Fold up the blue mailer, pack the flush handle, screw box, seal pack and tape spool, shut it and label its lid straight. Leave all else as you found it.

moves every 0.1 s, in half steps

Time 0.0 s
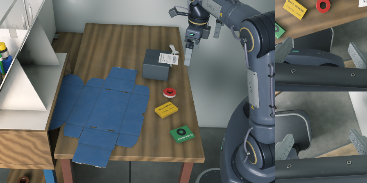C541 R597678564500600500537500593110e656597517 L557664492500600500537500593110e581597418

R501498498 L503498497
B502496503
B507486512
L500500500 B515472523
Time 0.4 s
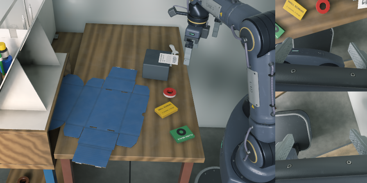C541 R594677566500600500535500594110e654597520 L555664493500600500535500594110e581597420

B522459533
B526451539
B527448542
B528449542
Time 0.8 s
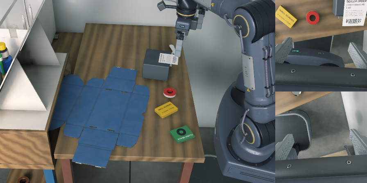C541 R577678584500600500524500597110e643597543 L547664508500600500524500597110e581597435

B524455537
B519465528
B511478517
hold
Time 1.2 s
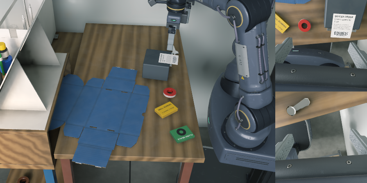C541 R565678594500600500517500599110e632597560 L540665516500600500517500599110e579597447

hold
hold
hold
hold
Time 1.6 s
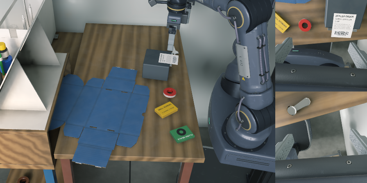C541 R565678594500600500517500599110e632597560 L540664515500600500517500599110e579597448

hold
hold
R491500489500500500460 L493502488500500500460
R477502477500500500460 L481504477500500500460
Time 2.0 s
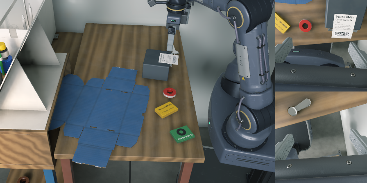C541 R564678593500600500517500599110e632597560 L539665514500600499517500599109e579597448

R451504457500500500460 L461510457500500500460
R430506441 L446514438500500500460
R412508424500500500460 L429520421500500500460
R400508416501500502460 L418522409501500502460
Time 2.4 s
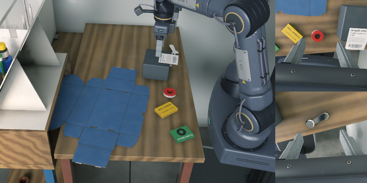C541 R548680580501600500517500599064e623598565 L527669501501600500517500599053e576597442

R398510413501500502460 L415524406501500502460
R395510410500500500460 L413524403500500500460
R396510411500500500460 L414524405500500500469
R396510414500500503472 L415524406
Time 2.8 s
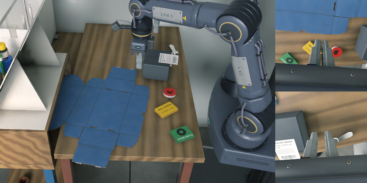C541 R526682562501600500517500598006e603601567 L508674481501600500517500599000e571599436

R396510411 L417524405
R394510411 L414524405
R395510412 L414524408
R398512413 L414524408
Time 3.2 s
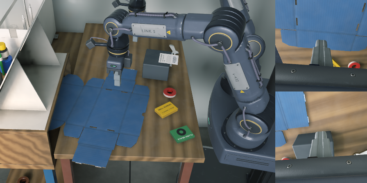C541 R503684544500600500517500598000e581608562 L490679462501600500517500599000e562604433

R396512411 L415524406498502501500
R398512417500502500500 L417524408
R405522425 L415524406
R415540435 L415526409
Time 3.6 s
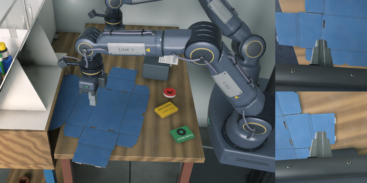C541 R482689527501600500518500598000e560622548 L471685442501600500518500598000e550613430

R436568459 L425538422
R457590481 L433554438
R478582497 L453576466
R488558502 L467592488
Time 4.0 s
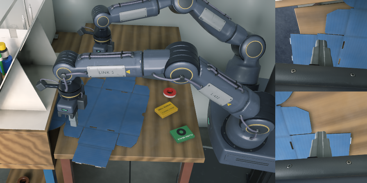C541 R474705522501600500518500598000e549635541 L459698431501600500518500598000e537627428

R497526502 L481578502
L491552505
L498522504
hold
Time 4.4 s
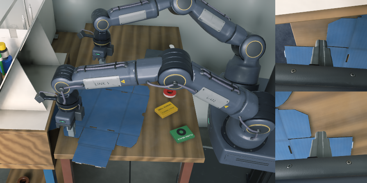C541 R473708522500600500518500598000e548636542 L456708431500600500518500598000e533633428

L501498502
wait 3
L504496502
R504498502
hold
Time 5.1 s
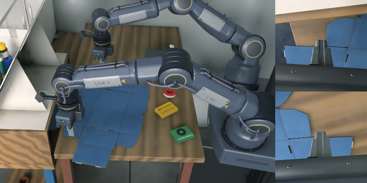C541 R473707522500600500518500598000e548636542 L457708432500600500518500598000e533632428

L503498500
R503498500
hold
R499508496 L500508500
R493528488 L498526497
R492538486 L498536497
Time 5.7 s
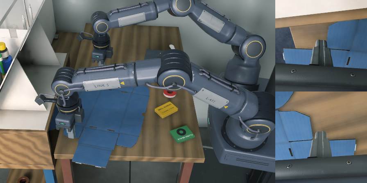C541 R472711521500600500518500598000e548638541 L456711431500600500518500598000e533634428

R495532491500498500500 L500530500
R500520497 L502520503
R503514500 L501514502
R503508500 L503510500
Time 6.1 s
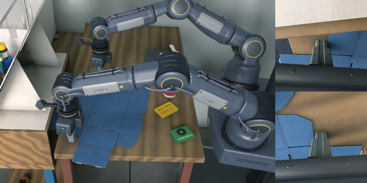C541 R472715520500600500517500598000e546640540 L456715431500600500518500598000e532635428

hold
R503506500
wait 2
R502502496 L502504503
R501500492 L503502508
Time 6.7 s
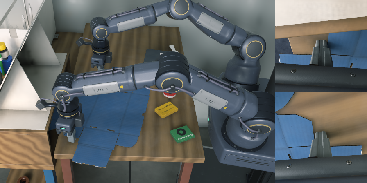C541 R472715520500600500517500598000e546640540 L456715431500600500518500598000e532636428

R499500486 L503500513
R499500483 L505500519
R501498489 L505500516
R501496489498500501500 L504496515503500500500
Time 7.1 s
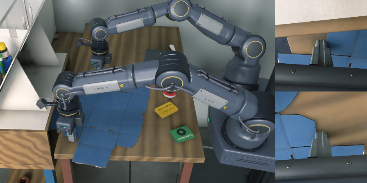C541 R471715519501600501518499598000e546641538 L456715432500600498517502598000e532635429

R501490489 L504490515
R501484489 L505484516
R502478486 L505478519
R500476484 L505476519
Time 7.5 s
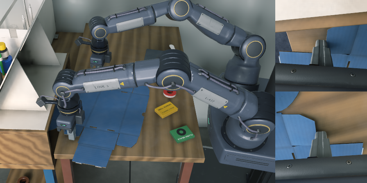C541 R471713519500600502518498598000e546640538 L456713433500600498517502599000e532634429

R501472482 L505474522
R500472477 L506474526
R499472473 L506472531
R499474473 L506474531
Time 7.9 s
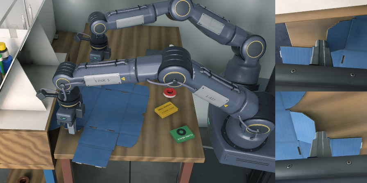C541 R471707516500600502518498598000e546640536 L456707435500600498517502599000e533632430

R502480486 L504480518
R505490506 L500488497
R508508527 L499508476
R509524537 L497526467
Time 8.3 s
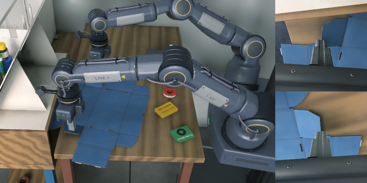C541 R471705517500600500518500598000e547638537 L456705434500600500518500598000e534632429

R507538525 L500540477
R503542510 L501542492
R501526494 L503524508
R499502486 L504502518
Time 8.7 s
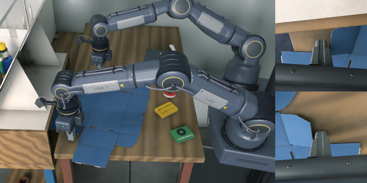C541 R472713520500600500518500598000e547639539 L456713432500600500518500598000e532635428

R499478476498500501500 L507476525
R499464473496500501500 L508462527503500500500
R497460461 L508460539506500498500
R495466453494500502500 L510466548506500498500
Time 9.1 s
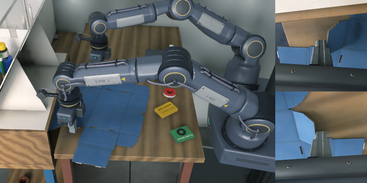C541 R471707515500600499518501598000e546639536 L457707437500600501517499598000e533632430

R493478447493500501500 L511478555507500499500
R492488445493500501500 L512486557
R492496445 L512496554504500499500
R494506451496500501500 L513506551504502499500
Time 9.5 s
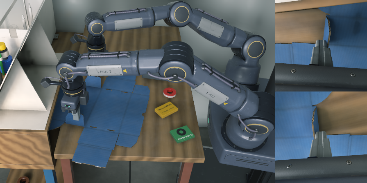C541 R469704503499600495518505598000e545644529 L459704448501600505517495598000e535630433

R495518458 L510518545504500499500
R496526463 L508526539
R498530471 L508528529
R499528483 L505526519
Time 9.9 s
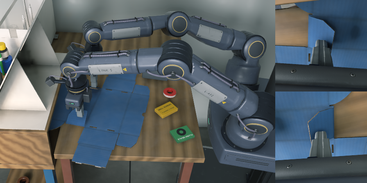C541 R467709496499600494518506598000e543650523 L460709456501600507517493598000e534631436

R501524492 L504522512
R502518496 L503518508
R504510499 L502510503
R505500503 L502498499
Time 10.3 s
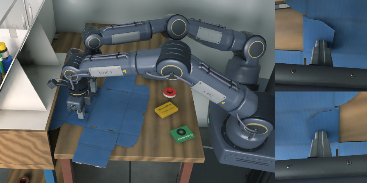C541 R467713494499600493518507598000e542652522 L460713457501600507518493598000e533632437

R506478513501500502500 L500476487498500501500
R508458529503500500500 L498458471496500501500
R518454555509500498500 L499456444491500502500
R529466572512500498500e517446550 L503468426488500502500
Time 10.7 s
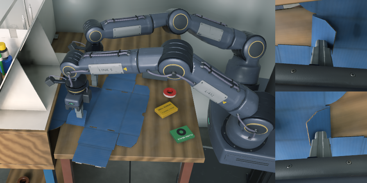C541 R468707500499600496518504598000e544646525 L460707452501600504518496598000e535630435

R540480563509500498500 L517480431491500502500
R551492539 L534492450
R572500527 L558498451
R592500529 L576502442
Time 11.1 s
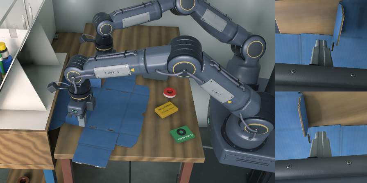C541 R479705510500600500518500598000e551631537 L466705439500600500518500598000e541622429

R611506524 L594506441
R619514515 L606512447
R619518505 L606516454
R613518505 L603516459
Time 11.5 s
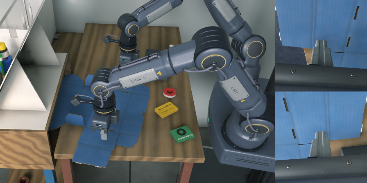C541 R502707513500600500518500598000e565615547 L487707427500600500518500598000e555610420

R587514503 L580512469
R558508502 L553508481
R530504502 L527504492
hold
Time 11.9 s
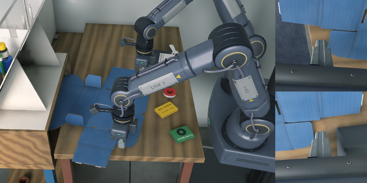C541 R515709513500600500518500598000e572610549 L499709422500600500518500598000e563606416

R504500502 L503498500
R503500500
hold
R503506498 L502506503
R502516496 L502516506
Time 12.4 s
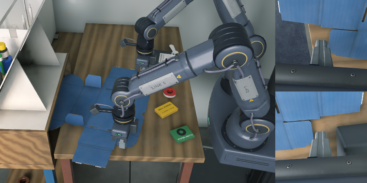C541 R516710513500600500518500598000e572610549 L499710422500600500518500598000e563606416

R501522494 L502522506
R501522494 L502522506
R502516496 L502516506
R501512494 L503512508
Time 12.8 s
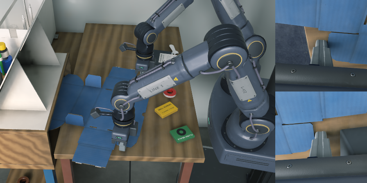C541 R515714512500600500518500598000e570612548 L499715424500600500518500598000e560607417

R500508490e490508500 L504506512
R499502486 L504502515
R498498488 L504500515
R500496490 L504498515
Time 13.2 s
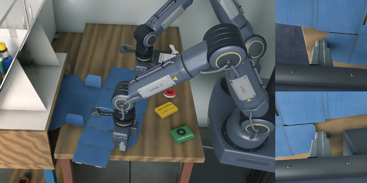C541 R515715511501600501518499598000e568613547 L499715424500600499517501598000e560607418

R500492490 L504492515
R500486490 L504486515
R499478486 L504480515
R500474484 L504476515
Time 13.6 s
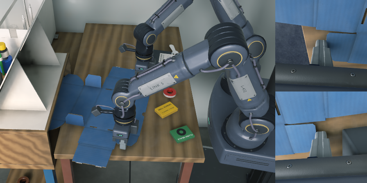C541 R515713511501600502518498598000e569612547 L499713425500600499518501598000e561606418

R498472481 L504474518
R498472478 L505474522
R497472474 L506472526
R498472471 L506474531
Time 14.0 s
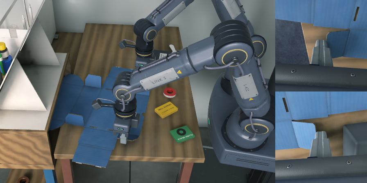C541 R515707509501600502518498598000e571611546 L500708427500600499517501598000e564604418

R498478481 L503478520
R503484500 L501484502
R506502521 L498502481
R507520535 L497520467
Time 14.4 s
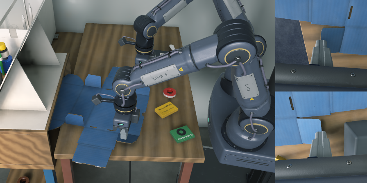C541 R515705509500600500518500598000e572610547 L500705427500600500518500598000e565604418

R506538531 L496536472
R504544515 L497544487
R503532498 L502532503
R499510486 L506510513
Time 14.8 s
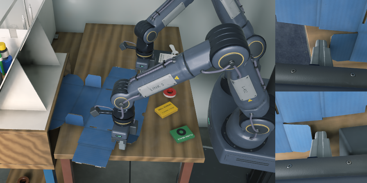C541 R515713512500600500518500598000e570611548 L499713424500600500518500598000e561607417

R498484478498500501500 L507484522
R499466476 L507466528503500500500
R497458467496500501500 L509460537504500499500
R494462457494500502500 L509462547507500499500
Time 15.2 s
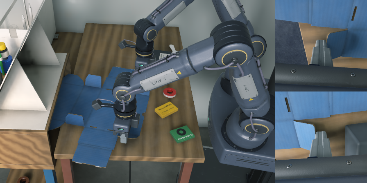C541 R515707508500600499518501598000e571610547 L500708428500600501518499598000e564605418

R492472448494500502500 L511472555
R491484443494500502500 L512486557506500498500
R491494446494500502500 L512494554506500498500
R493504449493500501500 L511504553507500499500
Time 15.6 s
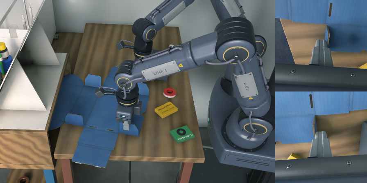C541 R512704497499600495518505598000e569611542 L502704439501600505518495598000e566603420

R494516454 L510516548
R495526461 L508524539
R496530470 L506528531
R498528481 L506528521
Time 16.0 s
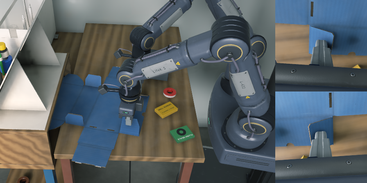C541 R511708488499600493518507598000e565614537 L503708447501600507518493598000e563604423

R498524488 L506524513
R501520494 L503520508
R502512499 L502512503
hold
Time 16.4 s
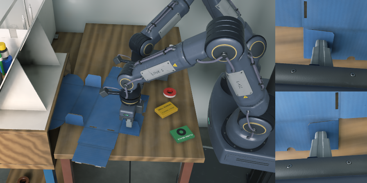C541 R511713486499600493518507598000e563616535 L504713449501600507518493598000e561605424

R503484510501500502500 L501484492
R505462522503500500500 L498462478496500501500
R506454546507500499500e520482528 L488454456491500502500
R506464572512500498500 L478462433488502502500
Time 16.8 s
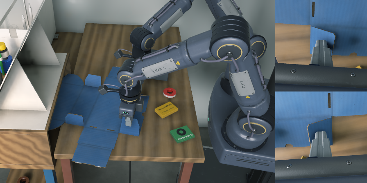C541 R511707491499600496518504598000e566613538 L503707445501600504518496598000e564604422

R491474566509500498500 L489474437491518502500
R473478537504500499540 L512480460496542501500
R449478510502500499540 L532482480498568501500
R431476493500500500540 L539480482498586501500
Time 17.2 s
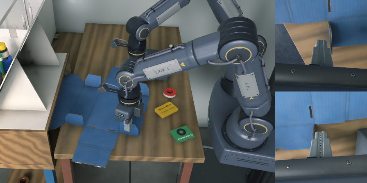C541 R506702500500600500518500598006e566614541 L504703435500600500544500590000e568602418

R427484469500500500540 L543484486500596500500
R432496439500500500540 L541488493500600500500
R442516421501500502540 L535496505500600500500
R449530420501500502540 L530502515500600500500
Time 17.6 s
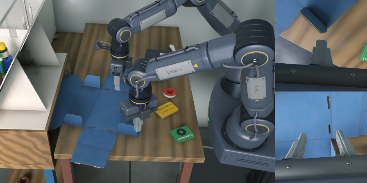C541 R491701489501600500518500598064e556624530 L511700433500600500591500540000e575601412

R461538434 L526506520500594500500
R474536451501500502500 L522508521500584500500
R489522473501500502500 L515506516500556500500
L508502507500524500500
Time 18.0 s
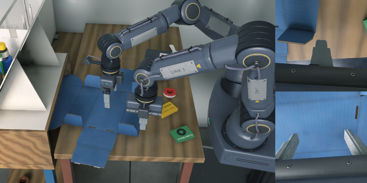C541 R485708479501600501518499598089e550635519 L515702437500600500599500484000e576601411

hold
R501498502 L502498503
hold
hold
hold
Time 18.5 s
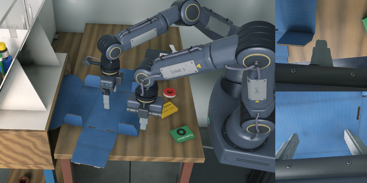C541 R485708478500600501518499598089e550635519 L516702437500600500598500482000e576601411

R498514501 L494500499
R496530498 L486504498
R496534498 L484506500
R500526500 L487504503
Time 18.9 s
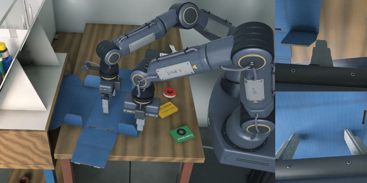C541 R484714478500600501518499598089e549638518 L513703437500600501598500482000e574601411

R502518503 L490504503
R502518503 L490504503
R502520503 L488498504
L485490504
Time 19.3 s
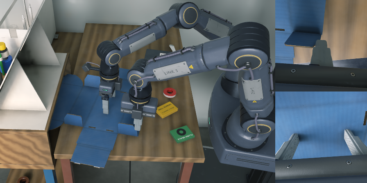C541 R484714478499600500518500598089e549638518 L511703437500600500598500482000e571602412

L481484505
L475480507
L468478508
L463476509
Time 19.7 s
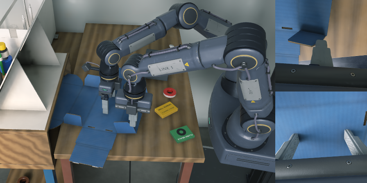C541 R483714478500600500518500598089e548639518 L506699438501600500598499482000e569603413

L457480511500502503500
L453486512
L450492511
L452500510
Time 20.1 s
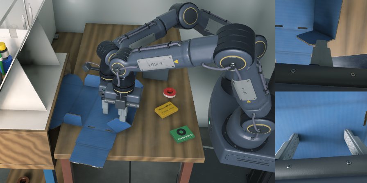C541 R483714478499600500518500598089e548638518 L497696440500600500598500482000e564605415

L453506509
L461510508
L458514508
L456516509
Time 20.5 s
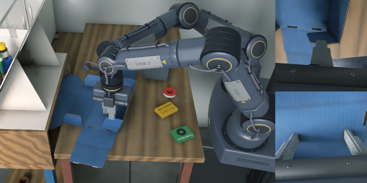C541 R483714478499600500518500598089e548638518 L488696442500600500598500481000e557609417

L462498507
R505514503 L468476505
R506492508 L455472498501500504500
R506468518 L439486490502500509500
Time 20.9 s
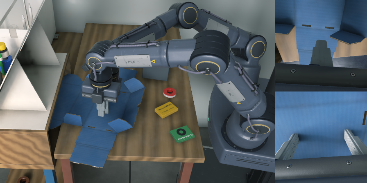C541 R484714479500600501518499598089e549638519 L478694442499600500598501481000e552612419

R508460552 L429514490500500510500
R512472590 L431536496500500510500
R514488614e515462583 L438556506502500509500
R514494617 L446562509502500509500
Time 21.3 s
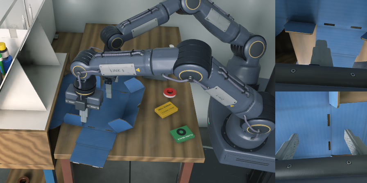C541 R486709497500600501518499598089e552630530 L464702441493600502598507482000e543621421

R511496614 L460552511501500507500
R502496603 L476532509
R471496582 L488516504501500504500
R441500554
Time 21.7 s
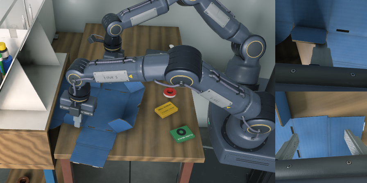C541 R482708516500600501518499598089e554627543 L459709443490599502598511482000e538627423

R438504528
R450502514
R472500504
hold
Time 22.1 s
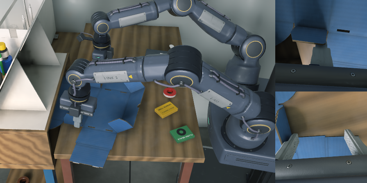C541 R473709519500600501518499598089e548637540 L459709443490599502598511482000e538626423

R501498502
hold
R503500500 L501502502
R503512498500502500500 L501512504
R502524496 L499524508500502500500
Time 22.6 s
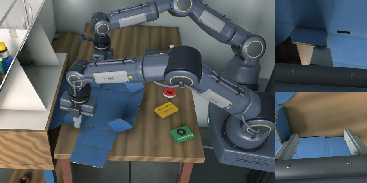C541 R473710519500600501519499598089e548637540 L459710443490599502598511481000e538627423

R502530496500502500500 L500528510
R502524493 L503524508
R505516491 L509514508
R506508488 L510508510
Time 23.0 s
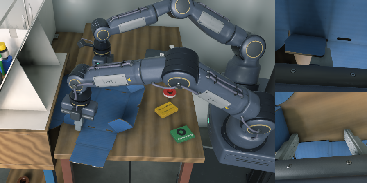C541 R474715517500600501519499598089e547639539 L460715445490599502598511481000e537628424

R504502489500496500500 L518502504500496500500
R506500488500492500500 L528500496500492500500
R504500486500486500500 L538500490500486500500
R504500486500482500500 L544500485500484500500e524470499
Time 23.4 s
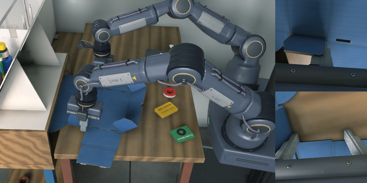C541 R474715515500600501513499599089e547639538 L465715444489599501599511488000e539625423

R506500485500480500500 L552500482500480500500
R508500481500478500500 L562500481500478497500
R512500480500476500500 L570500482500476497500
R515500480500476500500 L576500483500476500500
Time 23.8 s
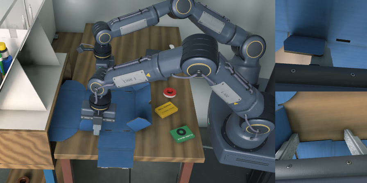C541 R475715512500600501497499600089e547638537 L477715440490599500599510504000e547617421

R521500478500476500500 L580500485500476500500
R524500476500476500500 L583500485500478500500
R529500475500476500500 L583500485502478499500
R530500474500476500500 L583500485502478499500
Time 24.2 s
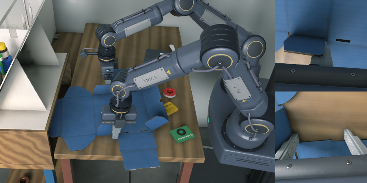C541 R480715507499600501480499598089e549635537 L494715437489599498597511520000e558608419

R532500470500478500500 L579500483499480498500
R531500468500480500500 L574500484499482498500
R528500468500482500500 L568500482500482500500
R524500469500484500500 L560500483500484500500
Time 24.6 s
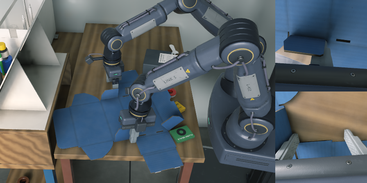C541 R485715501499600501467499594089e551632536 L508715433490599497594511533000e568603417

R520500471500486500500 L549500484500486500500
R516500472500488500500 L543502486502488499500
R513500477500490500500 L534502488502492499500
R511500481 L525502490499494498500
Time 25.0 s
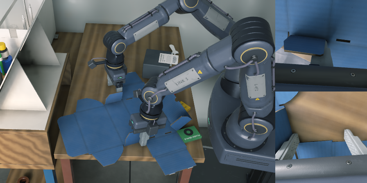C541 R488715496499600501460499592089e551631535 L516715430490599496591511540000e574600415

R508500488500496500500 L515500493499496498500
R502498496 L506500495
R495494504 L503494490
R493486511 L499486483
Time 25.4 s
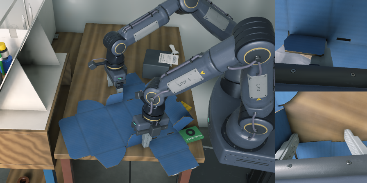C541 R487714495500600501459499591089e551631534 L518714428491599496591510541000e575600415

R507470522e507488522 L494470482
R530460528 L486458486
R561470526 L472448484
R581484509 L458446480
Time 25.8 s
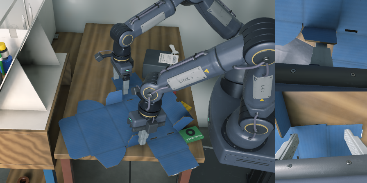C541 R496709500499600501459499591089e556625540 L513706424491599496591510541000e579599413

R580494472 L447448478502500499500
R565498433 L444456481500500497500
R558498408 L448480495
R555500402 L460502511
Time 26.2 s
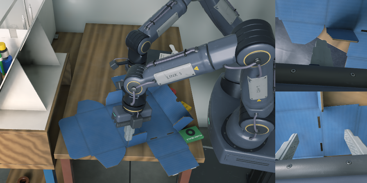C541 R509708485499600501459498591089e561618536 L502699422492600496591508541000e575601413

R550500409 L480508513500500500500
R543500420
R534498440
R523498464
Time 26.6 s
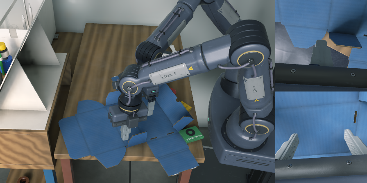C541 R517708470499600502459498591089e562618526 L500700423492600496591508541000e572602414

R509498485
hold
R503498500
hold
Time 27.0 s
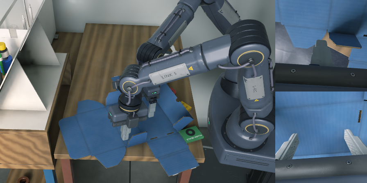C541 R518708469499600501459499591089e562618525 L500700423492600496591508541000e572602414

R502502503 L502500503
R504516505 L507504505
R507530505 L512510508
R507532505 L513512507
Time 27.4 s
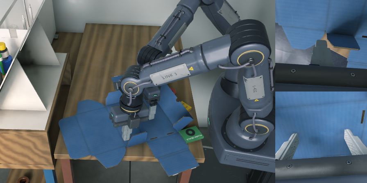C541 R518712470500600501459499591089e562618525 L502702424492600497591508541000e572602414

R504526505 L512512506
R501520502 L512508506
R501518502 L513506507
R501520502 L513498507
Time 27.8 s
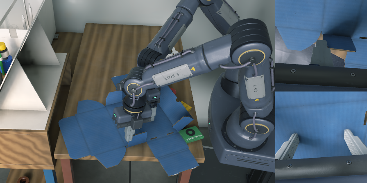C541 R518714470500600500459500591089e561619525 L504703425492600496591509541000e572601414

L516492508
L523486510
L528482513
L535480515
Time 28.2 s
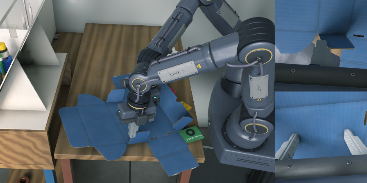C541 R518714470500600500459500591089e561619525 L507700427491599496591510541000e576600414

L539482517
L546484520
L550488521
L551496523
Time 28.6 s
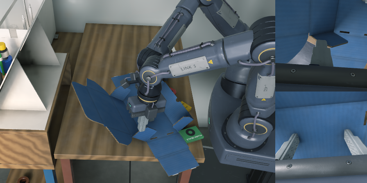C541 R518714470500600500459500591089e561620525 L515696430491599496591510541000e583598412

L550502521502502496540
L538506516506502488540
L523508510508500481540
L519508508509500480540
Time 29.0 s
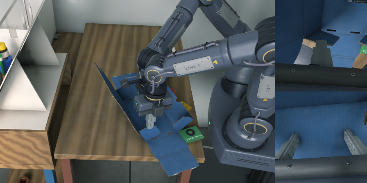C541 R518714470500600500459500591089e561620525 L521696433499600500591501541004e586598411

L523506510506500482540
L529506510504500486540
L534504514506500488540
L538504516506500488540
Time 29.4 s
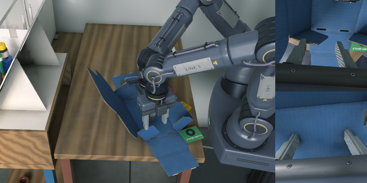C541 R518714470500600500459500591089e561620525 L526695435506600504591493541063e586598411

L538502516504500486540
L541502516504500486540
L542502518504500486500
L546504520504500486500
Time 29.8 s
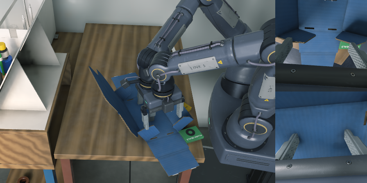C541 R518714470500600500459500591089e561620525 L532694438511599505591488541110e589597410

L549506520
L545508518504500489500
L537508514504500489500
L530508512504500492500
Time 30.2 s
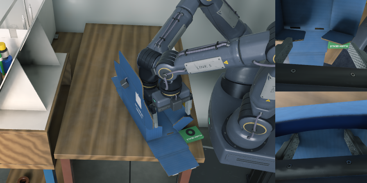C541 R518714470500600500459500591089e561620525 L540695441515599507590483540110e592597409

L525512509502500499500
L514516504496500508500
L506520501492500516500
L499520498491500515500
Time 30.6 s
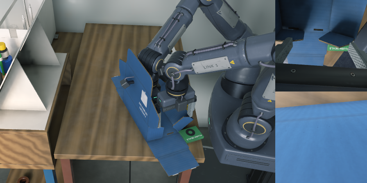C541 R518714470500600500459500591089e561620525 L541697442505600503591494541110e595597408

L491516495495500509500
L478510489497500505500
L469510484500500503460
L469514484498500501460
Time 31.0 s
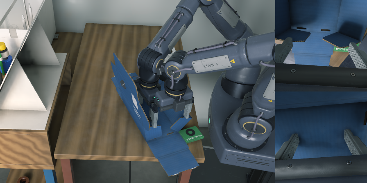C541 R518714470499600500459500591089e560620525 L537696440501600501591499541110e595597408

L474518487497500502460
L483522491
L489526493497500502461
L496528495
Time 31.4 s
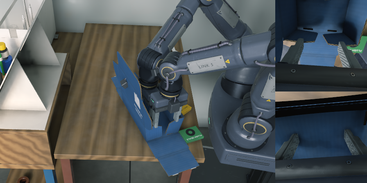C541 R518714470499600500459500591089e561620525 L534697439501600501591499541060e593597409

L498526497
hold
hold
L502524499500500500500
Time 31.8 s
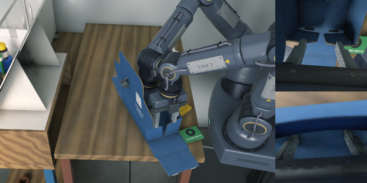C541 R518714470499600500459500591089e560620525 L533697439500600500591500541056e592597409

hold
hold
R502496503 L504524499499500498496
R505470506502500499460
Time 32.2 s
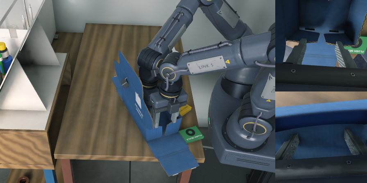C541 R519714470500600500459499591089e561620525 L533697439499600500591501541056e593597409

R506430513500500500460
R505400522500500500460e531464536 L504524499
R500400536
R493412552500500500460
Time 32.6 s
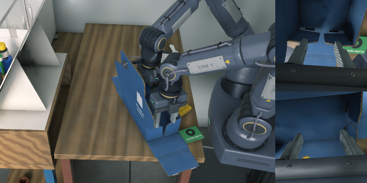C541 R519695476500600500459500591065e566613531 L533697439499600500591501541051e593597409

R479446573500500500460
R465472591500500500460
R456492599499500498460
R453498601500500500460
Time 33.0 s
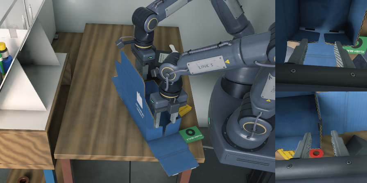C541 R511689495500600499459501591031e570611542 L533697439499600500591501541051e593597409

R452510600502500499462
R449518599
R446528596
R447534591
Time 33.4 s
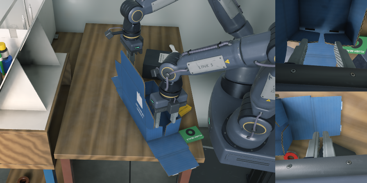C541 R500694515501600500459500591000e567614550 L533697439499600500591501541051e593597409

R450544585
R457552575
R472560548 L504522499
R489560519
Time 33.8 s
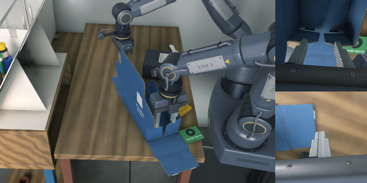C541 R493705528501600500459500591000e562621555 L533697439499600500591501541051e593597409

R498540504 L504522499500500500500
hold
hold
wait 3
R500500497
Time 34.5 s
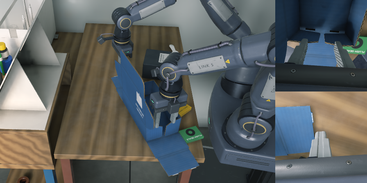C541 R493708529500600500459500591000e561622555 L533697439498600500591502541051e593597409

hold
hold
hold
R506520498 L506522501502500496500
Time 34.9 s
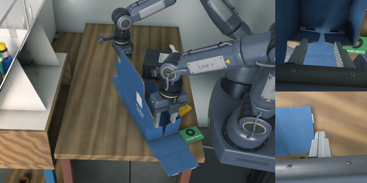C541 R493709528500600500459500591000e561623555 L533697439498600500591501541051e593597409

R509540495
R509538495 L506522501
R505520493 L506522501500500497500
R506506488
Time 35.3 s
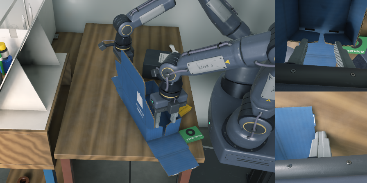C541 R494715527500600500459500591000e559624555 L533697439499600501591500541051e593597409

R506502485e500502503
R506498488
R506496488497500500500 L506522501500500497500
R506488488
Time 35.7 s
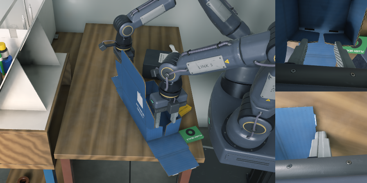C541 R494715527500600501459499591000e559624555 L533697439500600500591500541051e593597409

R507480487
R508474484
R509470483
R509466480
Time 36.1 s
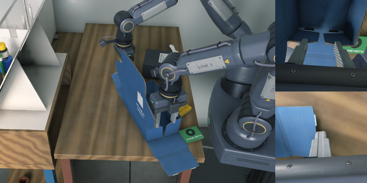C541 R495709526499600501459499591000e561622555 L533697439500600500591500541051e593597409

R512464473
R515466468
R514466466
R508476481
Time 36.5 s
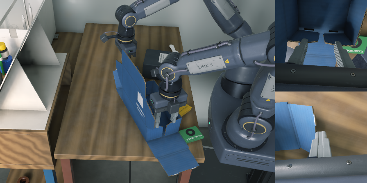C541 R496702522500600501459499591000e563619553 L533697439500600500591500541051e593597409

R500488503
R487514526
R483538536
R488556530500500500500
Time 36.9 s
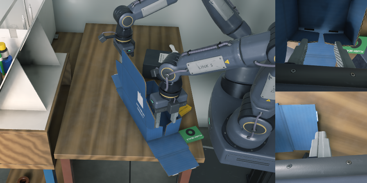C541 R494707527500600500459500591000e562621555 L533697439500600501591500541051e593597409

R496554511
R505542493
R509522485500500500510
R506496488
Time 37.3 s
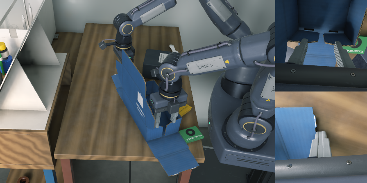C541 R494714527500600500459500591000e560624555 L533697439500600501591500541051e593597409

R502478493500500500528
R504462492
R505452491500500500540
R508456481499500498538
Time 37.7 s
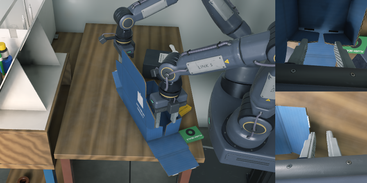C541 R494706527500600501459499591028e562621555 L533697439500600500591500541051e592597409

R514464469
R521474450497498500500
R529486436
R526492443
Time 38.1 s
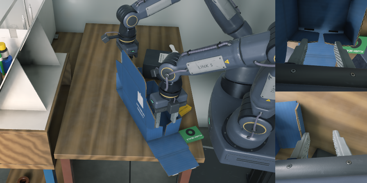C541 R498701517500600500459500591045e564618552 L533697439500600501591500541051e592597409

R522502454
R513520477
R501538502
R494548515
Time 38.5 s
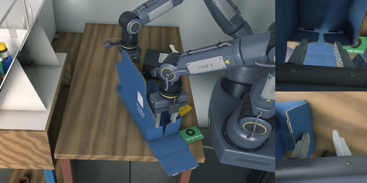C541 R500706514500600500459500591045e564618550 L533697439500600501591500541051e593597409

R492548516
R494542515
R497536510
R503522495
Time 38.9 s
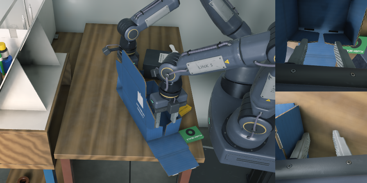C541 R499714517500600500459500591044e561621551 L533697439500600501591500541051e593597409

R509506483
R508494481
R508488484
R508478484
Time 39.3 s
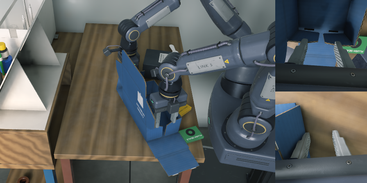C541 R499713516499600501459499591043e561621550 L533697439500600500591500541051e593597409

R508470481
R508466478
R511464476e508492501
R513464472
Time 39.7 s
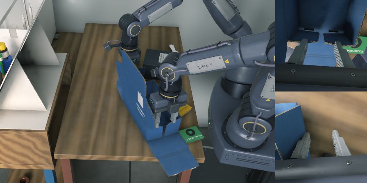C541 R500706514499600501459499591043e563618550 L533697439500600500591500541051e593597409

R514462469
R517464464
R518464458
R521470455
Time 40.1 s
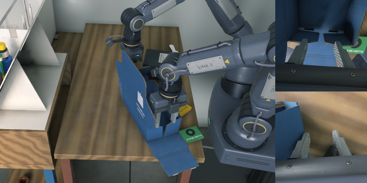C541 R503698508500600500459500591044e565616548 L533697439500600501591500541051e592597409

R520474454
R521478455
R521478455
R519482457
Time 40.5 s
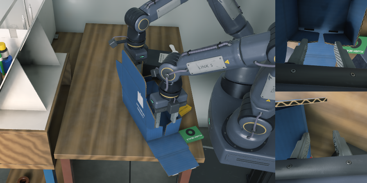C541 R507693499500600500459500591045e567613544 L533697439500600501591500541051e593597409

R516488456
R503502446498500507500
R490512436494500515500
R488522453489500524500
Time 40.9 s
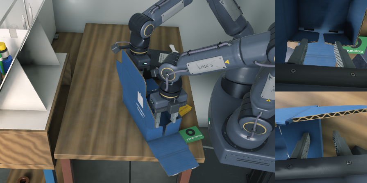C541 R507694488493600497458500591045e567613539 L533697439500600501591500541051e593597409

R492528481485502532500
R493534498483502536500
R494538499483500536485
R494540499485500532500
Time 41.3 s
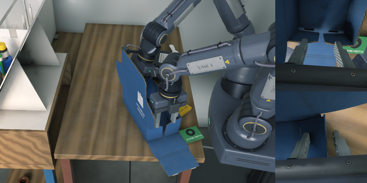C541 R506701487468594486459500591045e572609542 L533697439500600501591500541051e593597409

R496538498486500531466
R497534500490500526500
R497530505492500519500
R498526504
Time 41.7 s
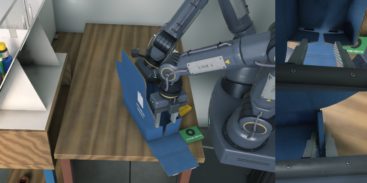C541 R505707487452585479459500591013e576606539 L533697439500600501591500541051e592597409

hold
R500510500502500499500
hold
hold
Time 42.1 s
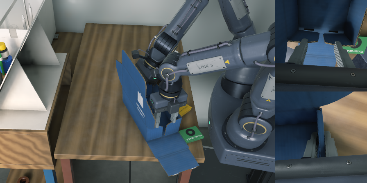C541 R505708487452585479459500591012e576606538 L533697439500600501591500541051e593597409

R498518501506500501500
R498526501511502501500
R498528501512504503500
R500528500511504504497e495504453
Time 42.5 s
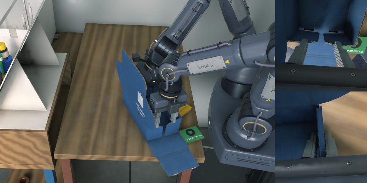C541 R505710487450585483460495591014e576605533 L533697439500600501591500541051e592597409

R502530499510502503500e495506455
R500532497508504504500e497506448
R499532496e499506447
R501532494e500506449
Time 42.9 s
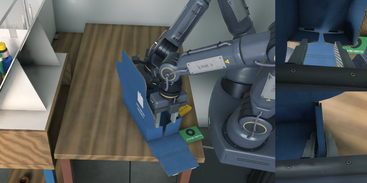C541 R505712488451586486461492592014e575606532 L533697439500600501591500541051e592597409

R501530494504502505505e502504448
Re503502446
hold
hold
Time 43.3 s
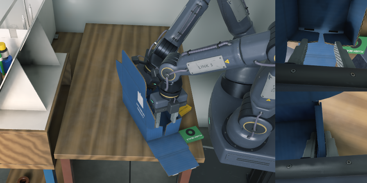C541 R505712488452587487461492592014e575606532 L533697439500600501591500541051e592597409

R498510494491498502500 L504492499
R498496494483496498490 L506466498500498500460
R493492498487498503494 L508452497498492501460
R493490501 L515458490498482501460
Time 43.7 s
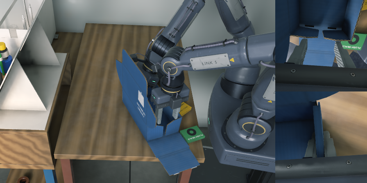C541 R505712487455587479459501591009e573608539 L535691438500600500590500544052e597597408

L518480478500472500460
L514498469500464500460
R492498506501504502500 L500508464500460500469
R487500513500510500500 L483510460500460500500
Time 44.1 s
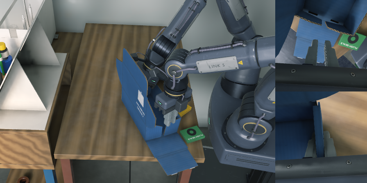C541 R504711487453586480461500592009e574607537 L536690431500600500575500566012e601597406

R481500518500516500500 L468512456500460500500
R479498519498518501500 L457512452500460500500
R478500520498520501500 L449512449498458501500
R477500523500522500500 L438512444498456501500
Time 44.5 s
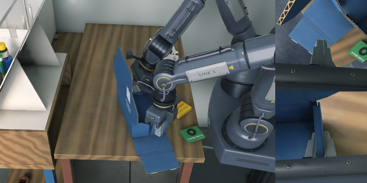C541 R499711492450586486474500596009e574607535 L526693421500600500552500585000e595597408

R476500521500524500500 L430512444500454500500
R475500523500524500500 L422514440500450500500
R476498521500524500500 L414514443498450501500
R476498521500524500500 L408514448498456501500
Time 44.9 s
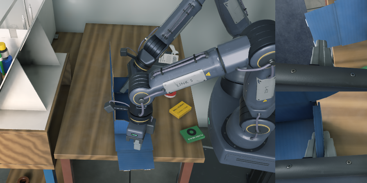C541 R494711496449586495491500600009e573608531 L508696409500600500520500598000e580600411

R478500520501524502500 L404518459498466501500
R478500517500522503500 L405526468500478500500
R481500515498520501500 L411536484501496502500
R481498515500520500500 L415544496500508503500
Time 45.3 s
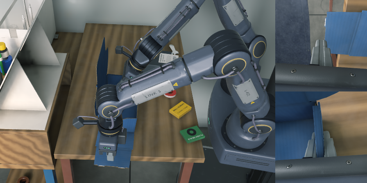C541 R489711499449586503507500600009e571609527 L488702403501600501508499600000e561608413

R484498512500518500500 L427544504500514503500
R489498509500514500500 L444536506498512501500
R495498507 L467520506498508501500
hold
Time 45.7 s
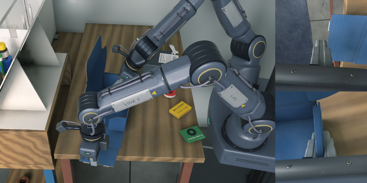C541 R486711501449586508515500599009e570611525 L478709403501600500515500599000e549617414

hold
L503498500
R501500502
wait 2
R501500504
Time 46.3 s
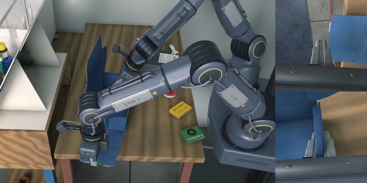C541 R486711501449586507515500599009e570611525 L478709403500600500515500599000e549617414

hold
R502500503
hold
hold
L501520504500498500500
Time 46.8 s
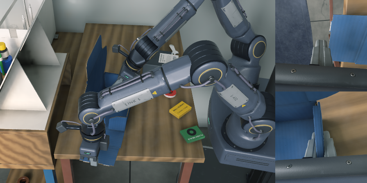C541 R486711501449586507515500599009e570611525 L478709403500600500515500599000e549617414

L503538508
L505536509500498500500
L503516510
L504504518
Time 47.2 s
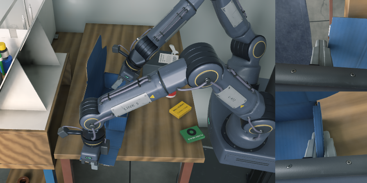C541 R486711501449586507515500599009e570611525 L478715405500600500514500599000e547619414

L504500525
L505496519
L504494515
L503488513
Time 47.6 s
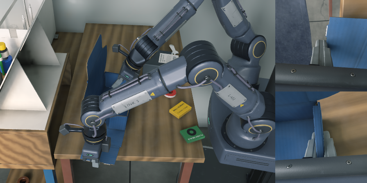C541 R487711502450586508514499599009e570611526 L479715407500600499513501599000e547618415

L503482513
L501474514
L502470516
L503466520
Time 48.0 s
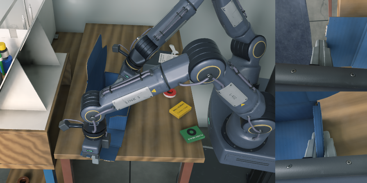C541 R487711502450586508515499599009e570611526 L479711408500600499514501599000e549616416

L504466525
L504466530
L504468530
L503472513
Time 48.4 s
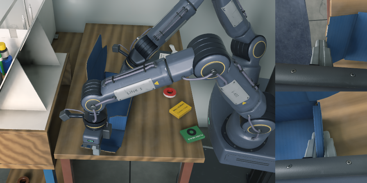C541 R487711502450586508515499599009e570611526 L479704411500600499514501599000e551614417

L500478490
R501498494500500503500 L497506467
L495534458
L498554468e475526494
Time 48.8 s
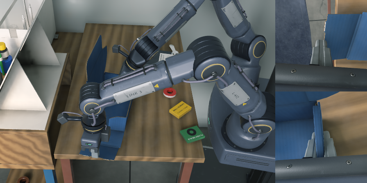C541 R487711501449586508515500599009e570611525 L479705406500600500514500599000e550615415

L500554487
L502540509
L505520516500500500510
L504494515
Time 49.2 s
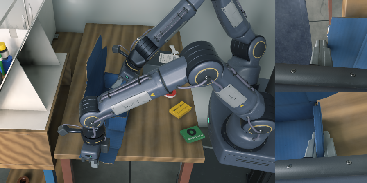C541 R487711501449586508515500599009e570611525 L478714406500600500514500599000e547618415

R501498502 L502474506500500500528
L502460509
L502456516501500502527
L504458525
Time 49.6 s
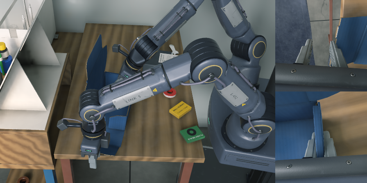C541 R487711502450586508515499599009e570611526 L478707405500600499513501599040e550616416

L506464536
L507474551502500499500
L509482562
L511490565
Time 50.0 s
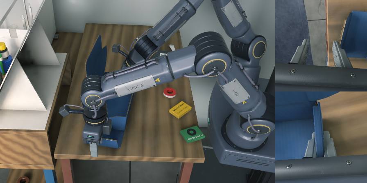C541 R487712502450586508515500599009e569611526 L479701414500600500514500599045e552613419

L509498554
L506520526
L502538499
L501548482
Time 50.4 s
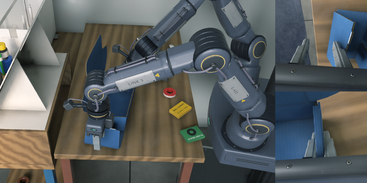C541 R487711501450586508515500599009e570611525 L480705420500600500513500599045e552613421

L501546482
L500542487
L501536492
L502518506
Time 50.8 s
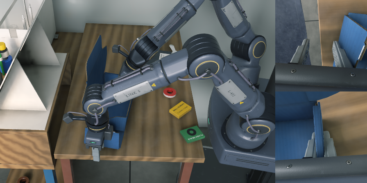C541 R486711501449586508515500599009e570611525 L480714417500600500513500599045e548616419

L505504519
L503494520
L502486516
L503478513
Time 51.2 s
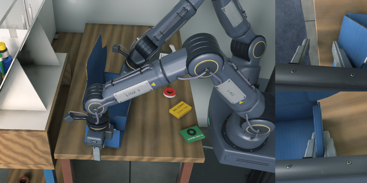C541 R487711502450586508515499599009e570611526 L480714418500600499513501599044e549616420

L503470513
L504466518
L503462520
L503460526
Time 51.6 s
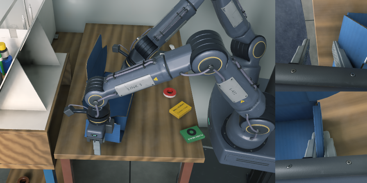C541 R487711502450586508515499599009e570611526 L481707420500600499513501599044e551613421

L504460530
L505462535
L505462539
L506464543
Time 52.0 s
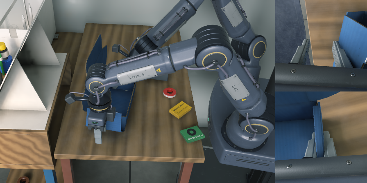C541 R487712502450586508515499599009e570611526 L481700425500600499514501599044e554611423

L506466546
L507472548
L507474548
L509480547
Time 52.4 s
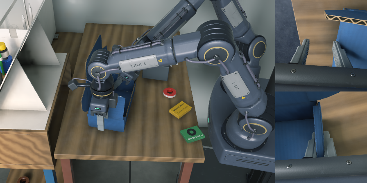C541 R486711501450586508516500599009e570611525 L483694434500600500514500599045e556609426

L505488545501500502500
L489500554502500509500
L473510560502500516500
L475522546504500528500
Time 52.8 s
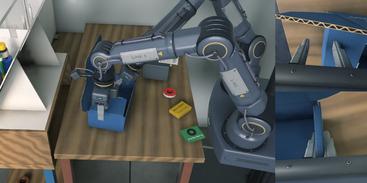C541 R486711501450586508516500599009e570611525 L480694445495600501514500599045e556608429

L486530518505500535500
L496534501505500539500
L497536500505500539485
L497538500506500536500
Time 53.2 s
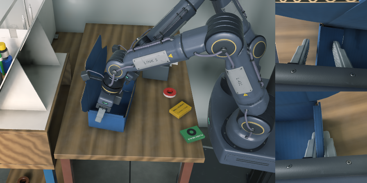C541 R487711501450586508515500599009e570611525 L478701447469595504514500599045e562605428

L497536500503500533466
L499534498504500528500
L499530496502500522500
hold
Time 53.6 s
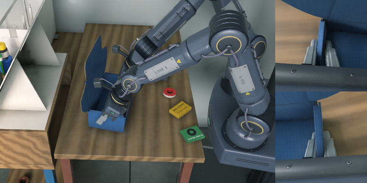C541 R487711501450586508516500599009e569611525 L477707447450586508514499599013e563603429

L500512497500500503497
L502506499
L502506499
L502506499499498498496
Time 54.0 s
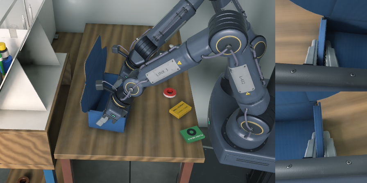C541 R487712501451587508515500599009e569611526 L477708447448585508514499599011e563604429

hold
hold
hold
hold
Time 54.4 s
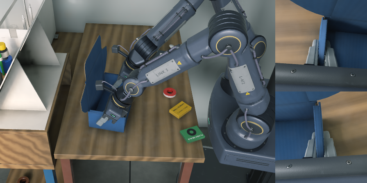C541 R487712501451587508515500599009e569611526 L477708447448585508514499599009e563604429

hold
L503504500499498498505
hold
hold
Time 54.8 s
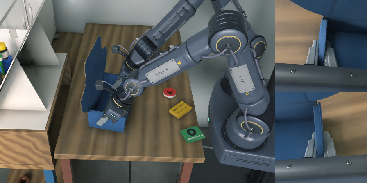C541 R487712501451587508515500599009e569611526 L478708447449585508514499599014e563604429

L500502500499498498497
hold
hold
L502508499494498502500
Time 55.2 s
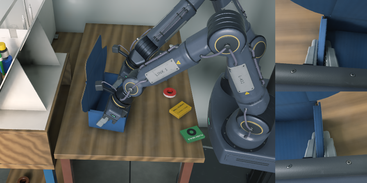C541 R486711501449586508515500599009e570611525 L478709447449586507513499599011e563604430

L502518499488498502500
L502524499487498500500
L502528499487496500500
L503526500488496502500
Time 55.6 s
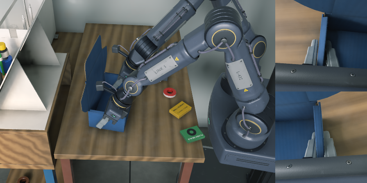C541 R487712501451587508515500599009e569611526 L477711447448586501513506599013e561604436

L503530500491496502497
L504532502494496502505
L503532500
L503532500
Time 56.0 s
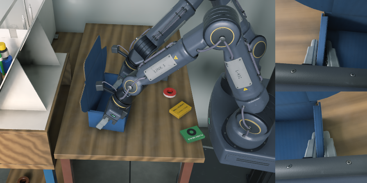C541 R487712501452587508516500599009e569612526 L477712447449586500513507599014e561605437

hold
hold
hold
hold
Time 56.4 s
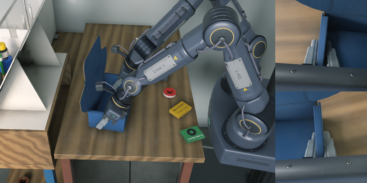C541 R487712501452587508516500599009e568612526 L477712447449586500513507599014e561605437

hold
hold
L504532502
L504536502
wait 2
L504512502506498501514
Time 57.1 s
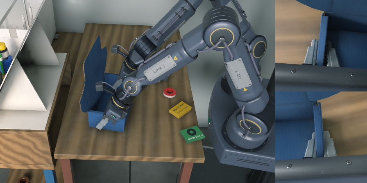C541 R487712501452587508516500599009e568612526 L477712447449586501513507599014e560605437

L506486501514502499500
L506450498510502500500
L509418498500500497500
L510400500497500487500
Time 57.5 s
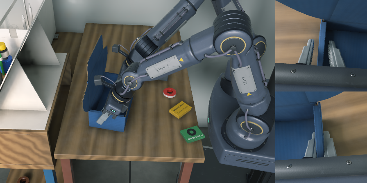C541 R486711501449586507515500599009e570611526 L479701447453588507514500599028e566602427

L508406488499500473500
L495416455511502463500
L483434427526506459472
L468446415533508461500
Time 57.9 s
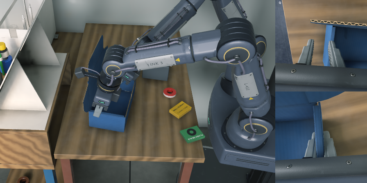C541 R486711501449586508515500599009e570611525 L477685436478596518515485598028e566604419

L456452422531508468500
L440472460518504481500
L428492496
L436502525
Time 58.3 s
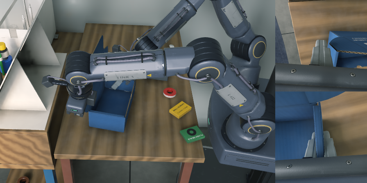C541 R486711501449586508515500599009e570611525 L464680430491595529515472595000e549616416

L460500537
L488498543
L511498543501500504500
L534498524502498516500
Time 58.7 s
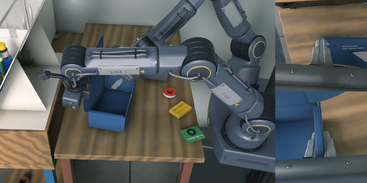C541 R486711501449586508515500599009e570611525 L462680438489595530515472595000e546619420

L553498506504496528500
L563500499505494539500
L562504504506494546500
L560506514500492551500
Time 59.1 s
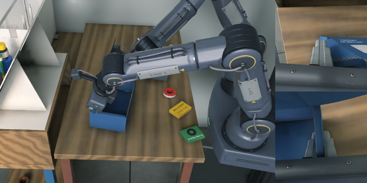C541 R487711501449586507514500599009e570611525 L474681438460586531519474595000e567604413

L554506526493490552500
L543502538489490544500
L529498546486492534500
L514494553484492525500
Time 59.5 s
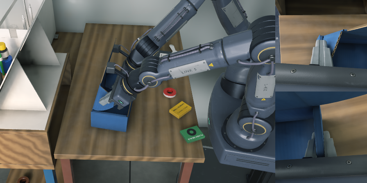C541 R487711501449586507513500599009e570611526 L481681445435573521518488598000e583598413

L499490557484492518500
L488488556484492512500e492486590
L475488556487494510500e483494585
L467492555492498509500e475500578
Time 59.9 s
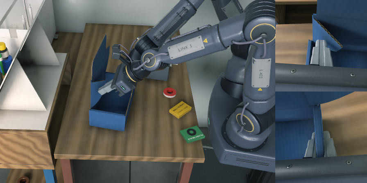C541 R486711502449586507515500599009e570611526 L477679456427568511514498599000e583595429

L462498545e468508556
L462500535e465512536
L469500522e469512519
L484500512e480506511
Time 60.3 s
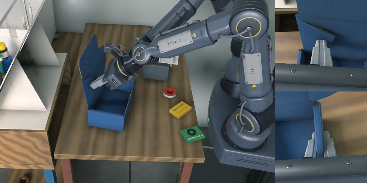C541 R486711502450586508516500599009e570611525 L470679462427567511514500599000e577597437

L518500504e509496505
L554500498499500498500e537488499
L581502492497500490500
L588508482497500477500
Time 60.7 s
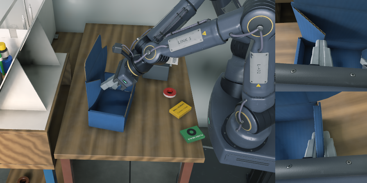C541 R487711501449586508515500599009e570611525 L482680461430571510514500599000e583595436

L580516452495498465500
L565518433493498459500
L541512449496500470500
L518504481
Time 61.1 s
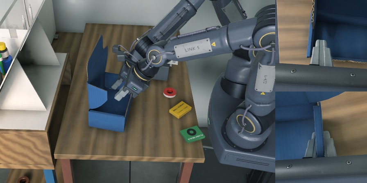C541 R486711501449586508515500599009e570611525 L493683451447584508514499599000e587595421

hold
hold
hold
hold
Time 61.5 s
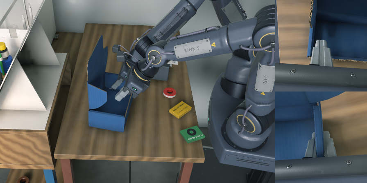C541 R486711501449586508515500599009e570611525 L493683451447585508514499599000e587595421

R501498502500500500515 L513502490498500494540
L525504477497500487540
R501496502 L544506462497500480540
R503494500 L557510452497500474540
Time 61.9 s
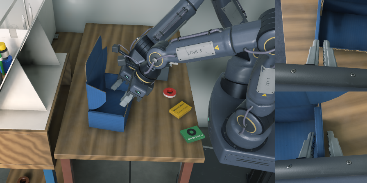C541 R486711501450586508515500599024e570611525 L499684445457590506514500599015e589595418

R507484499499500493500 L565514451498498471540
R510468500498500484500 L568518454497494474540
R517440499494500467500 L570520460499488476540
R528418500493500452531 L574522464500482477529
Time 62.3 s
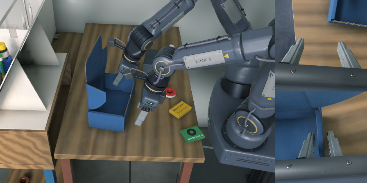C541 R489703501464593506515500599024e569611532 L513688436474596503508499600072e594596412

R544414516493498452500 L575524469499478480500
R555428538493500462500 L576526470501476482500
R565456566495512478500 L576526473501476482500
R570480585498524491500 L574524472501476482500
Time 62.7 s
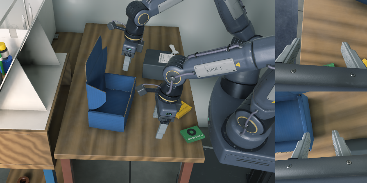C541 R500690511486599503520500598050e573608542 L528694430487599501490498600080e600597407

R574494597502536499500 L576524470499476480500
R576496596500544500500 L571524474501478482500
R574500597500548500500 L556520481502482486500
R577500600500550500500 L540512486501488489500
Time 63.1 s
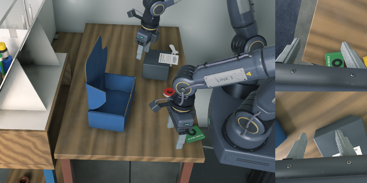C541 R516690531488599507550500587055e588601551 L541699425498600500476499597080e605598403

R573500595500548500500 L521504494
R574500597500548500500 L509502498499498498500
R576500598502548499500
R576498596502548499500
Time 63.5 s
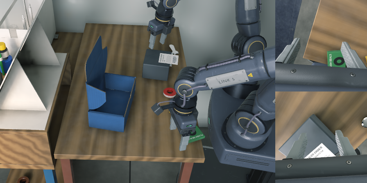C541 R531690551491599511576500565055e604597558 L543699424500600500474500597080e605598402

R576498596502548499500
R576500596500548500500
R576502596500548500500
R568508586500544500500
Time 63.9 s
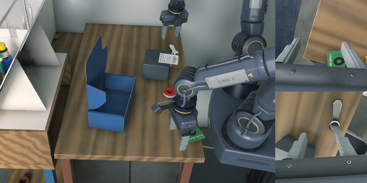C541 R546691571494599513594501535055e618597562 L543699424500600500474500597080e605598403

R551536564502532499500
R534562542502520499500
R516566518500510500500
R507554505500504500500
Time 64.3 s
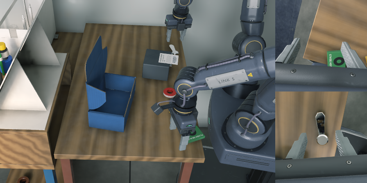C541 R552702578497599513598500522055e617597563 L543699424500600500474500597080e605598402

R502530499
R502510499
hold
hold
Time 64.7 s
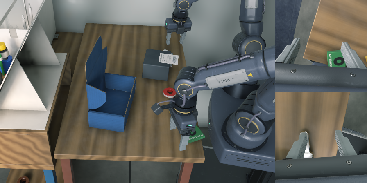C541 R552705578497599514598500522055e614597563 L543699424500600500474500597080e605598402

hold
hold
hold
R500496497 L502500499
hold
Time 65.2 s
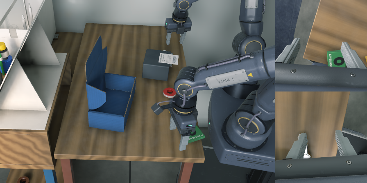C541 R552705578497599514598500522055e615597563 L543699424500600500474500597080e605598403

hold
hold
R484500474
R467500449
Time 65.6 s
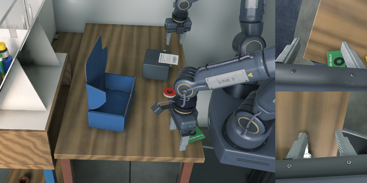C541 R551705576497599514598500522055e614597562 L543699424500600500474500597080e605598403

R459498435500498500500
R462498439
R476498460
hold
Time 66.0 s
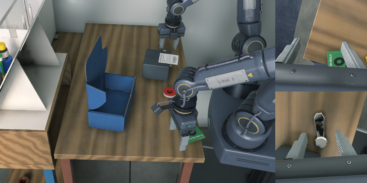C541 R543704564497599514597500523055e606598560 L543699424500600500474500597080e605598403

hold
hold
hold
R502514499500502500500
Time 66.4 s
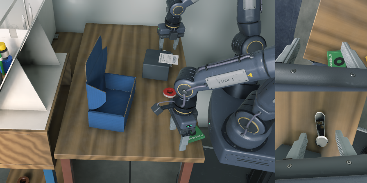C541 R543704564497599514597500523055e606598560 L543699424500600500474500597080e605598403

R502530496
R502540496500502500500
R502538499500502500460
R503528500500500500460
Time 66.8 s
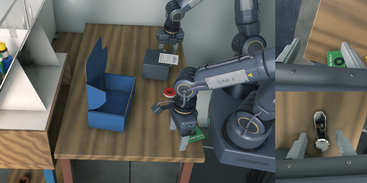C541 R543712564497599514598500521055e601599559 L543699424500600500474500597080e605598403

R503516500500500500460
R503506500
R502502499500500500469
hold
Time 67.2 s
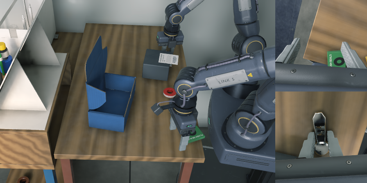C541 R543714564497599514598500521020e599599559 L543699424500600500474500597080e605598403

hold
R501498502
R501498502498500501492
hold
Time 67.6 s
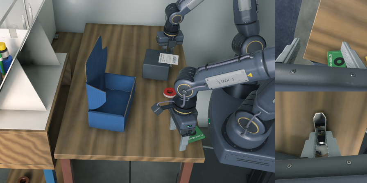C541 R543714564497599513598500521019e599599559 L543699424500600500474500597080e605598403

hold
R502484499500500500504
R502464499
R502432499
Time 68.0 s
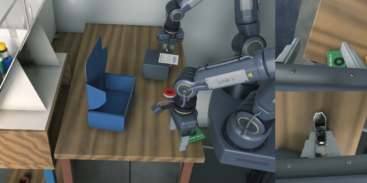C541 R543709564497599513598500521019e602598560 L543699424500600500474500597080e605598403

R500406497
R493402485500494500500
R481416464502486499500
R462450433502474499500
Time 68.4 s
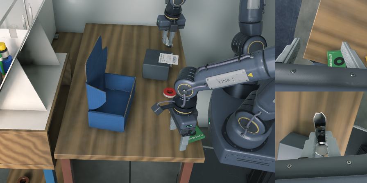C541 R541691559496599513596500528019e612597560 L543699424500600500474500597080e605598403

R447478407500462500500
R440496392500456500500
R437498389500456500500
R439498390498458501500
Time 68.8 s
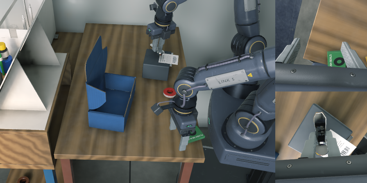C541 R528690537493599512583499556019e600597554 L543699424500600500474500597080e605598403

R439498388498456501500
R439498388498456501500
R440498389500456503500
R439500390498458501500e430530456
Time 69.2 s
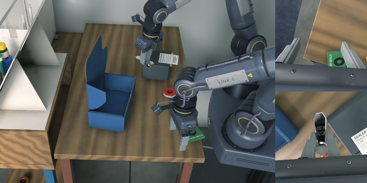C541 R515689513489599509561500579019e586601545 L543699424500600500474500597080e605598402

R439502390498460501500
R440502392498464501500
R440502389500466503500
R439504390501468502500
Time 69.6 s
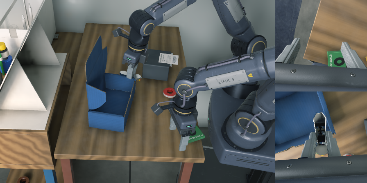C541 R501690490487599506539500592019e571609533 L543699424500600500474500597080e605598402

R440504392500468500500
R442504395498470501500
R449502410498474501500
R462500433498480501500 L501498502
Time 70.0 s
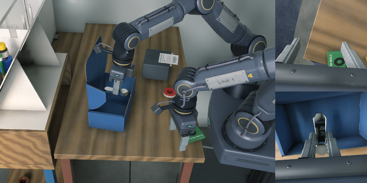C541 R490691469487599503519499598019e560623517 L543699424500600500474500597080e606598402

R476500460500488503500
R491498482500494503500
hold
hold
hold
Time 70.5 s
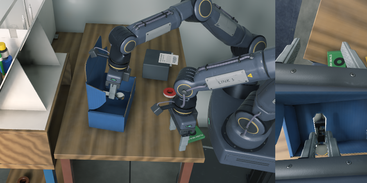C541 R488691465486599502515500599019e557627512 L543699424500600500474500597080e605598402

hold
R501498502
R501508502
R502528503
R502554503500502500500
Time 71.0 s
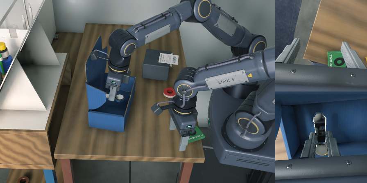C541 R487696465486599502515500599019e557628512 L543699424500600500474500597080e605598402

R502576503
R501580502
R501570502
R501544502
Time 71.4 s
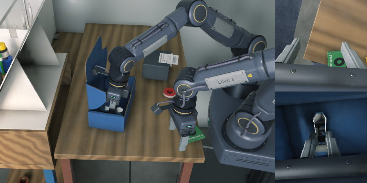C541 R487711465486599503516500599019e554632512 L543699424500600500474500597080e605598402

R501522502
R501508502500500500511
R501502502
hold
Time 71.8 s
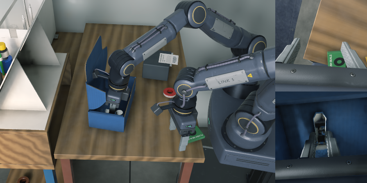C541 R487713465486599503516499599019e554633511 L543699424500600500474500597080e605598402

hold
hold
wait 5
R504498502
hold
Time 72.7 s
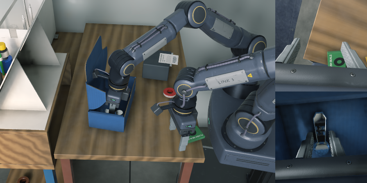C541 R487713465486599503516499599030e554633511 L543699424500600500474500597080e605598402

R502498503
hold
hold
R503484500
R503466500
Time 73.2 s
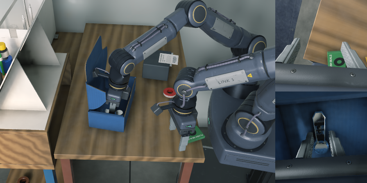C541 R488711465486599503516499599030e554632512 L543699424500600500474500597080e605598402

R503436500
R505416503498500501540e510476510
R521408504498494501540e521462519
R543424506500488500540
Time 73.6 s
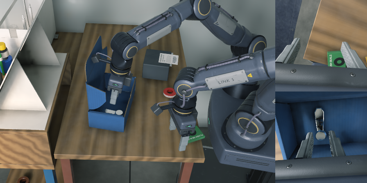C541 R490695466486599502513500599032e557627514 L543699424500600500474500597080e605598402

R576448509500480500540
R602474513500472500532
R613494517500464500500
R615506516502460499500
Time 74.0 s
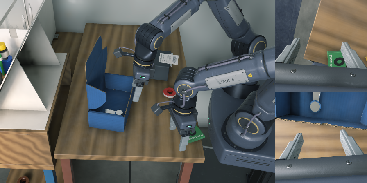C541 R510691468485599499491500600072e568612524 L543699424500600500474500597080e605598403

R615520516500454497500
R616530515499448498500
R612536516500446500500
R609540515502444499500e525484541
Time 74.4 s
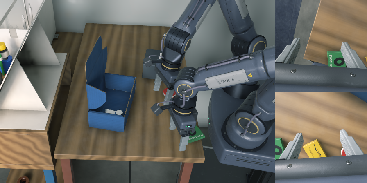C541 R534697471486599494455500589072e578605534 L543699424500600500474500597080e605598403

R601538514500448497500
R592534513500454497500
R570524511500466500500
R546516507500478500500
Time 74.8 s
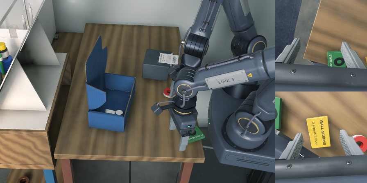C541 R551704474489599490431500572072e582603539 L543699424500600500474500597080e605598403

R521506504500490500500
hold
hold
hold
hold
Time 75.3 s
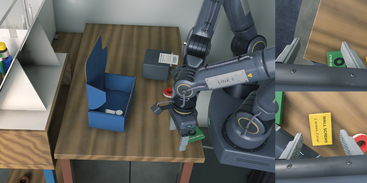C541 R552704474490599490429500571072e582602540 L543699424500600500474500597080e605598403

R503514500
R503530500500502500500
R503540500
R503538500500502500473
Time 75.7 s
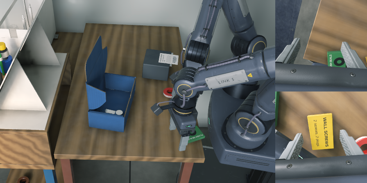C541 R552711474490599491430500571072e580604537 L543699424500600500474500597080e605598403

R501526502
R501514502
R501506502
hold
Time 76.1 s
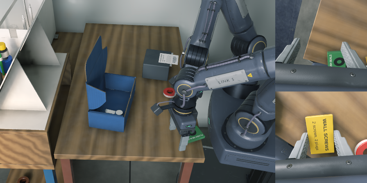C541 R552714474490599491430500571047e578605535 L543699424500600500474500597080e605598403

hold
hold
R503500500500500500497
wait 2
R500470503
R492440503500504500500
R461428508498522501500
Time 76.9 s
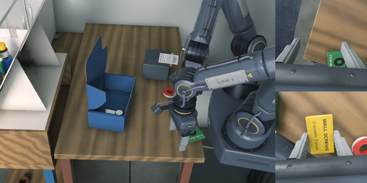C541 R551708474490599491431500572047e580603538 L543699424500600500474500597080e605598403

R425436511500542500500
R400446518500556500500
R392452519500560500500
R387456521500562500500
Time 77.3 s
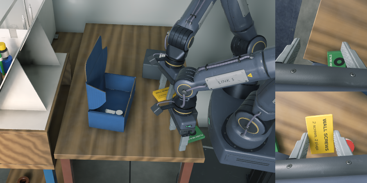C541 R532696477488599494461500592047e580604538 L543699424500600500474500597080e605598403

R388462520501558502500
R387472521501552502500e454530475
R384484521500546503500
R391498520498538501500
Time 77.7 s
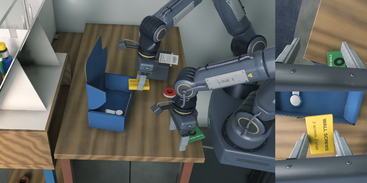C541 R508691481487599500498500600047e571610533 L543699424500600500474500597080e605598403

R401502517498530501500
R427504512501520502500
R455502508501512502500
R482498504500506503500
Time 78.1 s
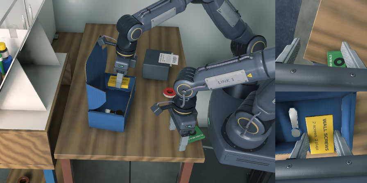C541 R492691484487599502515500599047e562617527 L543699424500600500474500597080e605598402

R495498504
hold
hold
R502518503 L510500510500498500500
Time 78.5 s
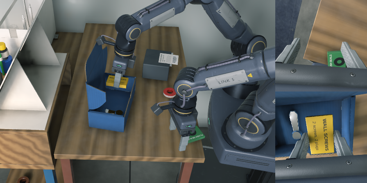C541 R491692484486599502516500599047e562618527 L543699424500600500474500597080e605598402

R502540503 L519504521500494500500
R502568503 L530508535500492500500
R502582503 L539510543500490500500
R502576503 L543512548500488500500
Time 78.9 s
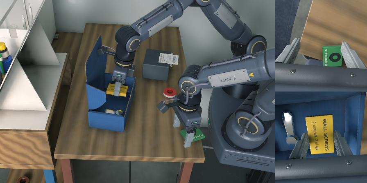C541 R491704484486599502516500599047e559621527 L548701430500600500469500595080e607599401

R503560500 L545512551500486500500
R503532500 L544512549500486500500
R501514502500498500512 L542512546500486500500
R501504502 L533508538502490499500
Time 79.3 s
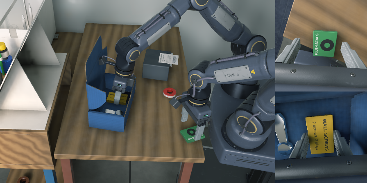C541 R491713484486599502516500599047e557623526 L557704440500600499460500591080e607599401

L524506527502494499500
L514502514
hold
hold
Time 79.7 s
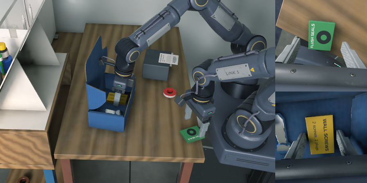C541 R491713484486599502515500599059e557624526 L560705443500600500457500590080e606599401

hold
hold
hold
R501484502 L502514499
R501464502 L500530497
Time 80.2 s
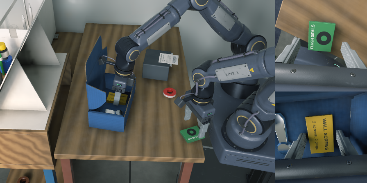C541 R491711484486599502515500599059e557623526 L560707443500600500457500590080e605599402

R503432500 L500540497500502500500
R506412501500500500517 L502536499501502502473
R522410505 L503526500
R547426514 L501516502498500501500
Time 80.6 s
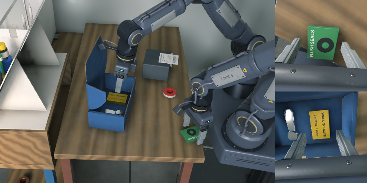C541 R494695485486599502515500599060e562617528 L560714443500600501458499591080e599597407

R580452521e556446542
R604476528
R615500532 L503498500
R615514532
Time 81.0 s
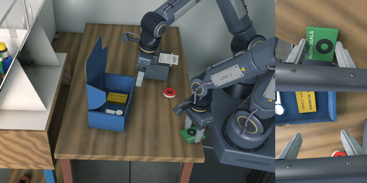C541 R515691491486599502515500599076e576606537 L560714443500600500458500591055e598596409

R612532531 L501498502500500500497
R605542529 L501498502
R598548527
R590548523
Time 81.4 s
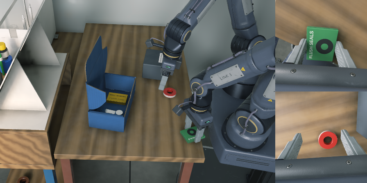C541 R536700496486599502515500599076e588600543 L560714443500600500458500591055e598596409

R564536516
R540522512
R519508505
R507502502
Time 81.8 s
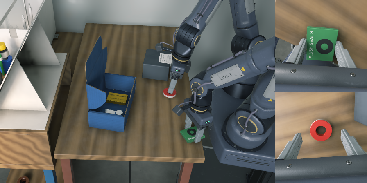C541 R543704498486599502515500599076e591598544 L559714443500600500458500591055e598596409

hold
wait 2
L500472500
L495446504500502500500
L469438519501510502500
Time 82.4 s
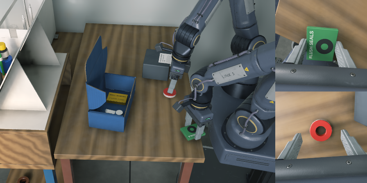C541 R543704498486599502515500599076e591598544 L559709443500600500458500591055e602598404

L443446538500518500500
L422458549499524498500
L411464555500526500500
L408468558500526500500e439490574
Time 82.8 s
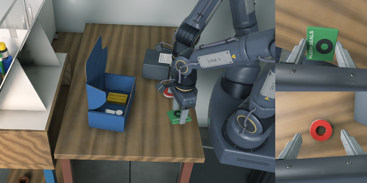C541 R543704498486599502515500599076e591598544 L544699452500600500473500596055e594596413

L408468558500528500500
R503498500 L408468558501528502500
L407470556501528502500
L408474555501526502500
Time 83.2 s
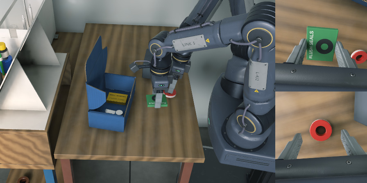C541 R543704498486599502515500599076e591598544 L524693464500600500493500600055e581596427

L408480558501524502500
L408490558500520503500
L408498558498518501500
L411502555500516500500
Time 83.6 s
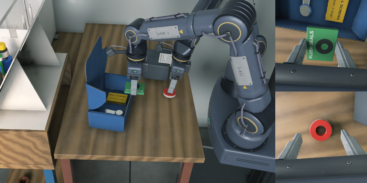C541 R543704498486599502515500599076e592598544 L504691476500600500509500600055e567601440

L424504545501512502500
L446502532501508502500
L468500520
L485500510501502502500
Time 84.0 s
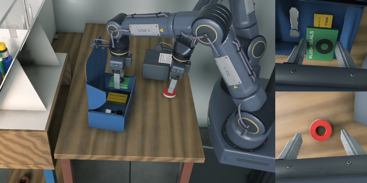C541 R543704498486599502515500599076e592598544 L492692484501600500515500599055e557608447

hold
hold
hold
L502518499
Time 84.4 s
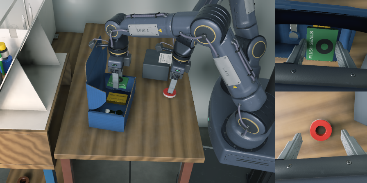C541 R543704498486599502515500599076e592598544 L491692484500600501516499599055e556609448

L501538502498498501500
L501560502
L501566502
L502560499
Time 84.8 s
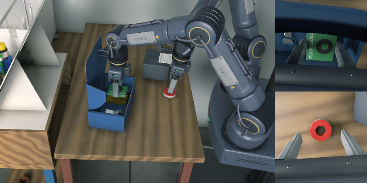C541 R543704498486599502515500599076e592598544 L491705484500600500515500599055e553611450

L502544499
L502526499
L502512499500500500512
hold
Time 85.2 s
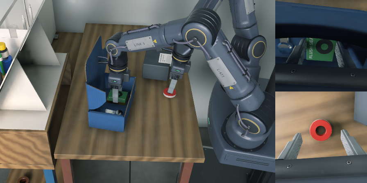C541 R543704498486599502515500599076e592598544 L491710484500600500515500599055e551613451

hold
hold
hold
hold
R502514499 L503484500501500504500
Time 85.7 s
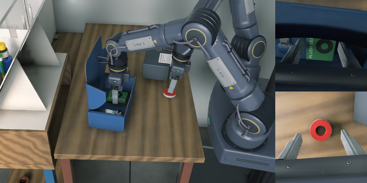C541 R543705498486599502515500599076e592598544 L491710484500600500515500599067e551613451

R502530499 L503464500502500509500
R504538499500498500500 L502434496503500513500
R503536500500498500473 L502416486504500518463
R503528500 L507424461502500516500
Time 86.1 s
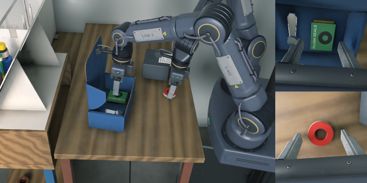C541 R543712498487599502514500599076e587600541 L491696482489599502515500599065e559607447

R502516499 L511446433502500512500
R502506499 L514472405501500507500
L515488391
L513494385
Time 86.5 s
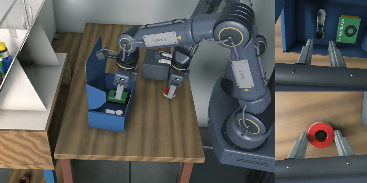C541 R543714498487599502514500599051e586600540 L494691462485599503515500599030e568601434

L509494386500500500500
L501494382500500503500
R501500502500500500496 L494494387
L491494392
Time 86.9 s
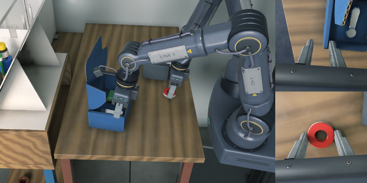C541 R543714498487599502514500599051e586600540 L494690438484599503515500599030e573599423

L488494405
L489496435500500503500
L493496459
L498498481
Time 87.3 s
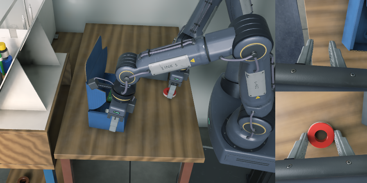C541 R543714498487599502514500599051e586600540 L491689425483598503515500599030e573600418

L501498494
hold
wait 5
L502496503
hold
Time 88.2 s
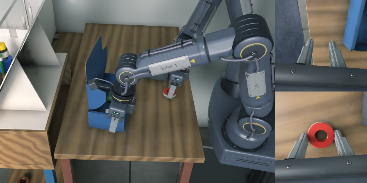C541 R543714498487599502514500599051e586600540 L491689425483598503515500599030e573600418

hold
hold
R502472499
R496446498
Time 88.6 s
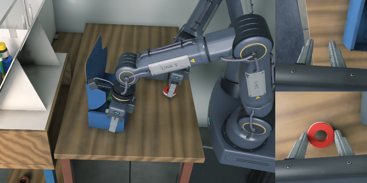C541 R543710498487599502514500599051e587600541 L491689425483598503515500599030e573600418

R471430492
R440432486
R417436479
R409444475
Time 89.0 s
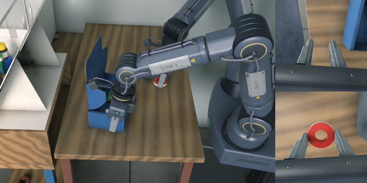C541 R530697495487599502514500599051e587600542 L491689425483598503515500599030e573600418

R406454475
R403466475500500503500
R398480474
R398492474e429548465
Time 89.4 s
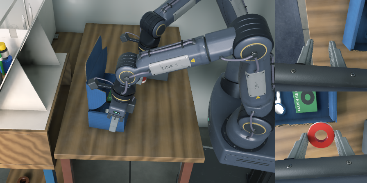C541 R509691489487599502514500599051e576606536 L491689425483598503515500599030e574600418

R402500476
R416504478
R439502484
R463500491
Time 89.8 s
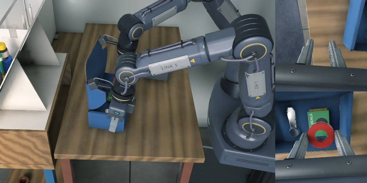C541 R493691485487599502514500599051e563616529 L491689425483598503515500599030e574600418

R485498497
R497500500
hold
hold
R503516500500502500500
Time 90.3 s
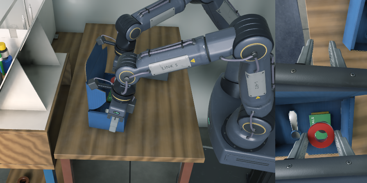C541 R491692484486599502514500599051e562617528 L491689425483598503515500599030e574600418

R503538500
R501552502500502500500
R501556502
R503548500
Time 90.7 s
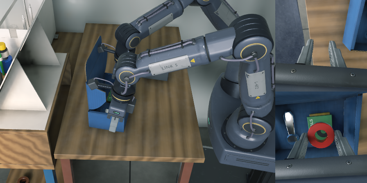C541 R491701484486599502516500599051e560620527 L491689425483598503515500599030e574600418

R503536500
R503520500
R503512500500500500512
hold
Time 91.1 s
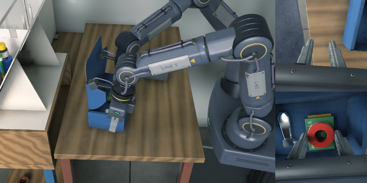C541 R491707484486599503516500599051e559621526 L491689425483598503515500599030e574600418

R501500502
hold
hold
hold
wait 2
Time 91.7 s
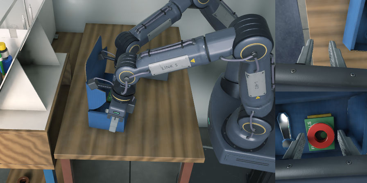C541 R491707484486599503516500599063e559622526 L491689425483598503515500599030e574600418

R504476502 L501500527501500507500
R504452502 L500502558502502516500
R507428505 L506504582503502520500
R505418516498500501460 L510510589503500523500
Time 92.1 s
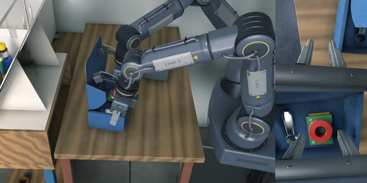C541 R492699485486599502516500599063e561619527 L491690435474596504516500599030e576599419

R504424556491500502460 L508522568503500520500
R500440600484500502460 L504534540502502516478
R491454624477498503460 L498544514502500509500
R483460621474498503460 L498546504
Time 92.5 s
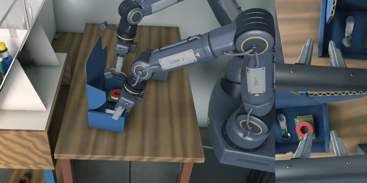C541 R491686501484598492515510598029e568612542 L492697445463593506516500599030e576598422

R476466614472498504471 L500534500
R469472599474498506500e507516579 L503518500
R450484563484498502500
R428494529493500501500
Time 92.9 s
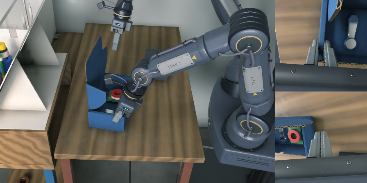C541 R484680522482595475513527595000e569615558 L492701445463593506516500599009e573599423

R434502494 L502504499500500500497
R454500478
R479498463
R496498457502500503500
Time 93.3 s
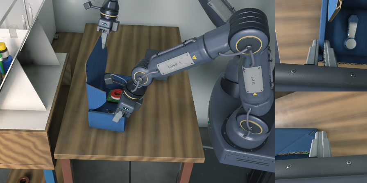C541 R473680518482595475513528595000e560623552 L492701445463593506516500599009e574599423

R524498466504502515500
R549498479504504528500
R562500484505506539500
R559504481509508547500
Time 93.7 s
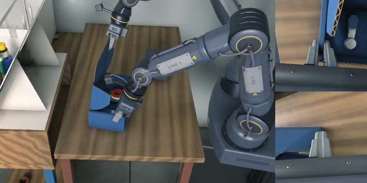C541 R480680513465591479511527596000e572611554 L492701445463593506516500599009e573599423

R552506472514508550500
R544504462520508548500e568450444
R530502451524508540500e545464418
R515496442524510530500e523478403
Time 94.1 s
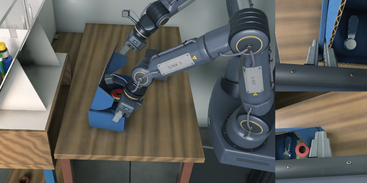C541 R489681506436577492509518598000e587600544 L492701445462592506517500599009e573599423

R494492441525510521500e501494402
R476486445526510513500e482508412
R462486449522508508500e469520425
R454490452513504507500e464524442
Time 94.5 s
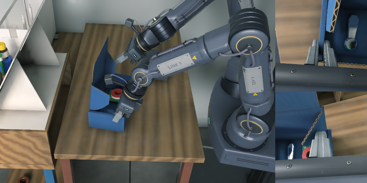C541 R485679495428569509515502599000e585601527 L492701445462592506516500599009e573599423

R451496465507502505500e463526460
R452498475e463524473
R460500485e469522484
R472500494500500503500e478516492
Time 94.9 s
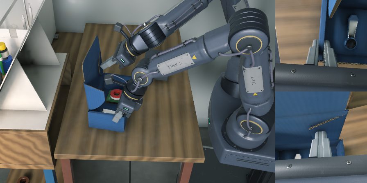C541 R476679489427567512516500599000e578606520 L492701445462592506515500599009e573599423

R503500495
R540500489
R571502487499500493500
R585506488498500481500 L503504500500502497519
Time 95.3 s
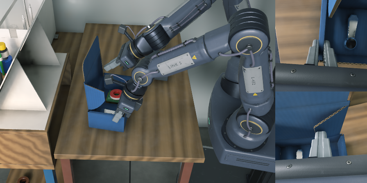C541 R482679487428568512516500599000e582604520 L492701445462592506515500599009e573599423

R589514509495500468500
R589518539493500459500
R567516546494500464500
R533506525
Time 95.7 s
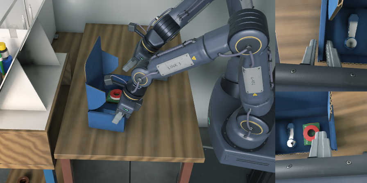C541 R498682492445583509516500599000e586600531 L492702445463593506516500599026e573599423

hold
L503496500
hold
hold
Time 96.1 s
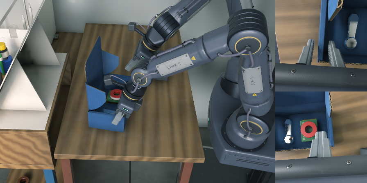C541 R499683493447585509516500599000e586600532 L492701445464593506516500599028e573599423

hold
R503500500
R503498500
R503490500e497492502 L501490502e501490507
R501478502e497478502 L501476502e501476507
R501462502e498464501 L501462502e498462504
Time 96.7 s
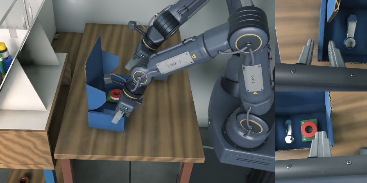C541 R499680493447585509516500599000e586598533 L492699445463593506516500599028e573597424

R503452500e498458501 L503452500e502458499
R503446500e502456503 L503446500e506456498
R501450502e501458502 L503450500e504458499
R501454502e500458500 L503456500e500458500
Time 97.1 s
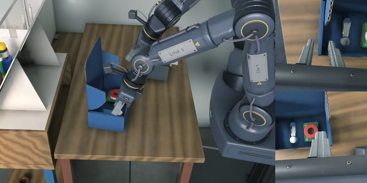C541 R499670493447585509516500599000e586589533 L492689445463593506516500599028e574588423

R503458500e497458500 L501458502e498458501
R503458500e497458500 L501458502e498458501
R501458502e497458500 L501458502e498458501
R501458502e499458498 L503458500e498458501
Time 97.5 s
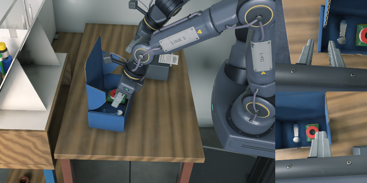C541 R499661493447585509516500599000e586581533 L492680445464593506516500599028e574579423

R501458502e499458498 L503456500e498458501
R503458500e499458498 L503456500e498458501
R503458500e497458500 L501458502e497458500
R503464500e496460498 L501466502e494460502
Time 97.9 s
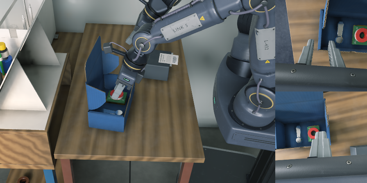C541 R499653493447585509516500599000e586571533 L492671445464593506516500599028e574570423

R503478500e495470497 L503478500e492470503
Re496486498
hold
hold
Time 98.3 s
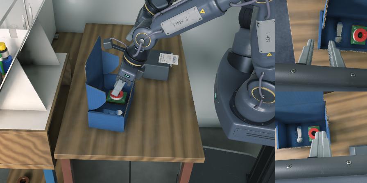C541 R499650493447585509516500599000e586568532 L492669445464593506516500599028e573566424

hold
hold
R503510498500500503524 L499488508496508501540
R505526493499500506500 L498476517491520502540
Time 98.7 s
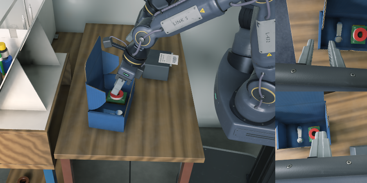C541 R499652492446584509516500599000e586568532 L491668446464593506520502598029e573566424

R510548487500500510500 L496456534486540501540
R512564483502500516500 L493440546479556499534
R515580478504498518500 L486424560473572498500
R514580476502498519500 L482424561470578498500
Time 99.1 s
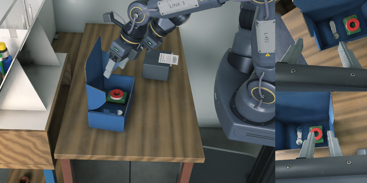C541 R501666488438578510515500599024e585569522 L489655456467594506559516579070e574566424

R514582476502500519500 L468430559471582495500
R514580476502500519500 L451444554473582491500
R513580477502500519500 L428464547476582486500
R512574480501500517500 L414482540479580483500
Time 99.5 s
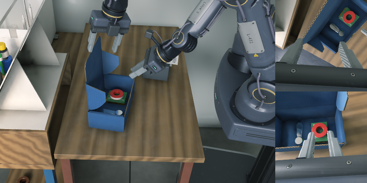C541 R504683483428569511514500599024e586577498 L477645466478597505594520529070e563571429

R510558484500500513500 L411494532482574484500
R507534489499500508500 L422498527484562487500
R506516495499500506500 L445498518488544492500
R504504499 L467498510493526495500
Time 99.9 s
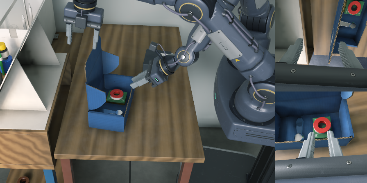C541 R505691481424565511514500599024e585584488 L462645471489599502599511489070e543587440

L485496504497512500500
hold
hold
hold
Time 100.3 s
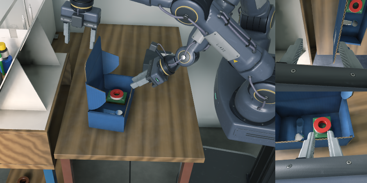C541 R505690481424565511514500599024e585584488 L461644471489599502598511485070e540590441

R490514503 L498510501
R478530505 L497520502
R474536506 L498526501
R481528505 L506520501
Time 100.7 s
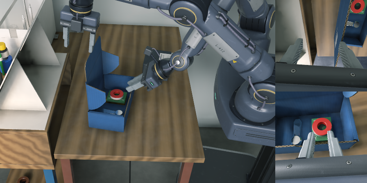C541 R500696482424565511514500599024e580588487 L460649471489599502598511485070e540591441

R491514502 L528510496
R501504502 L551508493
L567514491501500504500
R504500499 L571522490500500510500
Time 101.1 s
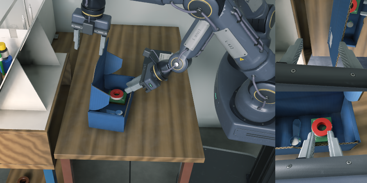C541 R500697482424564511514500599024e578589487 L470649470487599502598514486070e547583436

L571534490501500517500
R503500500 L567548491501500524500
L552564492504500528500
L539568495504500528500
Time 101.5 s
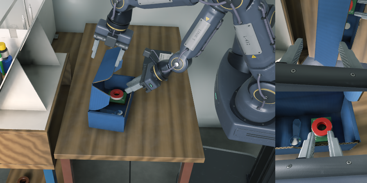C541 R500697482424564511514500599024e578590487 L482659468471596504595529486070e560573429

L526566497502500519500
L512558498499500506500
L503550500498502488500
L498540501496500475478
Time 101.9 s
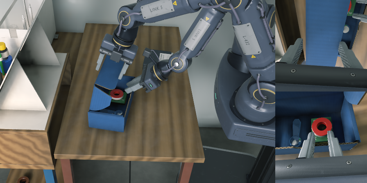C541 R500697482424564511514500599024e578589487 L484670468472596505595529486070e559573429

L496534501495500468500
L496534501494500467500
L497532502495500468500
L500528500496500472500
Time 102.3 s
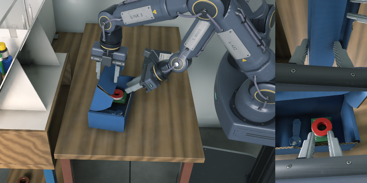C541 R500697482424564511514500599024e578589487 L483677468494600501599506486048e548581432

L503524500498500484500
L507520499
L512518498499500498500
L514516499
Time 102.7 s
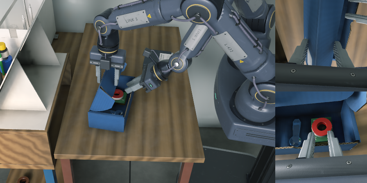C541 R500697482424564511514500599024e578589487 L484680468498600500599502485049e545585433

L512512498
hold
hold
hold
R512484498e518488496 L507506499
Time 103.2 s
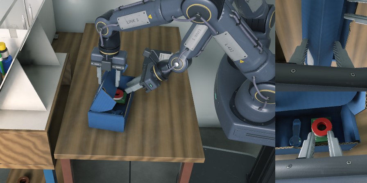C541 R500697482424564511514500599024e578589487 L484681468498600500599502486049e545584433

R522464498 L510510500
R539446495 L513512500
R549446497 L514514499
R545462508493502495500 L519518498
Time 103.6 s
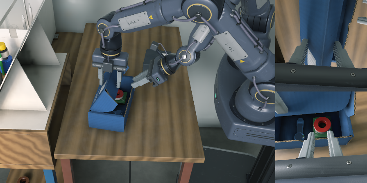C541 R507688481424565510514501599024e587582489 L486682467498600500599502485049e545584433

R534486524486504486500 L523522497
R541500549472506471500e498456581 L526524497
R558502564462508461500 L526522497
R556500560463508463500 L522516498
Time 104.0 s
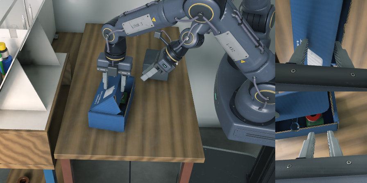C541 R516687490438578500520515597024e588573505 L490686467498600500599502486049e546583433

R543498545472506471500 L517512499
R540504537479506476500e518486516 L514510499
R535500534478504479500e528494478 L514510499
R538496539474506477500 L514512499499500496525
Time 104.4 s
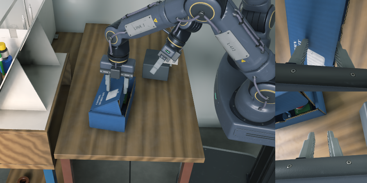C541 R524687498453587487528528592024e592568511 L492688467498600500599502486049e547583432

R554494555462508469500 L514518499
R572498575450512460500 L514528499
R577500584443514466500 L513532500
R574502584440518479500e464504625 L512528498
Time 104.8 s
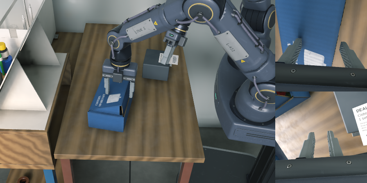C541 R537686512472588461543548576024e590566527 L494692466499600500599501486074e545584433

R568504579442522495500e454520613 L509522498
R558506574445526505500e444536606 L507518499
R551504567447526511500e435554608 L504514499
R550504570447528514500e429574620 L504512499
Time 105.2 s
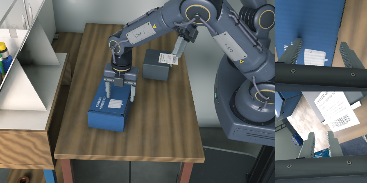C541 R549687528462565435553573543024e580573550 L495696466499600500599501486074e544585433

R549504568450526514500e428596621 L503510500500500500500
R544506565452526513500e439612623 L503498500
R538508557454524513500e469614625 L503486500500500500460
R520512532465518510500e489592596 L496464514500500500460
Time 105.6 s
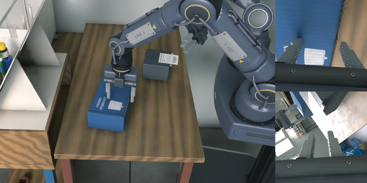C541 R558689541443536426549587505024e568594576 L495696466499600500599501486074e544585433

R500518503479510506500 L486444531500500500460
R485518481491504502500 L473446560501500502500
R480516475497502500500 L460462585501500504460
R486508483 L465478581501500504460
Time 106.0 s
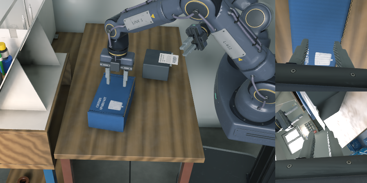C541 R556692540439527426547588493024e565603582 L489686478498600500599502486042e544585439

R495504491500500500500 L476486557501500504470
L487492526
L496496508
hold
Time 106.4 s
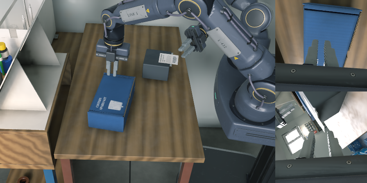C541 R556693539439527426547588493024e565604581 L486684486496600500599504486012e543588444

hold
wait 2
L502500496
R502498496 L501500494
hold
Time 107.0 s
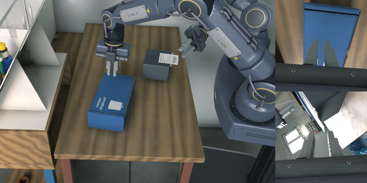C541 R556693539439527426547588493024e565604581 L486685486496600500599504486012e543587444

hold
R502500499
hold
R497502492
R484506480
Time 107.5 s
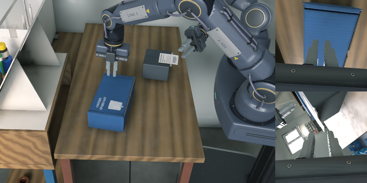C541 R555693538439527426547588493024e564604581 L486685485496600500599504486012e543587444

R475512469500498500500
R474512464
R478510469
R485504478
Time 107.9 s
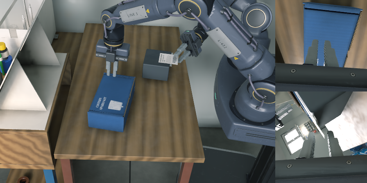C541 R550696532440527425547588494024e561606578 L486685485496600501599504486012e543587444

R492500486500500500476
R498494494
R500490497
hold
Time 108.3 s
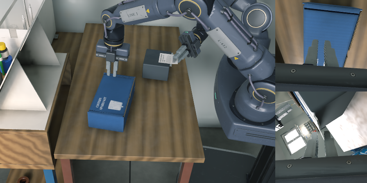C541 R549695530440527425547588493004e560605577 L486684485496600501599504486012e543587444

hold
hold
hold
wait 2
R500494500
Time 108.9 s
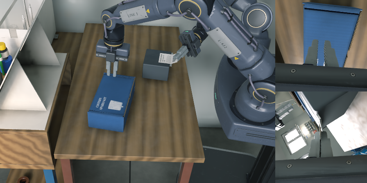C541 R549694530439526425547588493000e561605577 L486685485496600501599504486012e543588444

R500484500
R499462498
R495446494e529438472
R476448473e522438457 L503498498
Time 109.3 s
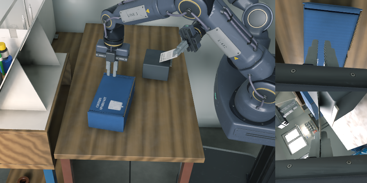C541 R548686529439527425547588494000e565596574 L486684485496600500599504486012e543587444

R453462450500502500500e507454448
R432482434e489474445
R422494424e478488441
R419500421e474498439
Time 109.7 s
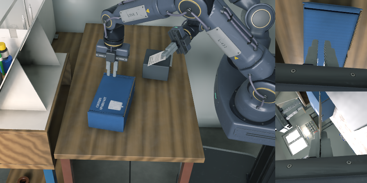C541 R533683515439527425547588493000e564589562 L486685485496600500599504486012e543587444

R421500423501502502500e477500439
R419500421e478502441
R418500419500502500500e478506441
R417500421e479508445
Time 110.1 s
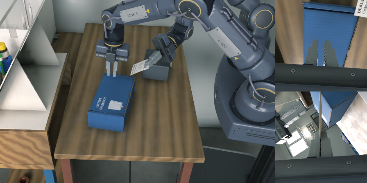C541 R516683499439527426547588493000e559590550 L486685485496600501599504486012e543587444

R418500422500502500500e479512445
R424500427
R431500432
R449502451501502502500
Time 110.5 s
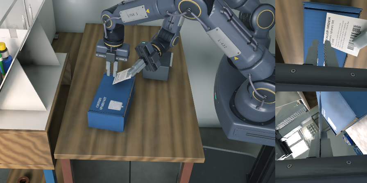C541 R500683484438527426547588492000e556592540 L486685485496600501599504486012e543587444

R466500471
R487500487500502500500
hold
hold
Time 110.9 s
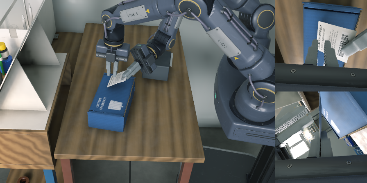C541 R497683481437527427547588492000e555593537 L486685485496600501599504486012e543587444

hold
hold
hold
R501500502
hold
R501498502
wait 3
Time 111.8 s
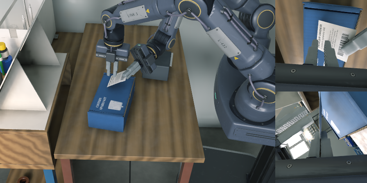C541 R497684482437527427547588492000e555593537 L486685485496600501599504486012e543587444

R503520500 L500504500500502500500
R503540500e476536489 L498512501500504500500
R502542499 L498524501
R502528499 L501534502
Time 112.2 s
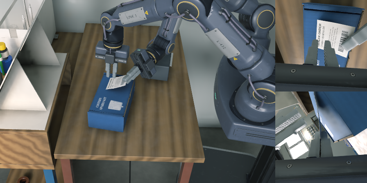C541 R497690482437527427547588492000e551598536 L485687486496600501599504484012e542589444

R502516499 L504538499
R503510500 L502538499
L502532499
R503500500500500500512 L501524502
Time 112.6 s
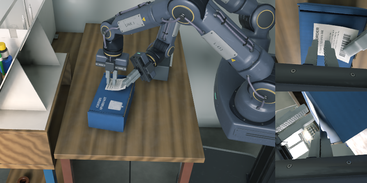C541 R498693482437527427547588492000e549601536 L485695485496600501599504484012e539592445

L503516500
R502496499 L503514500
hold
hold
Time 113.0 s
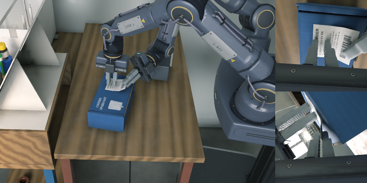C541 R497693482437527427547588492011e549601536 L485696485496600500599504484012e539593446

R504496499
hold
hold
hold
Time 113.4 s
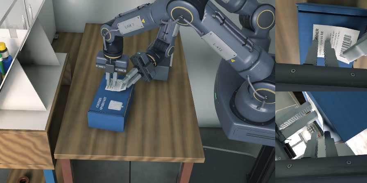C541 R498692482437527427547588492012e550601536 L485696485496600500599504484012e538593446

R503496500
R507494499
R521492501
R538490503
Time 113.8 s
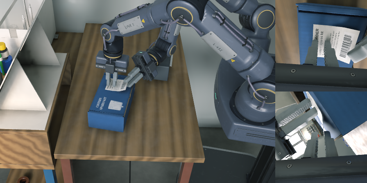C541 R500691482437527427547588492012e550600536 L485696485496600500599504484012e538593446

R558488505e512484498 L503496500
R571486502 L507484499
R574486497 L523476497
R569486494 L539476495
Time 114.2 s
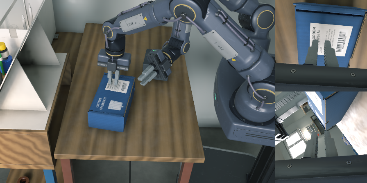C541 R514689482437527427547588492012e553596536 L488694485496600501599504484012e540591445

R543492496 L548490493
R516496498 L545504492
L532516495
L517522499
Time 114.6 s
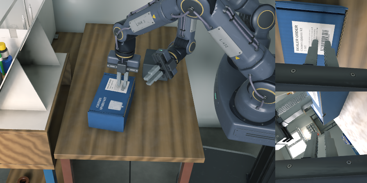C541 R518688482437527427547588492012e553595536 L496695484496600501599504484012e544586443

L507522499
R501500502 L503518500
L502510499
hold
hold
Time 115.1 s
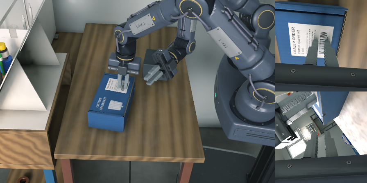C541 R518688482437527427547588492012e553595536 L496697484496600501599504484012e543587444

hold
R505496509500500500528 L502496499
R509492524e506490511 L502480499500500500528e510490503
R516484546e513484526 L497446500
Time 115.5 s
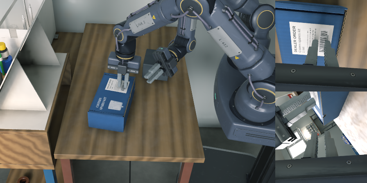C541 R519687485437527427547588492012e554595538 L496694484496600500599504484012e544586444

R521478562e518478542 L494414502
R524476578e525476557 L481396505
R524476585e532474559 L471394505
R524476585e535476557 L471414505
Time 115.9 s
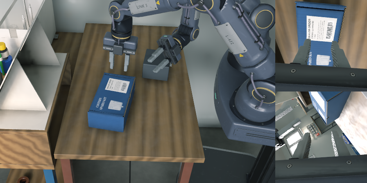C541 R523683502437527427547588492040e559589548 L491674485496600501599504484040e549581441

R524478575e533478548 L481442502
R518482552 L493474501
R512488534
hold
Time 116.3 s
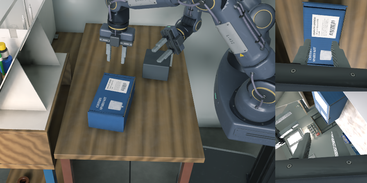C541 R527680512437527427547588492040e565586556 L489669485496600501599504484040e550580441

R502498503 L502500499
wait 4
R500498497 L503498500
hold
hold
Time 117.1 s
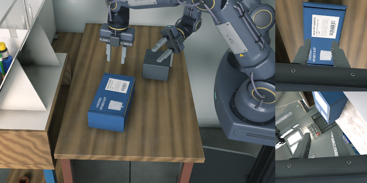C541 R526679512437527427547588492040e565586556 L489669485496600501599504484040e550580441

hold
hold
hold
hold
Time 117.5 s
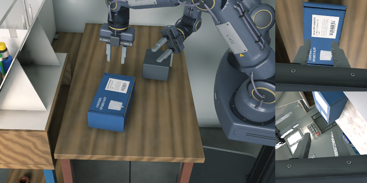C541 R526679512437527427547588492040e565586556 L489669485496600501599504484040e550580441

hold
hold
hold
hold
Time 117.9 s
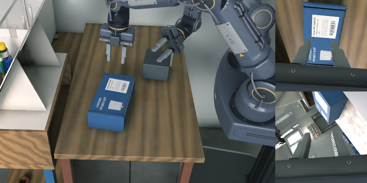C541 R526679512437527427547588492040e565586556 L489669485496600501599504484040e550580441

done
